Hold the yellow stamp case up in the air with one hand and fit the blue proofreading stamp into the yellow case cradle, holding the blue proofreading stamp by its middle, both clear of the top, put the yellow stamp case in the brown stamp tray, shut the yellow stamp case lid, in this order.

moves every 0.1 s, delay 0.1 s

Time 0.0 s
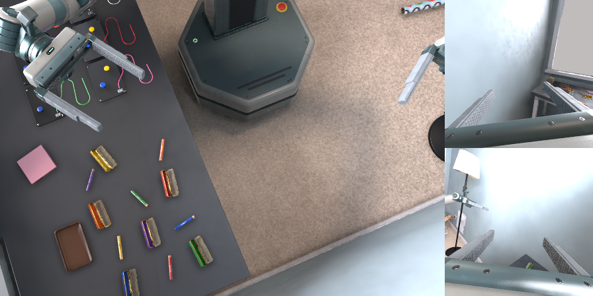C577 R451682313585507448450482415128e399736409 L608701310447507415416478550128e657738439

R500499501 L500499501
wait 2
Re503497503 L501500501e498496503
R501500502e506495505 Le497493505
Re508493507 Le496490507
Re510492508 L500500502e495488508
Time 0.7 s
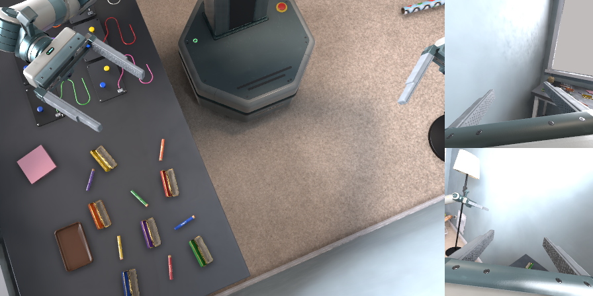C577 R451682314585507448450482415128e400735411 L609701310447507415416478550128e657737440

Re511490508 Le495486508
Re512487509 Le494484509
Re513486510 Le493482510
Re513484510 Le492481510
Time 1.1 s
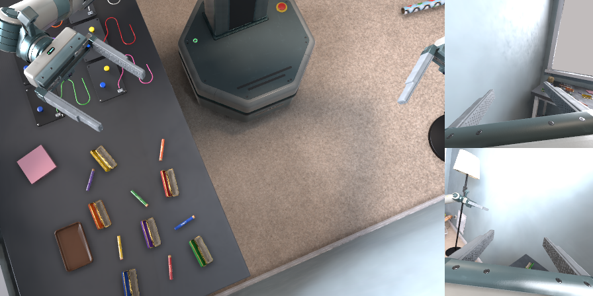C577 R452682314585507448450482415128e404732413 L608701310447507415416478550128e655732443

Re514483510 Le492480510
Re514482510 Le492480509
Re514482510 Le492479508
R500499501e513481509 Le491480508
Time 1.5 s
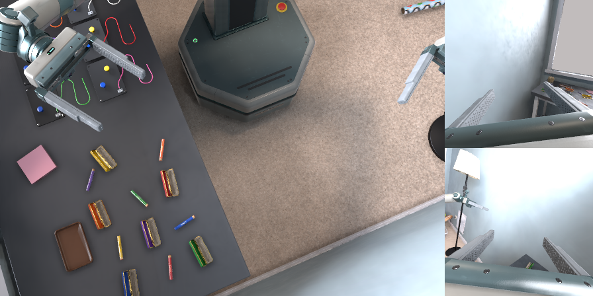C577 R452682314585507448450482415128e408726417 L608701310447507415416478550128e652725446

Re513481509 Le491480507
Re512481508 Le491481506
Re511483507 Le491482505
R500499501e510485506 L501499501e492484504
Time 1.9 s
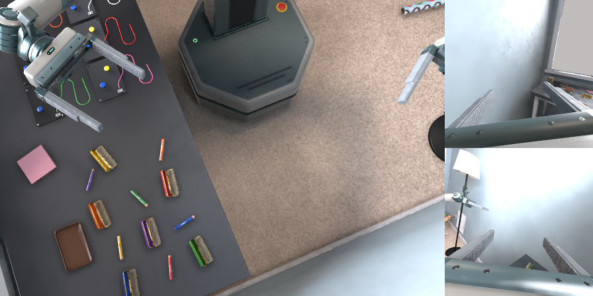C577 R451682314585507448450482415128e413721420 L608701310447507415417477550128e649719448

Re508487504 Le493487503
R500498501e506489503 Le494489502
Re504492502 L500498501
hold
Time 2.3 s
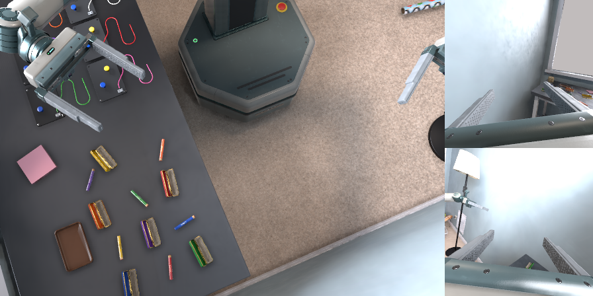C577 R451682314585507448450482415128e415717421 L608701310447507415416478550128e647716450

L500498501
hold
hold
R501499501498499502494
R502501500497497504476
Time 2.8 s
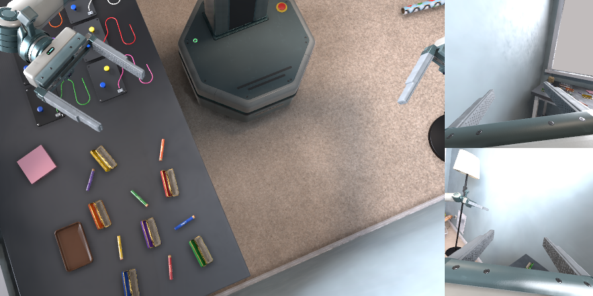C577 R452682314585507448450482415123e415716421 L608701310447507415416478550128e647715450

R504504498493495507500
R506506496491492511480
R507509495487490514500
R508510494486489517484
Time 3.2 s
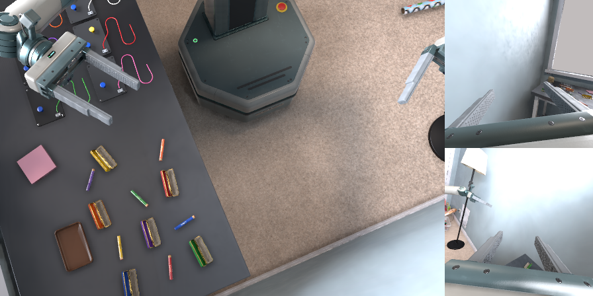C577 R453684312588511454459470414084e413715417 L608701310447507415416478550128e647715450

R508511494485488518500
R509511494485488518491
R508511494484487518500
R508512494484487518497
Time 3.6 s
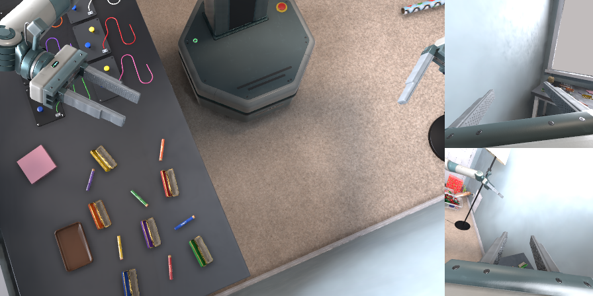C577 R456688310590521463478449417059e410713409 L608701310447507415416478550128e647715450

R507512493484487518500
R508512493485487518500
R507513492485487518500
R507513492485487518500
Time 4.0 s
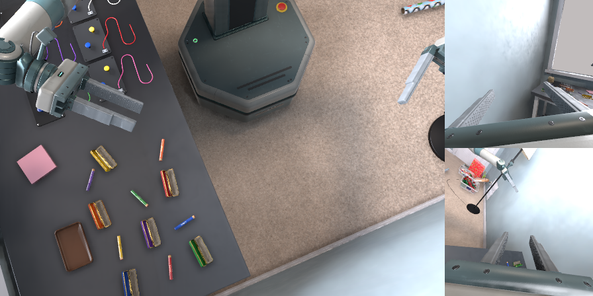C577 R458692307590533471501433425056e406709402 L608701310447507415416478550128e647715450

R506513492484487518500e494490477
R506512492484487518500
R506513492484487518500
R506513492485487518500
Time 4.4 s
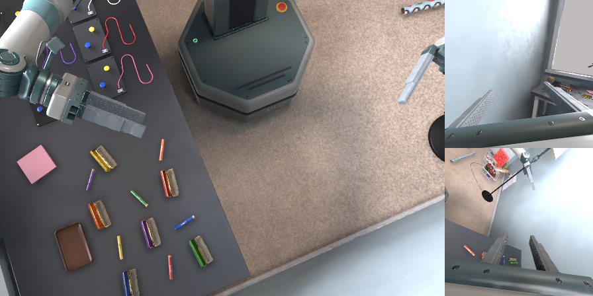C577 R460697304586546477524424440056e404706395 L608701310447507415416478550128e647715450

R505513492485487517500
R505512491485486517500
R505512491484486517500
R505512491484486517500
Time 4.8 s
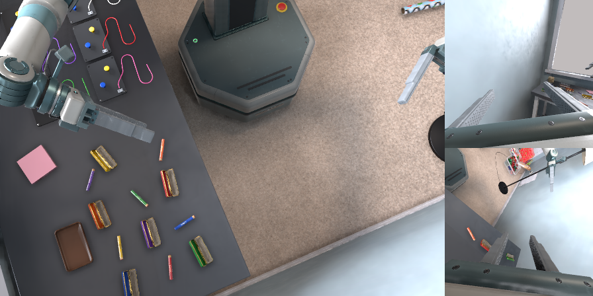C577 R461701301579558481547422458056e402702389 L608701310447507415416478550128e647715450

R505512491484486517500
R504512491485486517500
R504512490485486517500
R504512490485486517500
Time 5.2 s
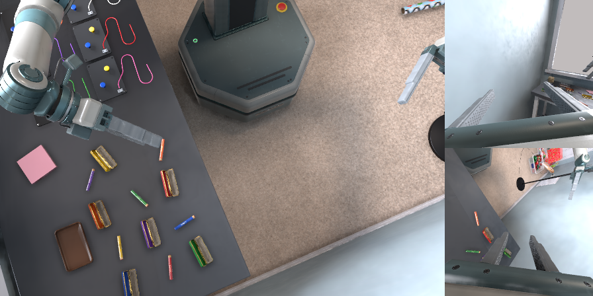C577 R463706298570569482566427480056e400698384 L608701310447507415416478550128e647715450

R504512490484486517500
R503511490484486517500
R503511490484486517500
R504510489485486517500
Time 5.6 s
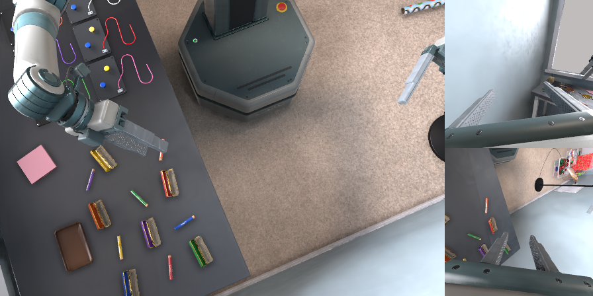C577 R464710294560577480579439503056e398694380 L608701310447507415416478550128e647715450

R504511489485486517500e499491487
R504511489485486517500e500492487
R503510489485485517500
R504510488485485517500
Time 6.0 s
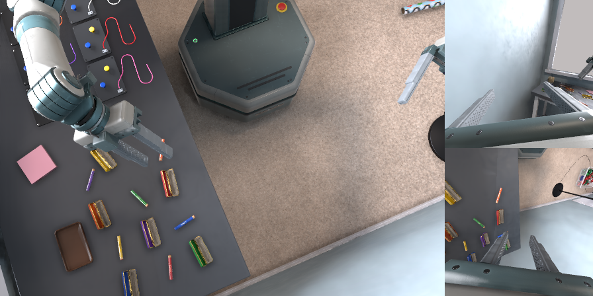C577 R465714290548584475587457524056e398691377 L608701310447507415416478550128e647715450

R504510488485485517500
R504510488485485517500
R503509488485485517500
R503509488486485518500
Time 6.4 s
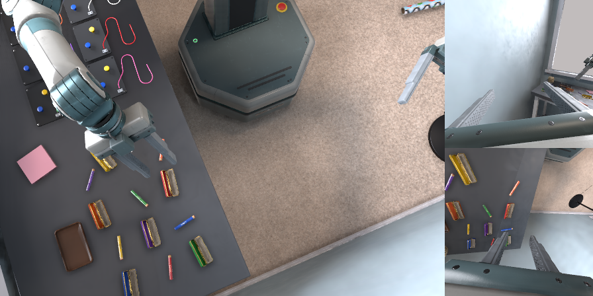C577 R466717286537587468587479544056e397688373 L608701310447507415416478550128e647715450

R504509488486485518500
R504508488486485518500
R504508488486485518500
R504508488487485518500
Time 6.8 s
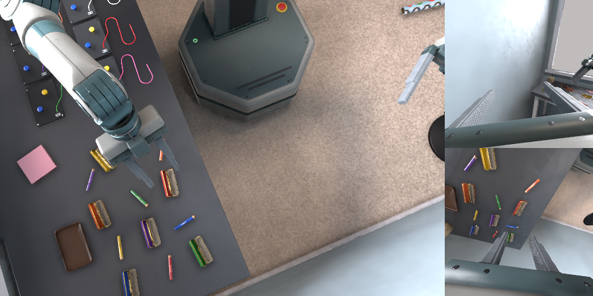C577 R467721282525588460580504560056e397686370 L608701310447507415416478550128e647715450

R505507488487486518500
R505507488488486518500
R505507488488486519500
R505507488488485519500
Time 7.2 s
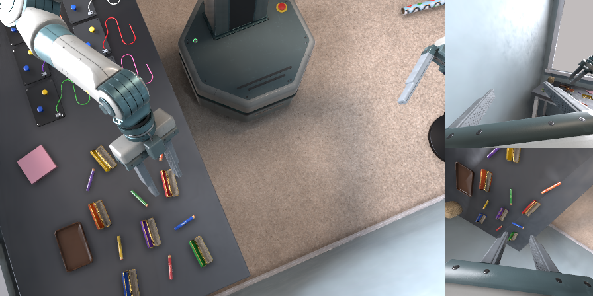C577 R469723278515586452567527569056e398685366 L608701310447507415416478550128e647715450

R505506488488486520500
R505506488489486520500
R506505488490487521500
R506505488492487522500
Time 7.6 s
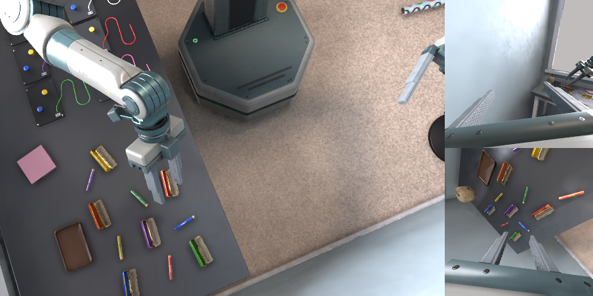C577 R470726273504582443547549573056e401685363 L608701310447507415416478550128e647715450

R506504489493487523500
R506504489495488524500
R506503490496489524500
R506503491497490524500
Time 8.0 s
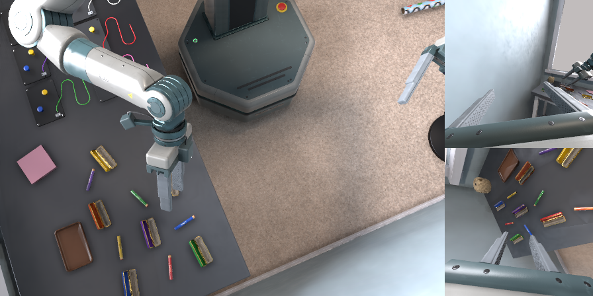C577 R472728270492578438523562575056e407687357 L608701310447507415416478550128e647715450

R506502492499490524500
R506502493501490525500
R507502493503491525500
R506502494505492525500
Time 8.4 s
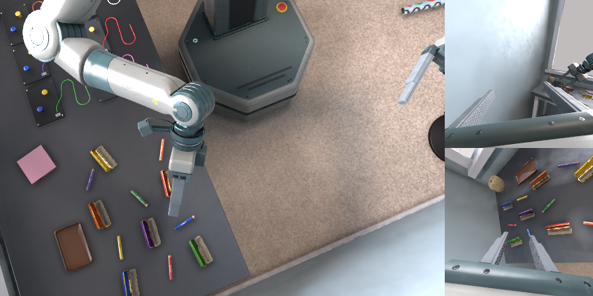C577 R474729267478574436497565576056e414689350 L608701310447507415416478550128e647715450

R507502495507493525500
R506502495508493525500
R506503496510494524500
R506504497511494524500
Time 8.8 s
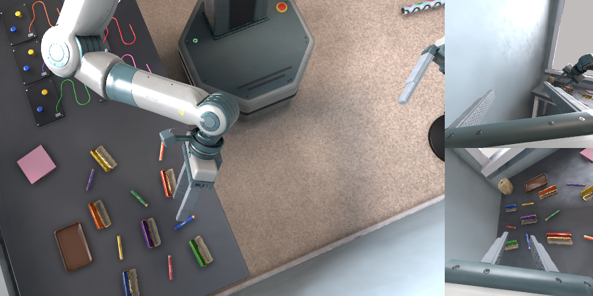C577 R476730265463571440474555580056e424689343 L609701310447507415416478550128e647715450

R506506497511495523500
R507507498512494523500
R506509498512495523500
R507510498513495523500
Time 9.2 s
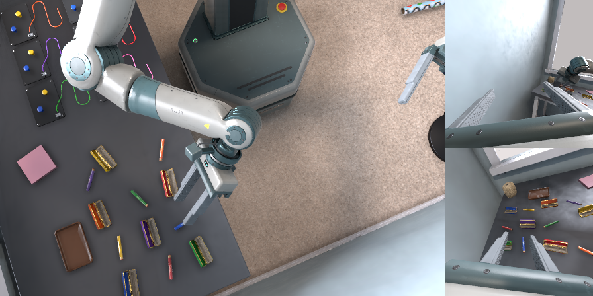C577 R478733264449567446458535583056e435689336 L609701310447507415416478550128e647715450

R507512498514495522500
R506513498514495522500
R504515498513496520500
R502517497511496517500
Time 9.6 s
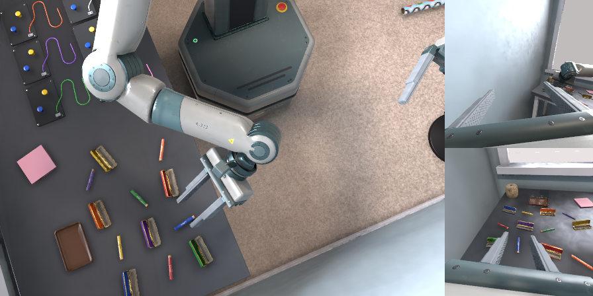C577 R480737263436561453447511584056e446690331 L609701310447507415416477550128e647715450

R498518497507498511500
R495517496
R495513498
hold
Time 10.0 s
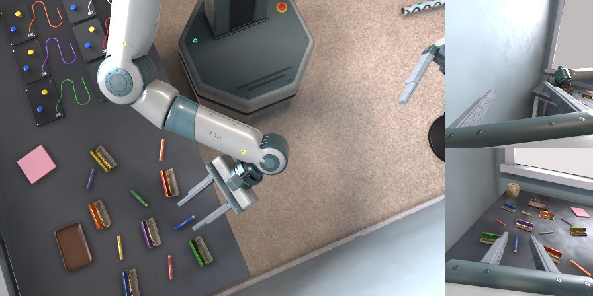C577 R479743261431557455446500584056e451691331 L609701310447507415416477550128e647715450

R499502500
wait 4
R499498501
R499498502
hold
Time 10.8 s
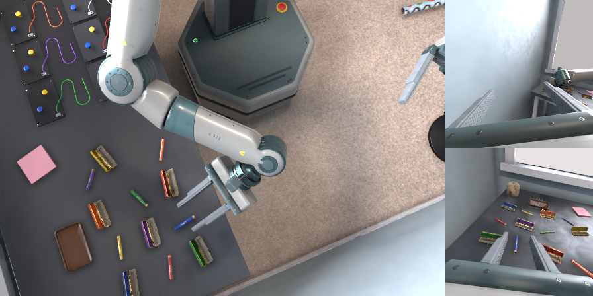C577 R479743261431557455445500584056e451691331 L609701310447507415416477550128e647715450

hold
hold
hold
R498503499500500500465
R495508496
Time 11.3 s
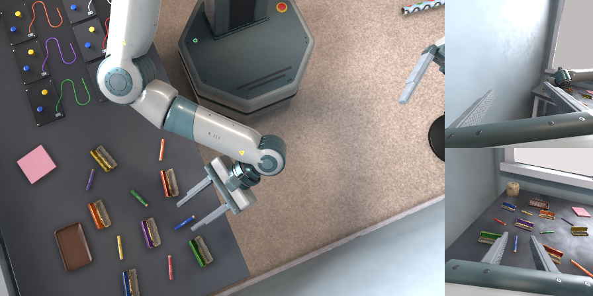C577 R478743261431557455445500584056e450691331 L609701310447507415416477550128e647715450

R490517492
R487524489500499500500
R487527490
R490525493
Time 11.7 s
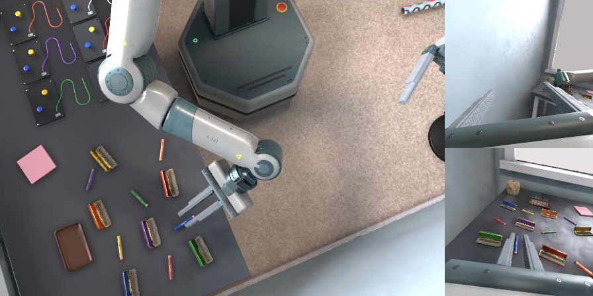C577 R476749259431557455445500584021e451692332 L609701310447507415416477550128e647715450

R494520496
R498514499
R500508500
hold
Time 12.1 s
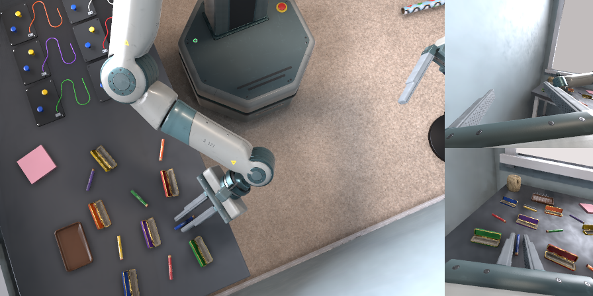C577 R474755257431557455445500584021e451694333 L609701310447507415416478550128e647715450

hold
hold
hold
R500500501
R500500501501500500486
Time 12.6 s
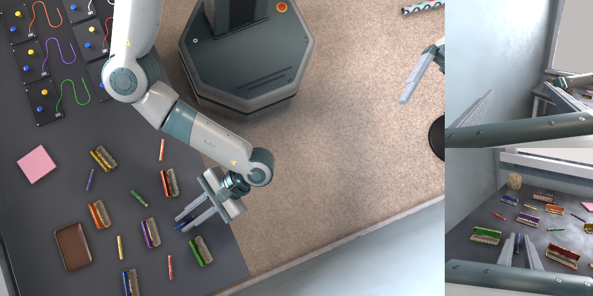C577 R474756257432557455445500583021e452694333 L609701310447507415416478550128e647715450

hold
hold
hold
R499498501500500499497
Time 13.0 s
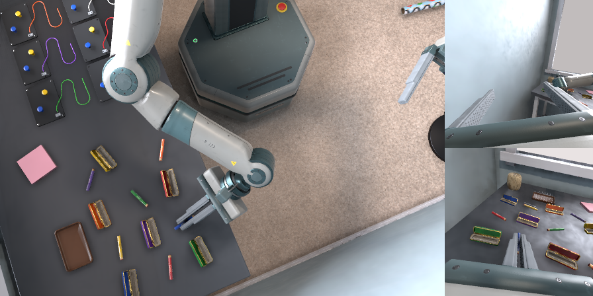C577 R474756257432557455445499583007e452694333 L609701310447507415416477550128e647715450

R499493501
R499486501
R500475505
R500468513
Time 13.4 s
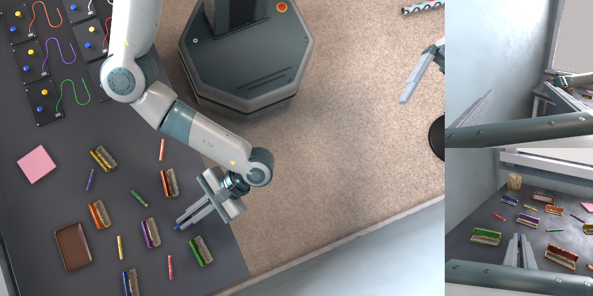C577 R474753257432558455445500583007e450693332 L609701310447507415416477550128e647715450

R501471531500499501500
R502481547500497501500e477499508
R503491550e479486497
R502497545500498500500e484469484
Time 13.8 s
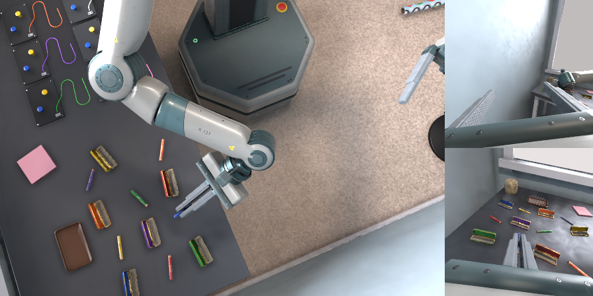C577 R475746268433558453442500582007e443691334 L609701310447507415417478550128e647715450

R500499537500499500500e492459475
R499500534e497459475
R499501537501499500500e502460475
R500501547501499500500e509458474
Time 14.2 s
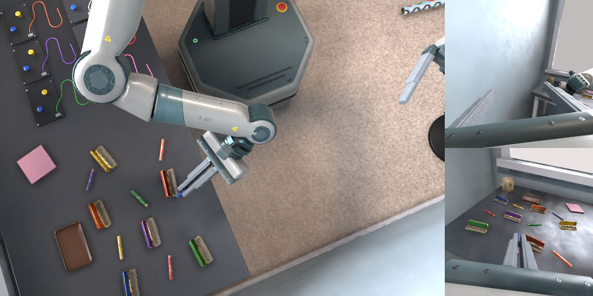C577 R475746279434558451441501580007e441679326 L609701310447507415416477550128e647715450

R500502555501498500500e515459474
R499508555501498501500e520470479
R498515547e522484485
R498522531e520498493
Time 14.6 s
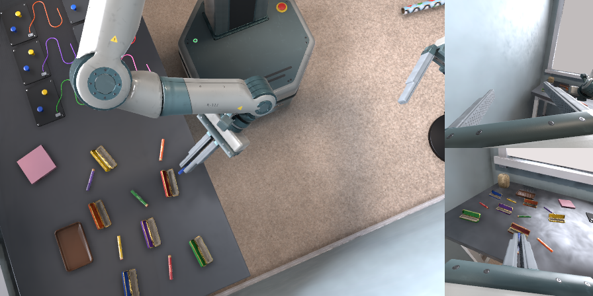C577 R476748295436557449438500578007e445669320 L609701310447507415416477550128e647715450

R499525517e515506498
R499521507
R499516503
hold
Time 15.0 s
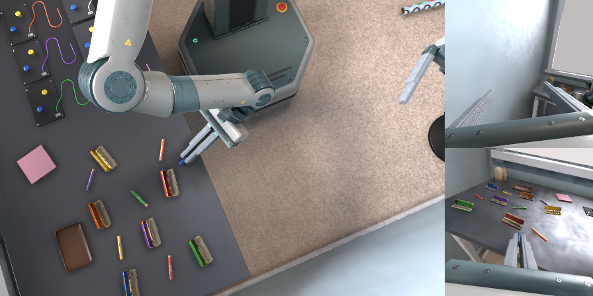C577 R475755299435557450438499579007e449671319 L609701310447507415416477550128e647715450

R500504501
hold
hold
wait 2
R500499501500500499510
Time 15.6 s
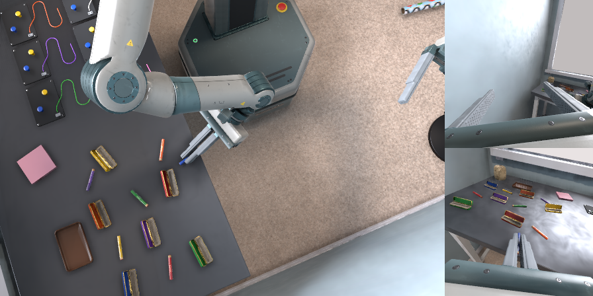C577 R475756299435557450439499579007e449671320 L609701310447507415416478550128e647715450

hold
hold
hold
R500498500
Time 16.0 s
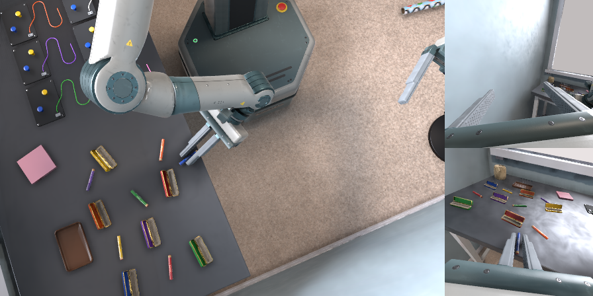C577 R475756300436558450439500579017e449671320 L609701310447507415416477550128e647715450

R500492500
R498484501500500500518
R493472502499499501500e495476491
R483466503499499501517e487469491
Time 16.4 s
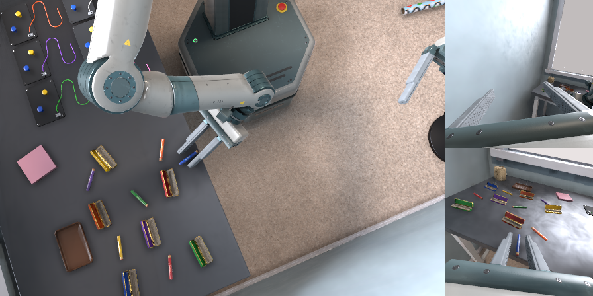C577 R475753300436558450438500579035e448669319 L609701310447507415416477550128e647715450

R463472505499499501500e471468497
R444483507499499501517
R430492509499498501500
R425496510499498501516
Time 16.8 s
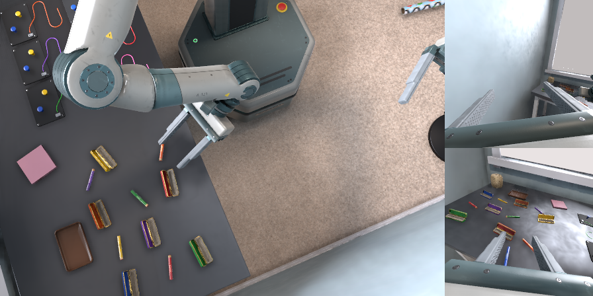C577 R461746301436557448437500578068e436660320 L609701310447507415417477550128e647715450

R424497510499497501500
R426498510499498502513
R430499509499497502500
R438501507e448487534
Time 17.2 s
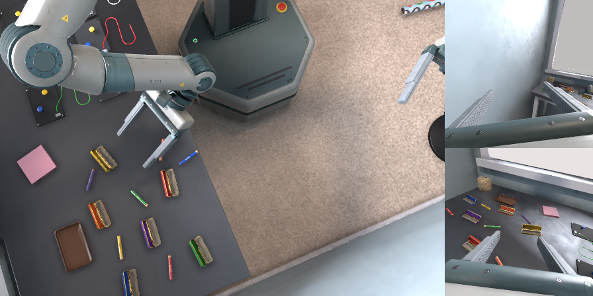C577 R437745304437555446435500576097e416654329 L608701310447507415416478550128e647715450

R454504504e463493527
R471507501
R486506499
R495504499
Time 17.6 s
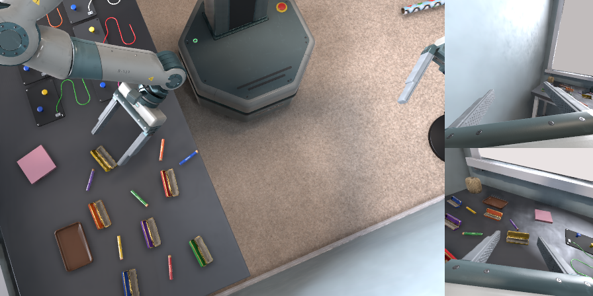C577 R425747304437555445434500575097e406652336 L608701310447507415416478550128e647715450

hold
hold
hold
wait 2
R501499501
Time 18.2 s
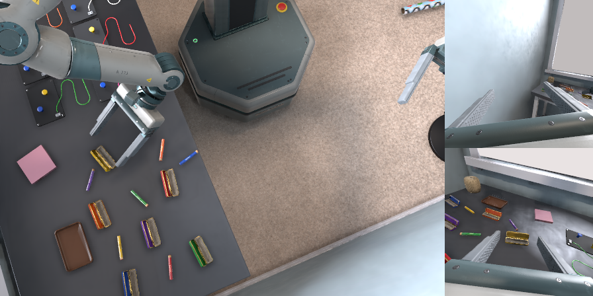C577 R425748304437555445434500575097e406652336 L608701310447507415416478550128e647715450

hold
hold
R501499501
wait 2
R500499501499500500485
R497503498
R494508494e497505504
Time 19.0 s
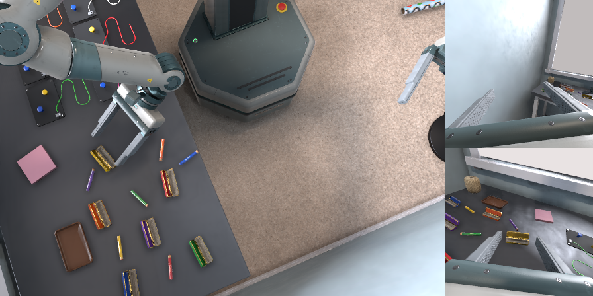C577 R425748304437555444434500575082e406653336 L608701310447507415416478550128e647715450

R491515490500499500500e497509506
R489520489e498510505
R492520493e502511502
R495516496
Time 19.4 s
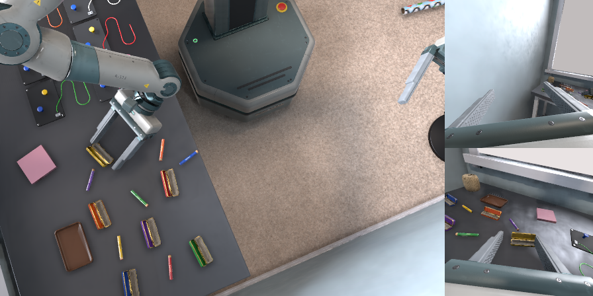C577 R422754301437555444433500575082e406656337 L608701310447507415416478550128e647715450

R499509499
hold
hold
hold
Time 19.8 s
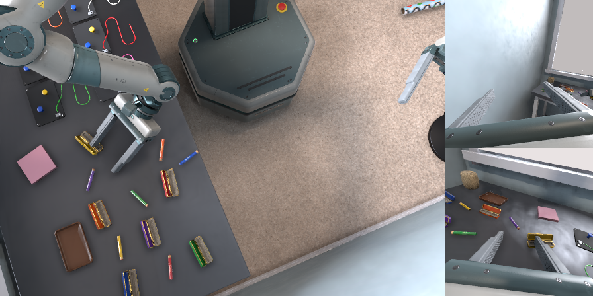C577 R421756300437554444433499574082e406657337 L609701310447507415416478550128e647715450

R501497501
R501490502
R500479504
R497469508499498499510
R491470523499495500500
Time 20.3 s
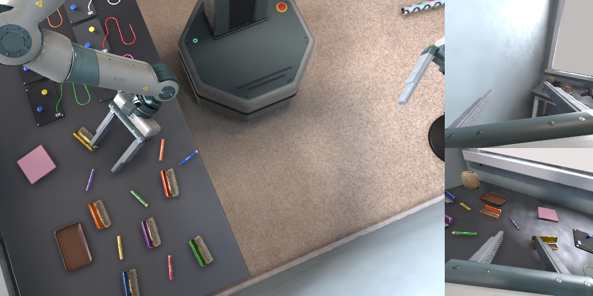C577 R422753300438555444433500574082e404654339 L608701310447507415416477550128e647715450

R485477537499492500505e468488530
R482487544500491500500
R482494541500491500500
R486501527e482499522
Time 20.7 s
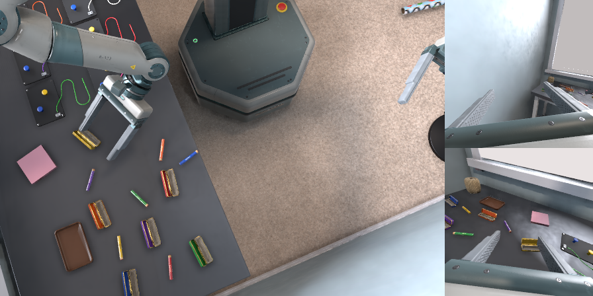C577 R417746311443555439427500569097e394650348 L608701310447507415416478550128e647715450

R491506514500496501500e491505514
R495506504e496505507
hold
hold
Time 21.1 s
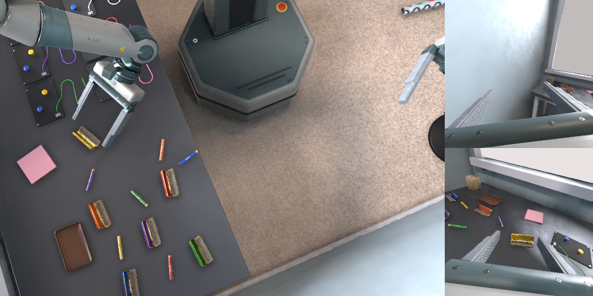C577 R414748315445554436424500565097e391651352 L608701310447507415416478550128e647715450

hold
hold
R496500501500500500485
R492503500500499500500
R487508499
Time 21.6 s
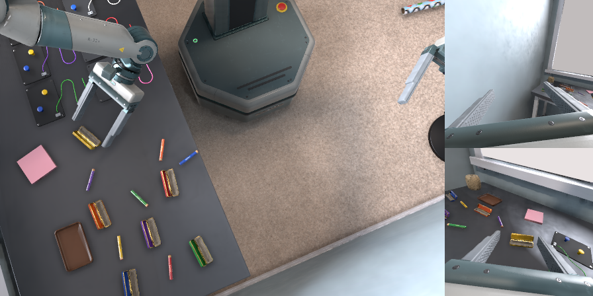C577 R414748315445554436424500565082e391651352 L608701310447507415416478550128e647715450

R485513499500498500500
R488517499
R493518500
R498516500
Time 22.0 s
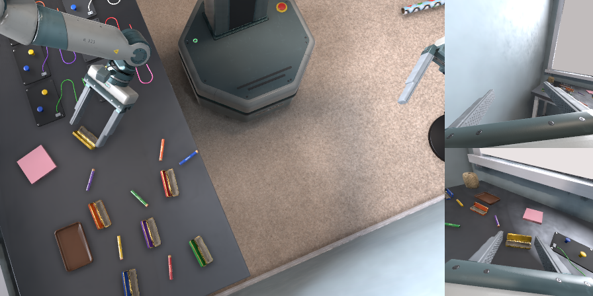C577 R409752315446554436423500564082e391652353 L608701310447507415416478550128e647715450

R501512501
R501507501
hold
hold
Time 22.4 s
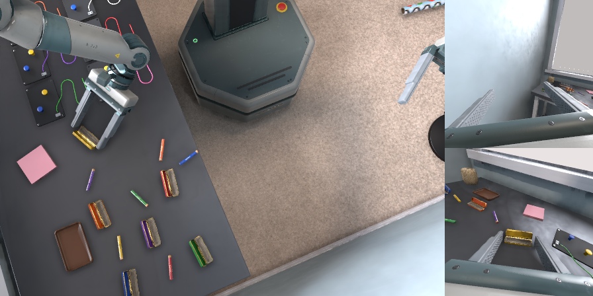C577 R409756314446554435423500564082e392654352 L608701310447507415416478550128e647715450

hold
R500499501499500499480 L495501501500501499500
R500498501 L487503501501501498493
R500492501 L472508500503503496500
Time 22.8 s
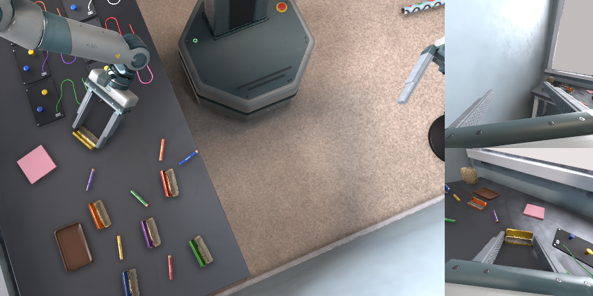C577 R409757314447554435423501564071e392654352 L607701310447508416417478551120e647715449

R500485501500500500500 L457512500504504494494
R501472500500499500500 L444516499506506491500
R504462499500497500500 L436519500506506490494
R510461495500492501500 L432521500507507489500
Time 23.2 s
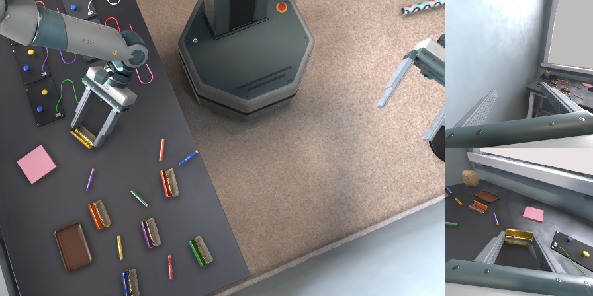C577 R409750314447555435422501563071e389649355 L592706309444517419418482554108e644716445

R518467490500486501500 L431521500507507489493
R525478486499481501500 L431521499507507489500
R529486483499477500500 L431521499507507489494
R532491483499475500500 L430521499508507489500
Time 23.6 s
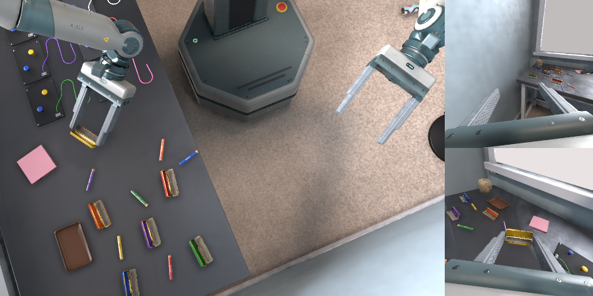C577 R416742310459554427413500549071e385644359 L570713308440529425420487559095e634720436

R532492483500475500500 L431521500508507489493
R533493483500475500500 L431520500508507489500
R533493483500475499500 L431521501507507489494
R533493484500475499500 L431520500507507488500
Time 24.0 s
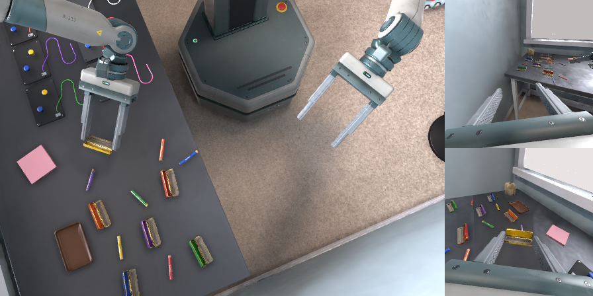C577 R426740304480554419403500524071e382641363 L548720308439543433423492564082e622722425

R533493484500475499500 L431521500507507488494
R533492485499475500500 L431521500508507488500
R533493485499474500500 L431521500508507489493
R532493486499474500500 L432520500507507489500
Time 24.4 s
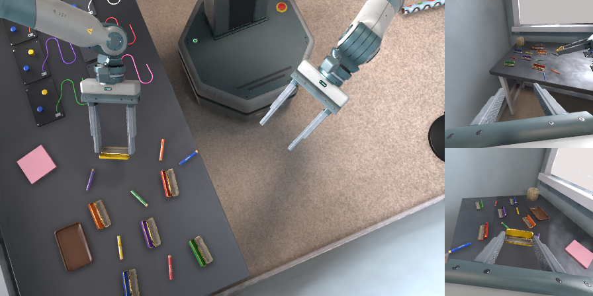C577 R436738299503554416400500497071e380637366 L526727307441555441428496569069e607722414

R532493487500475500500 L432520501507507489494
R531493488500476500500 L432520501507507489500
R528493489500479500500 L432520501507507489494
R522495492500483500500 L432521499507507489500e457473458
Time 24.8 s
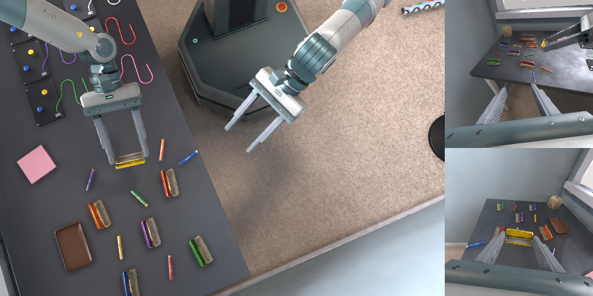C577 R446737295524554419404500471071e379635368 L504734307444566451433498574057e592718403

R516496495500488500500 L437521499507507490500e469465452
R509497498500493500500 L455515498e490462453
Le509465460
L493503501e521468466
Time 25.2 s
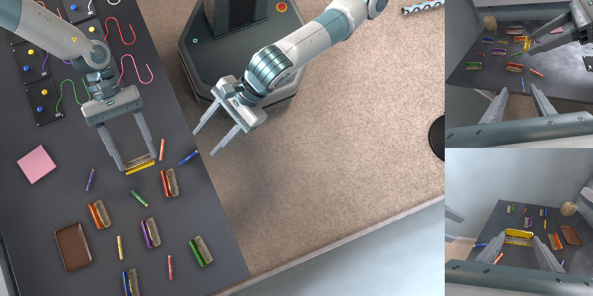C577 R449736293533554423408500461071e378634369 L487740306447574458437500578057e586707389

L500500502e525469469
L501499502500500500500e524467470
Le521465471
Le519464472
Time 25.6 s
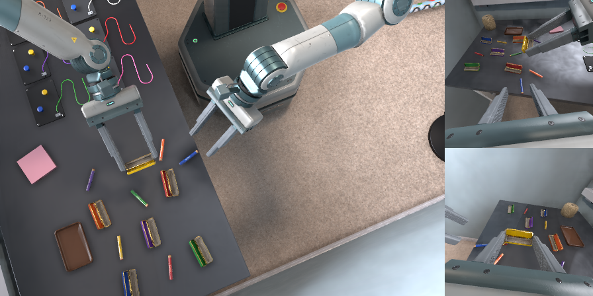C577 R450736293533554423408500461071e378634369 L487740306448574457437500578057e593698380

Le515462472
L493506498501501500500e501464474
L482517492502502499500e480474480
L476522489e468486488
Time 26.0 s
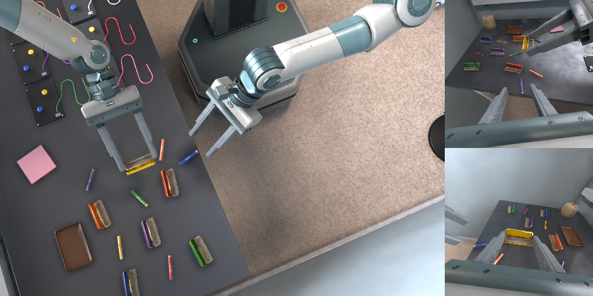C577 R450736293533554423408500461071e378634369 L485742305448574458438500578057e596687372

L478520490501501499500e468495494
L487512493
L494506498
hold
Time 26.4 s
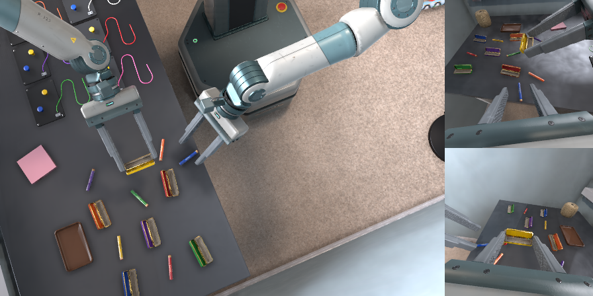C577 R449736293533554423408500461071e378634369 L479748302448575460438500579057e588686371

hold
hold
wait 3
L501497502
hold
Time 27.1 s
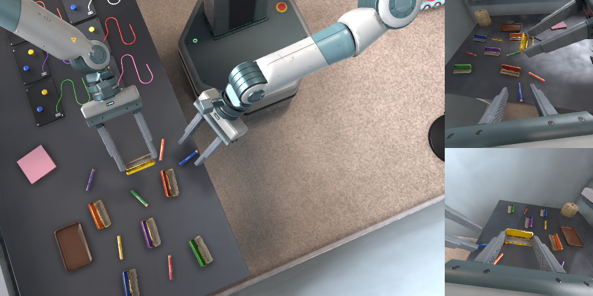C577 R449736293533554423408500461071e378634369 L479748302448575460438500579057e588686371

hold
hold
L496503499500500500464
L492509496
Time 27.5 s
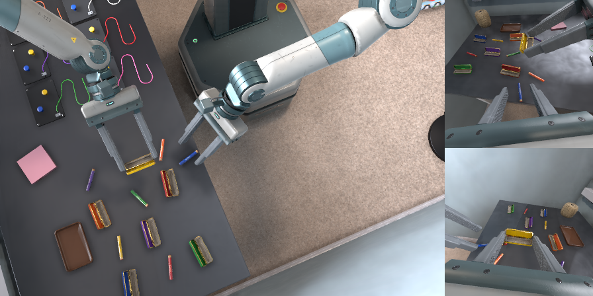C577 R449736293533554423408500461071e378634369 L479748302448575460438500579057e588686371

L488517493
L488521492499501499500
L492521495
L495516498
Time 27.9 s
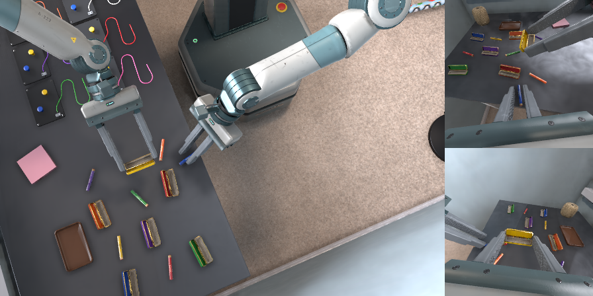C577 R449736293533554423408500461071e378634369 L475754299448576460439500579021e581687372

L499510500500500500500
hold
hold
hold
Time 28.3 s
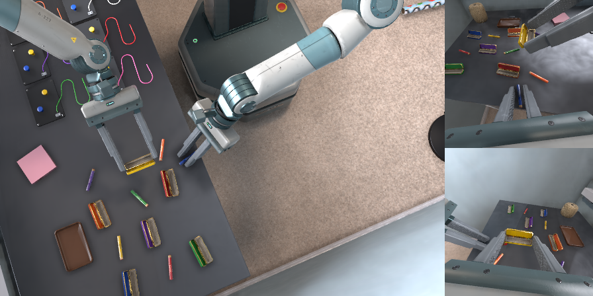C577 R449736293533554423408500461071e378634369 L475756299448576460439500579021e579688372

hold
L501499502
L501499502500500500485
hold
L501499501
hold
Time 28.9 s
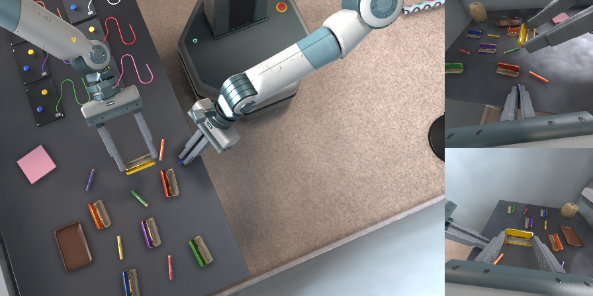C577 R449736293533554423408500461071e378634369 L475757299448576460439500579007e579688372

L501498501
L500492501
L500484501
L500468501
L501453502
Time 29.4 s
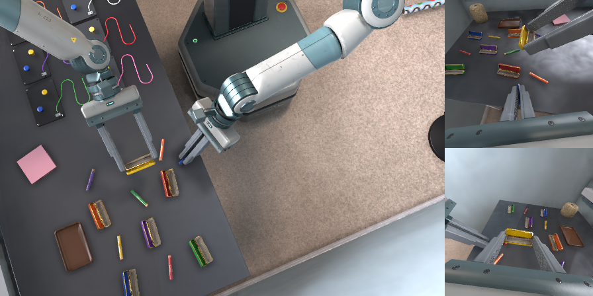C577 R449736293533554423408500461071e378634369 L475753299448576460439500579007e581687371

L501439502
R502498502 L501432502
R507498504 L499430503500503500500
R515499507 L496433505500507500500
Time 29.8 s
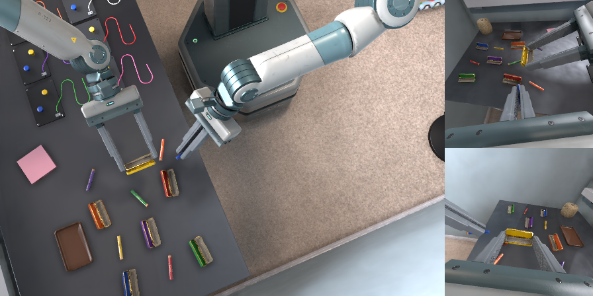C577 R450736293533554423408500461071e378634369 L475733299448576460439500579007e585679367

R529499513 L492446509500513500500
R543499519 L490461511500518500500
R553499523e517519470 L489480512500519500500
R555499524e521521466 L491494510500516501500
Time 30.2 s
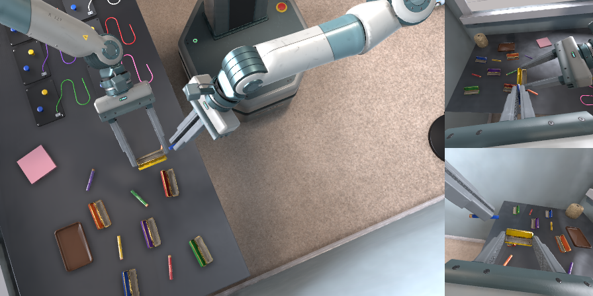C577 R461736298533554423408500461071e381638364 L472719302443576469452500588007e587670362

R546499520500499500500 L494500507500511501500
R533499516 L498503504
R519499510 L500509503
R509499506 L500518502
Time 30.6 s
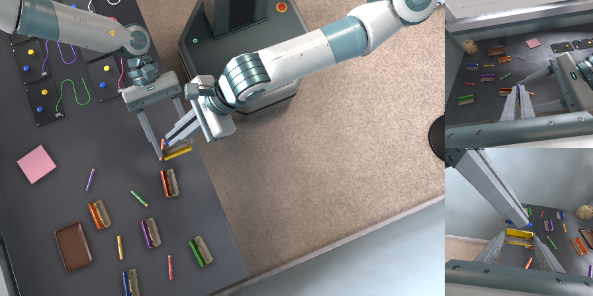C577 R473736303533554423408500461071e387643356 L471720303439575474461500592007e586669362

L500525502
L500526501
L501524501
L501520501
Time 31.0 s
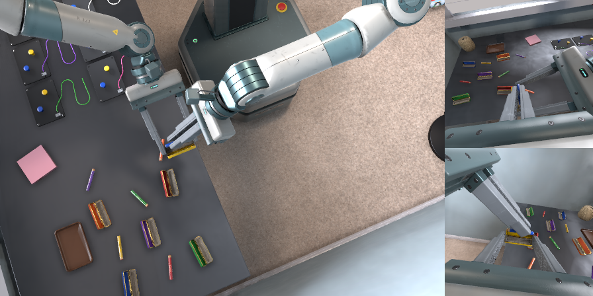C577 R474736303534554423408500460071e387644355 L470728303439575475461500592007e585674364

L501513501
hold
L501502502
hold
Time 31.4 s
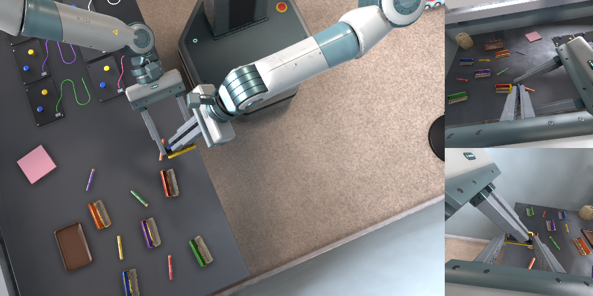C577 R474736303534554423408500460071e387644355 L470732303439575474461500592007e584675365

hold
hold
L500501501500499499500
L500504500
L500506500500499498500
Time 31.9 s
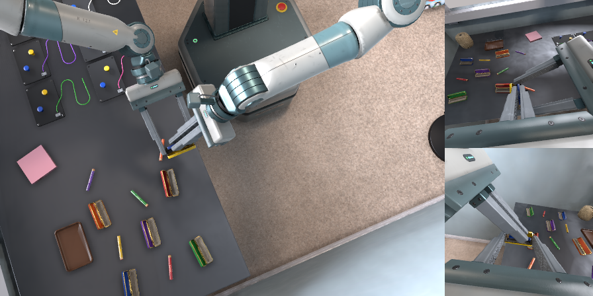C577 R474736303534554423408500460071e387644355 L471733303440576474461500592007e584675365

L501506500
L500504501
L500503502
hold
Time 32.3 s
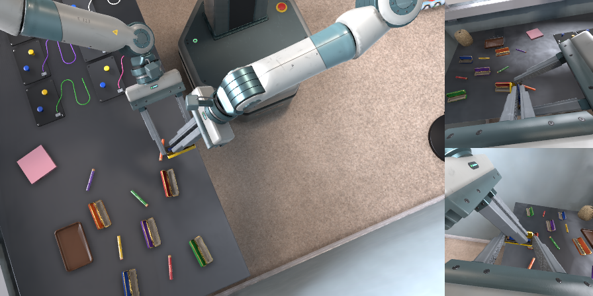C577 R474736303534554423408500460071e387644355 L470735303441577474460501592007e583676365

hold
hold
L501500501500500500505
hold
hold
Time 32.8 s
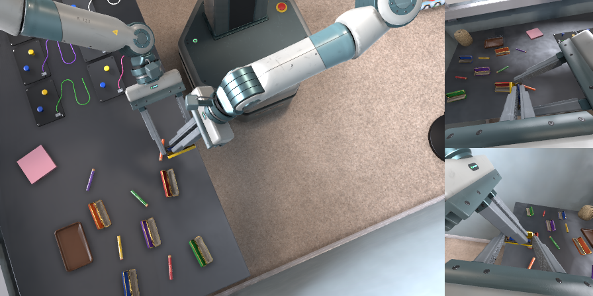C577 R474736303533554423408500460071e387644355 L470735303441576474460501592012e583676365

hold
L501498501
L502494501
L503488502
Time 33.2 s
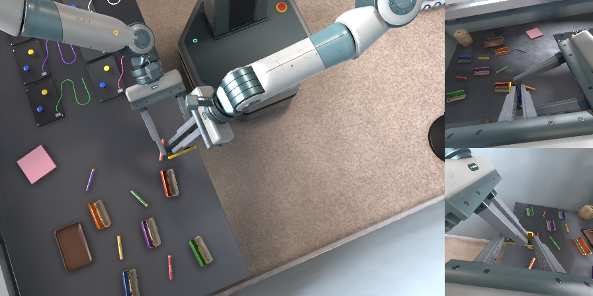C577 R474736303534554423408500460071e387644355 L470735303441576474460500592012e583676365

L506479503
L510472506500500500508
L521467510
L533463513500500500510e540483494
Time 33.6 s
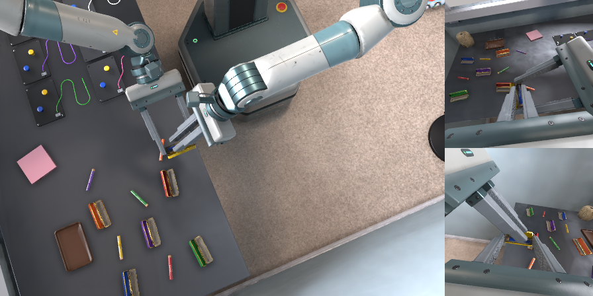C577 R474736303534554423408500460071e387644355 L472729304441577474460500592020e587673364

R498499498500503501500 L542461519500500501500
R494499494500505501500 L549461522499500503514
R486500485500511500500 L553462525498500505500
R477501478500516500500 L554464525497501508512
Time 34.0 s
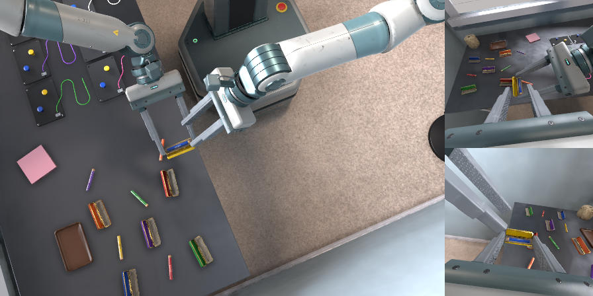C577 R473736302531554422407500463071e388644355 L485717309440575473459501591044e605669364

R470502471500521500500 L552468525497501510500
R466503468500523500500 L548473523497501511504
R464503466500525500500 L538479519497501509500
R463503466500525500500 L527485514497500507500
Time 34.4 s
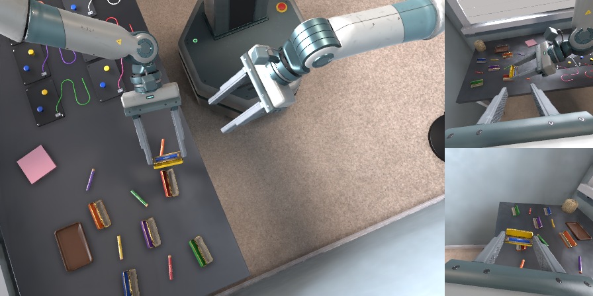C577 R464737293514555417401501484071e390646352 L501708316433568470460500592060e625671371

R462503466500526501500e515506482
R462503466500526500500e517506481 L506496505
R463503466500526500500e517504480
R463503467500526500500
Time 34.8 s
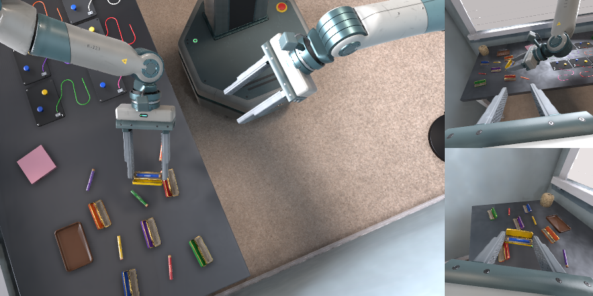C577 R452739281491555417401501511071e394647347 L506705318430564469460500591060e630673374

R463502468500526501500
R464502469500526501500
R463503469500526501500
R464503469500525500500 L501499501
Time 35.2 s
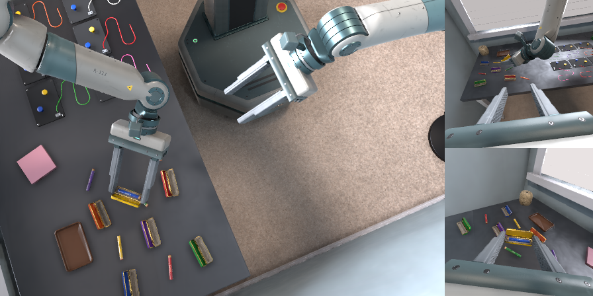C577 R440740271468555423408500539071e400649341 L506705319430564469460500591060e630672374

R464503469500525500500
R465502470500525500500
R465502470500526500500e525505479
R465502471500526500500
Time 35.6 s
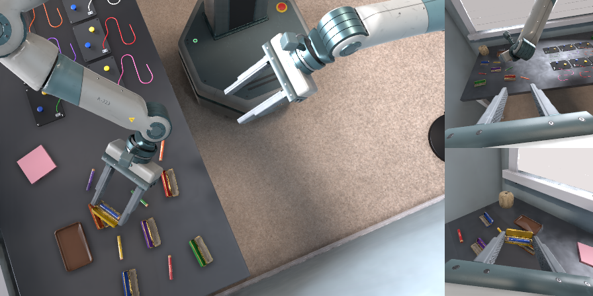C577 R428742260448555435422500562071e406652336 L506705318430564469460500591060e630672374

R465502471500525500500
R466502471500525500500
R466503472500525500500
R468505473500523500500 L500499502
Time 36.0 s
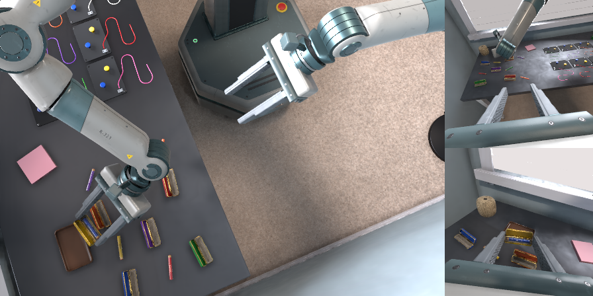C577 R417743251432555452442500582071e415654329 L506705318430564469460500591060e630672374

R472511478500518500500
R476517484499512500500
R482519490499506500500
R487518495
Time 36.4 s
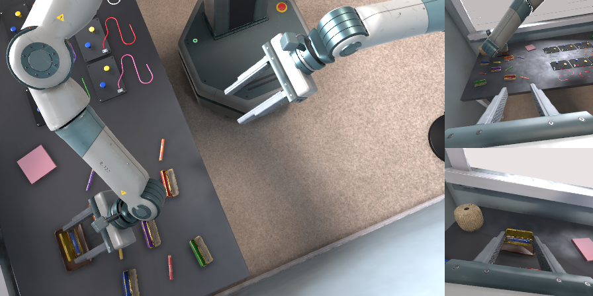C577 R408747243424555467460500592071e424660325 L506705318430564469460500591060e630673374

R493511498
R497506500
hold
hold
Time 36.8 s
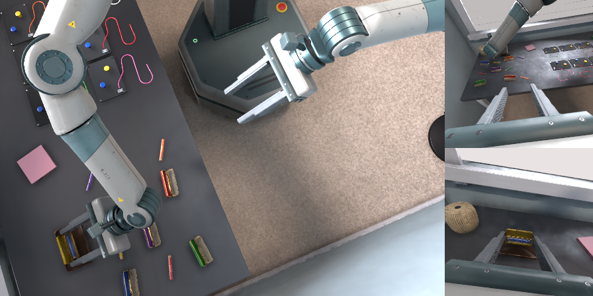C577 R405751242423555467460500592071e426662325 L506705318430564469460500592060e630673374

hold
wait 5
R501502502500500501500
R501507503499500502500
R501510503
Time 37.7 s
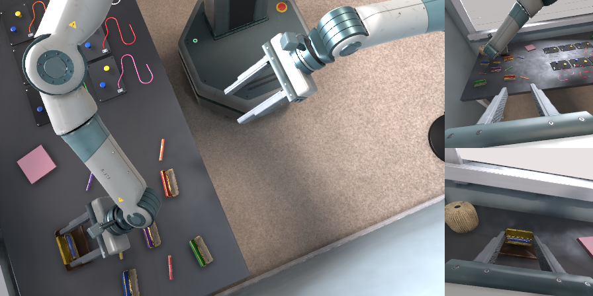C577 R405752242423555467460500592071e427663325 L506705318430564469460500591060e630673374

R501509502
hold
R501502502
hold
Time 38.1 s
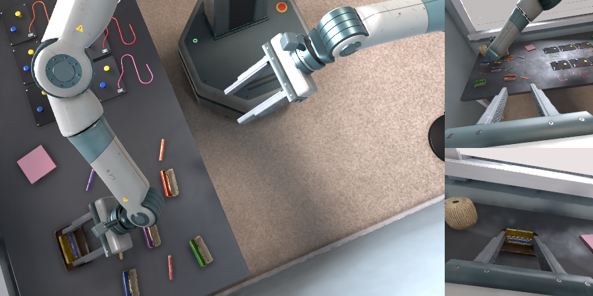C577 R405755242423554466460500592071e428665325 L506705318430564469460500591060e630673374

hold
hold
R500498501500500500510
R500498501500500500505
R500497501
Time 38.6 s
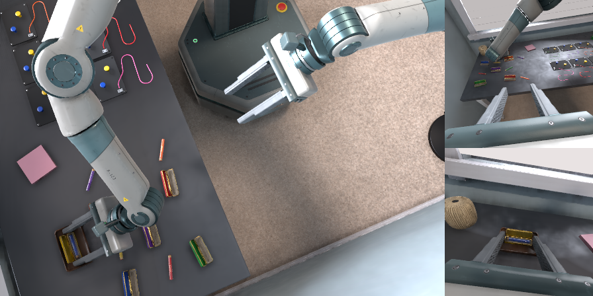C577 R405755243423554466460500592081e428665325 L506705318430564469460500592060e630673374

R501491501
R501484501
R500476501501497499500
R500472501502494498493e479477504
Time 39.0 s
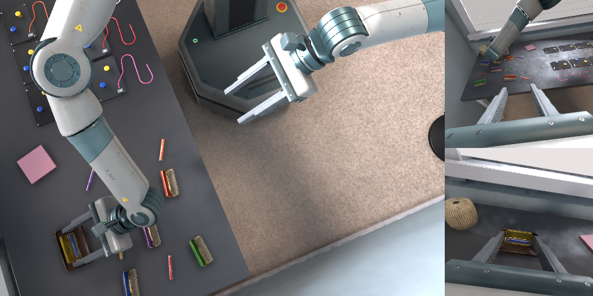C577 R405753242423554466460500592076e426663325 L506705318430564469460500592060e630673374

R499477500504488496500e472473507
R499485498506483494495e468475512
R499493498508479493500
R500497498509477493496
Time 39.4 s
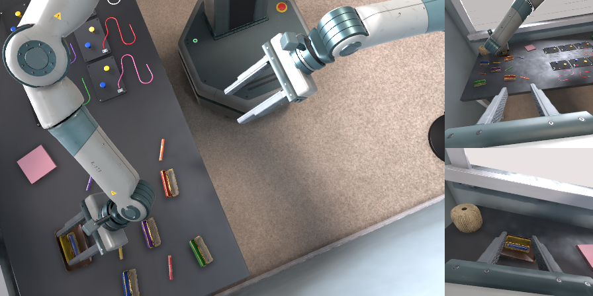C577 R405747242430559459449498586064e416655329 L506705319430564469460500592060e630673374

R500497498508476492500
R501497499508476492496
R500497500507476492500
R501498500507476493496
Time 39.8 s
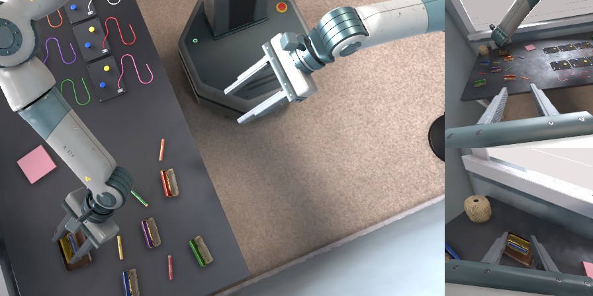C577 R405746241447568449428496570056e405649336 L506705318430564469460500592060e630673374

R501498500505475493500
R501498500504475494500
R500497500502474495500
R500497500500474496496
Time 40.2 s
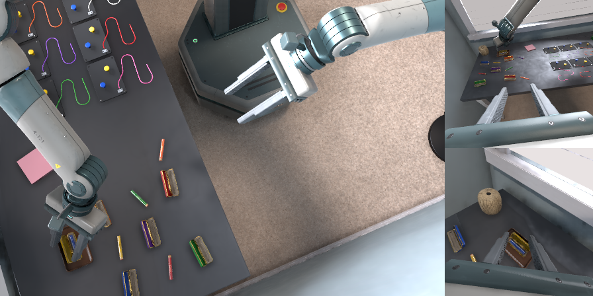C577 R405746241466574442412498548052e397645343 L506705318430564469460500592060e630673374

R501498501498474497500
R502498501497474497500
R501499501495474498500
R501498501494475499500
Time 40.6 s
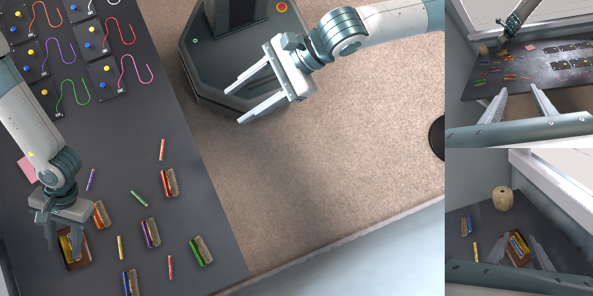C577 R405746240487574434402501521048e392642348 L506705318430564469460500592060e630673374

R501499502492476499500
R502498502491477499500
R502499503492480499500
R502500503494484500500
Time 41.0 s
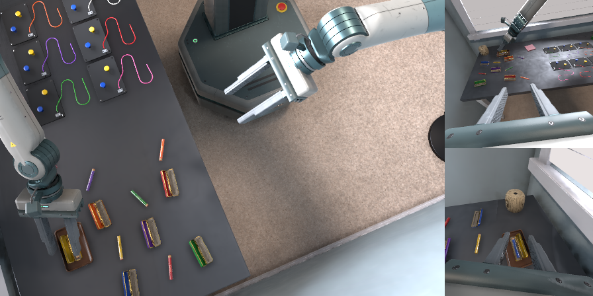C577 R406746240505568427400503495048e389644353 L506705318430564469460500592060e630673374

R501499503495487500500
R501499502495489500500
R501499502495489500500
R500499503494488500500
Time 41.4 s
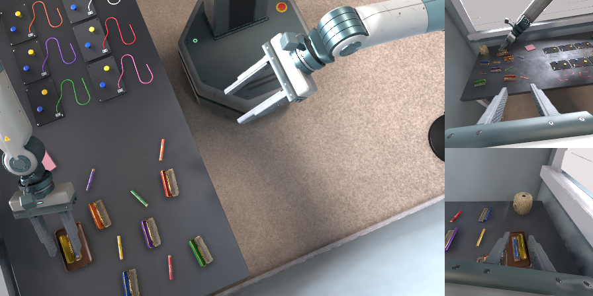C577 R406746240517564425402502480048e387649357 L506705318430564469460500592060e630673374

R500499503494486500500
R500501503493486499500
R499507503494488499500
R500514503496492499500
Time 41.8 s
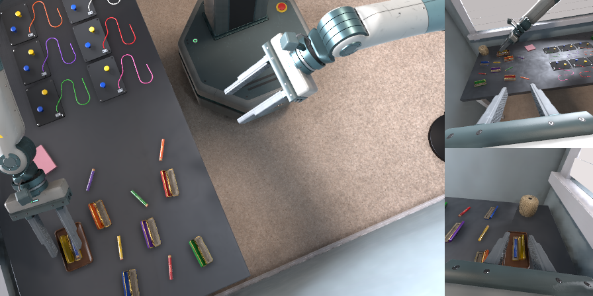C577 R406747241528560425406501466048e387657361 L506705318430564469460500592060e630673374

R500517502
R501515502499498500500
R501509501
hold
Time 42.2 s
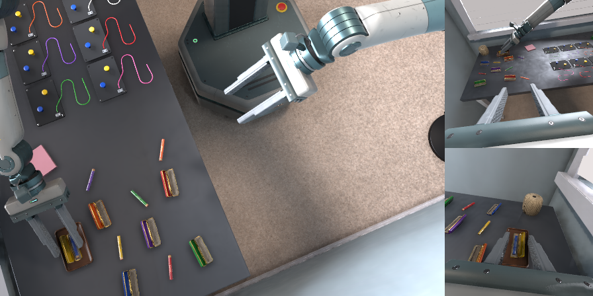C577 R406752241533558425408501461048e389664361 L506705318430564469460500592060e630673374

hold
hold
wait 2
R503496503499500500500
R505494504
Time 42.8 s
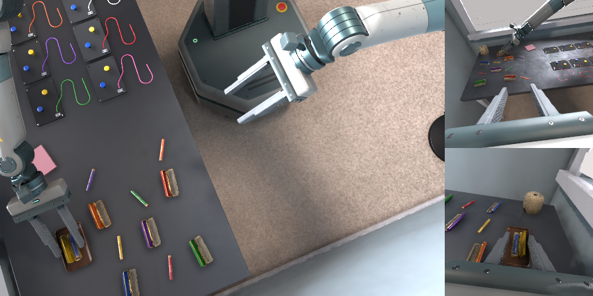C577 R406753241532558425408500461048e390664361 L506705318430564469460500592060e630673374

R507492505
R507491504
R509492505
R509494506
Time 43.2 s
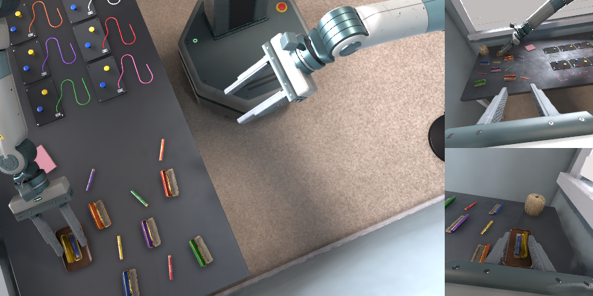C577 R408751242532557425408500461048e388662362 L506705318430564469460500592060e630673374

R512495506
R512498507
R513499507
R513500507
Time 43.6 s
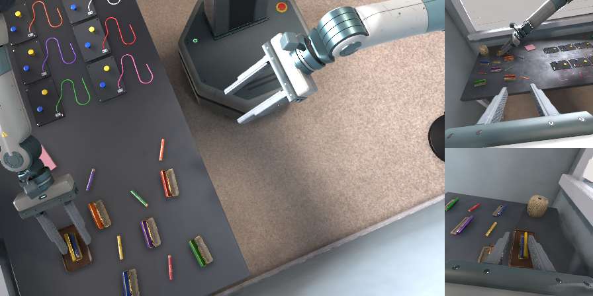C577 R412751243532557425408500461048e387661363 L506705318430564469460500592060e630673374

R512500506
R510499506
R506494506
R502486508500500500517
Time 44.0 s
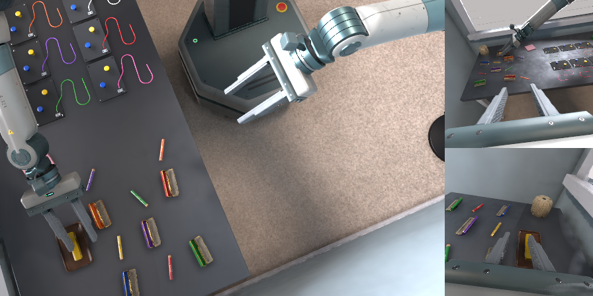C577 R415751245532557425408500461048e386661364 L506705318430564469460500592060e630673374

R497473513
R494463517500500500540
R493463518
R495469516
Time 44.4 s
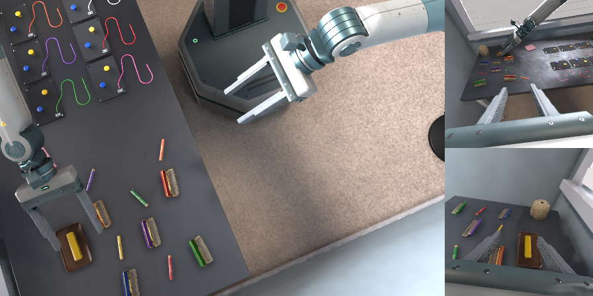C577 R413742249532557425408500461102e382653368 L506705318430564469460500592060e630673374

R496476514
R497479512
R497481512
R497481512499500500512
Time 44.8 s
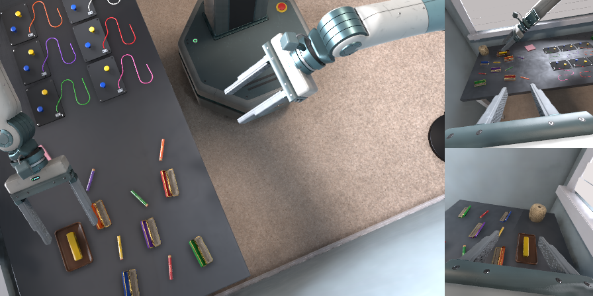C577 R412735252532557425408500461102e379646371 L506705318430564469460500592060e630673374

R497482512
R498483511
R499486509
hold
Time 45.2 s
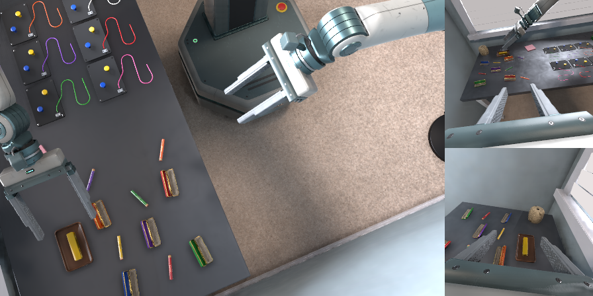C577 R411731255532557424408500461114e377642374 L506705319430564469460500592060e630673374

hold
hold
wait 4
R500497503
hold
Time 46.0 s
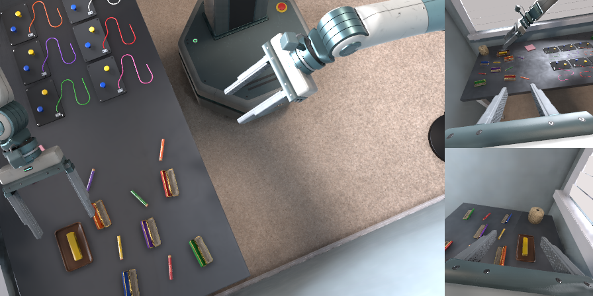C577 R411730255532557424408500461114e377642375 L506705318430564469460500592060e630673374

hold
R500497503
hold
hold
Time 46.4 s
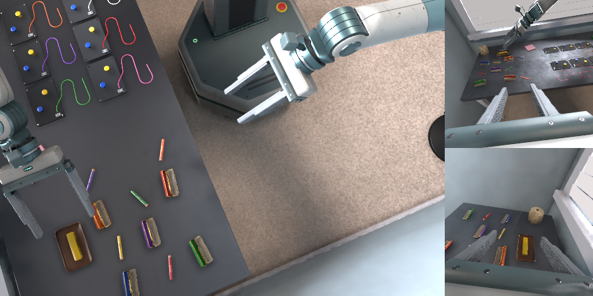C577 R411730255532557424408500461114e377641375 L506705318430564469460500592060e630673374

hold
hold
hold
hold
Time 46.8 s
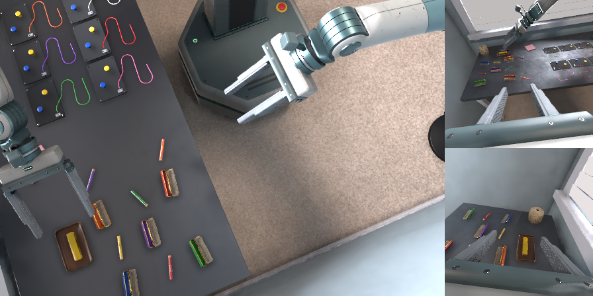C577 R411730255532557424408500461114e377641375 L506705318430564469460500592060e630673374

hold
hold
hold
hold
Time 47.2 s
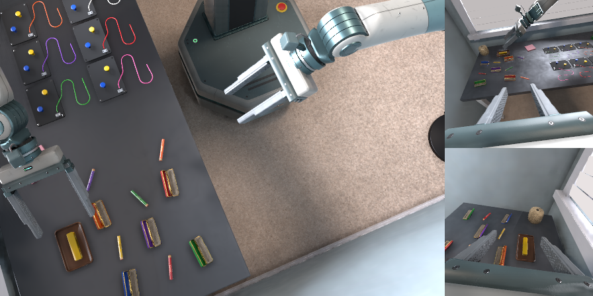C577 R411730255532557424408500461114e377641375 L506705318430564469460500592060e630673374

done
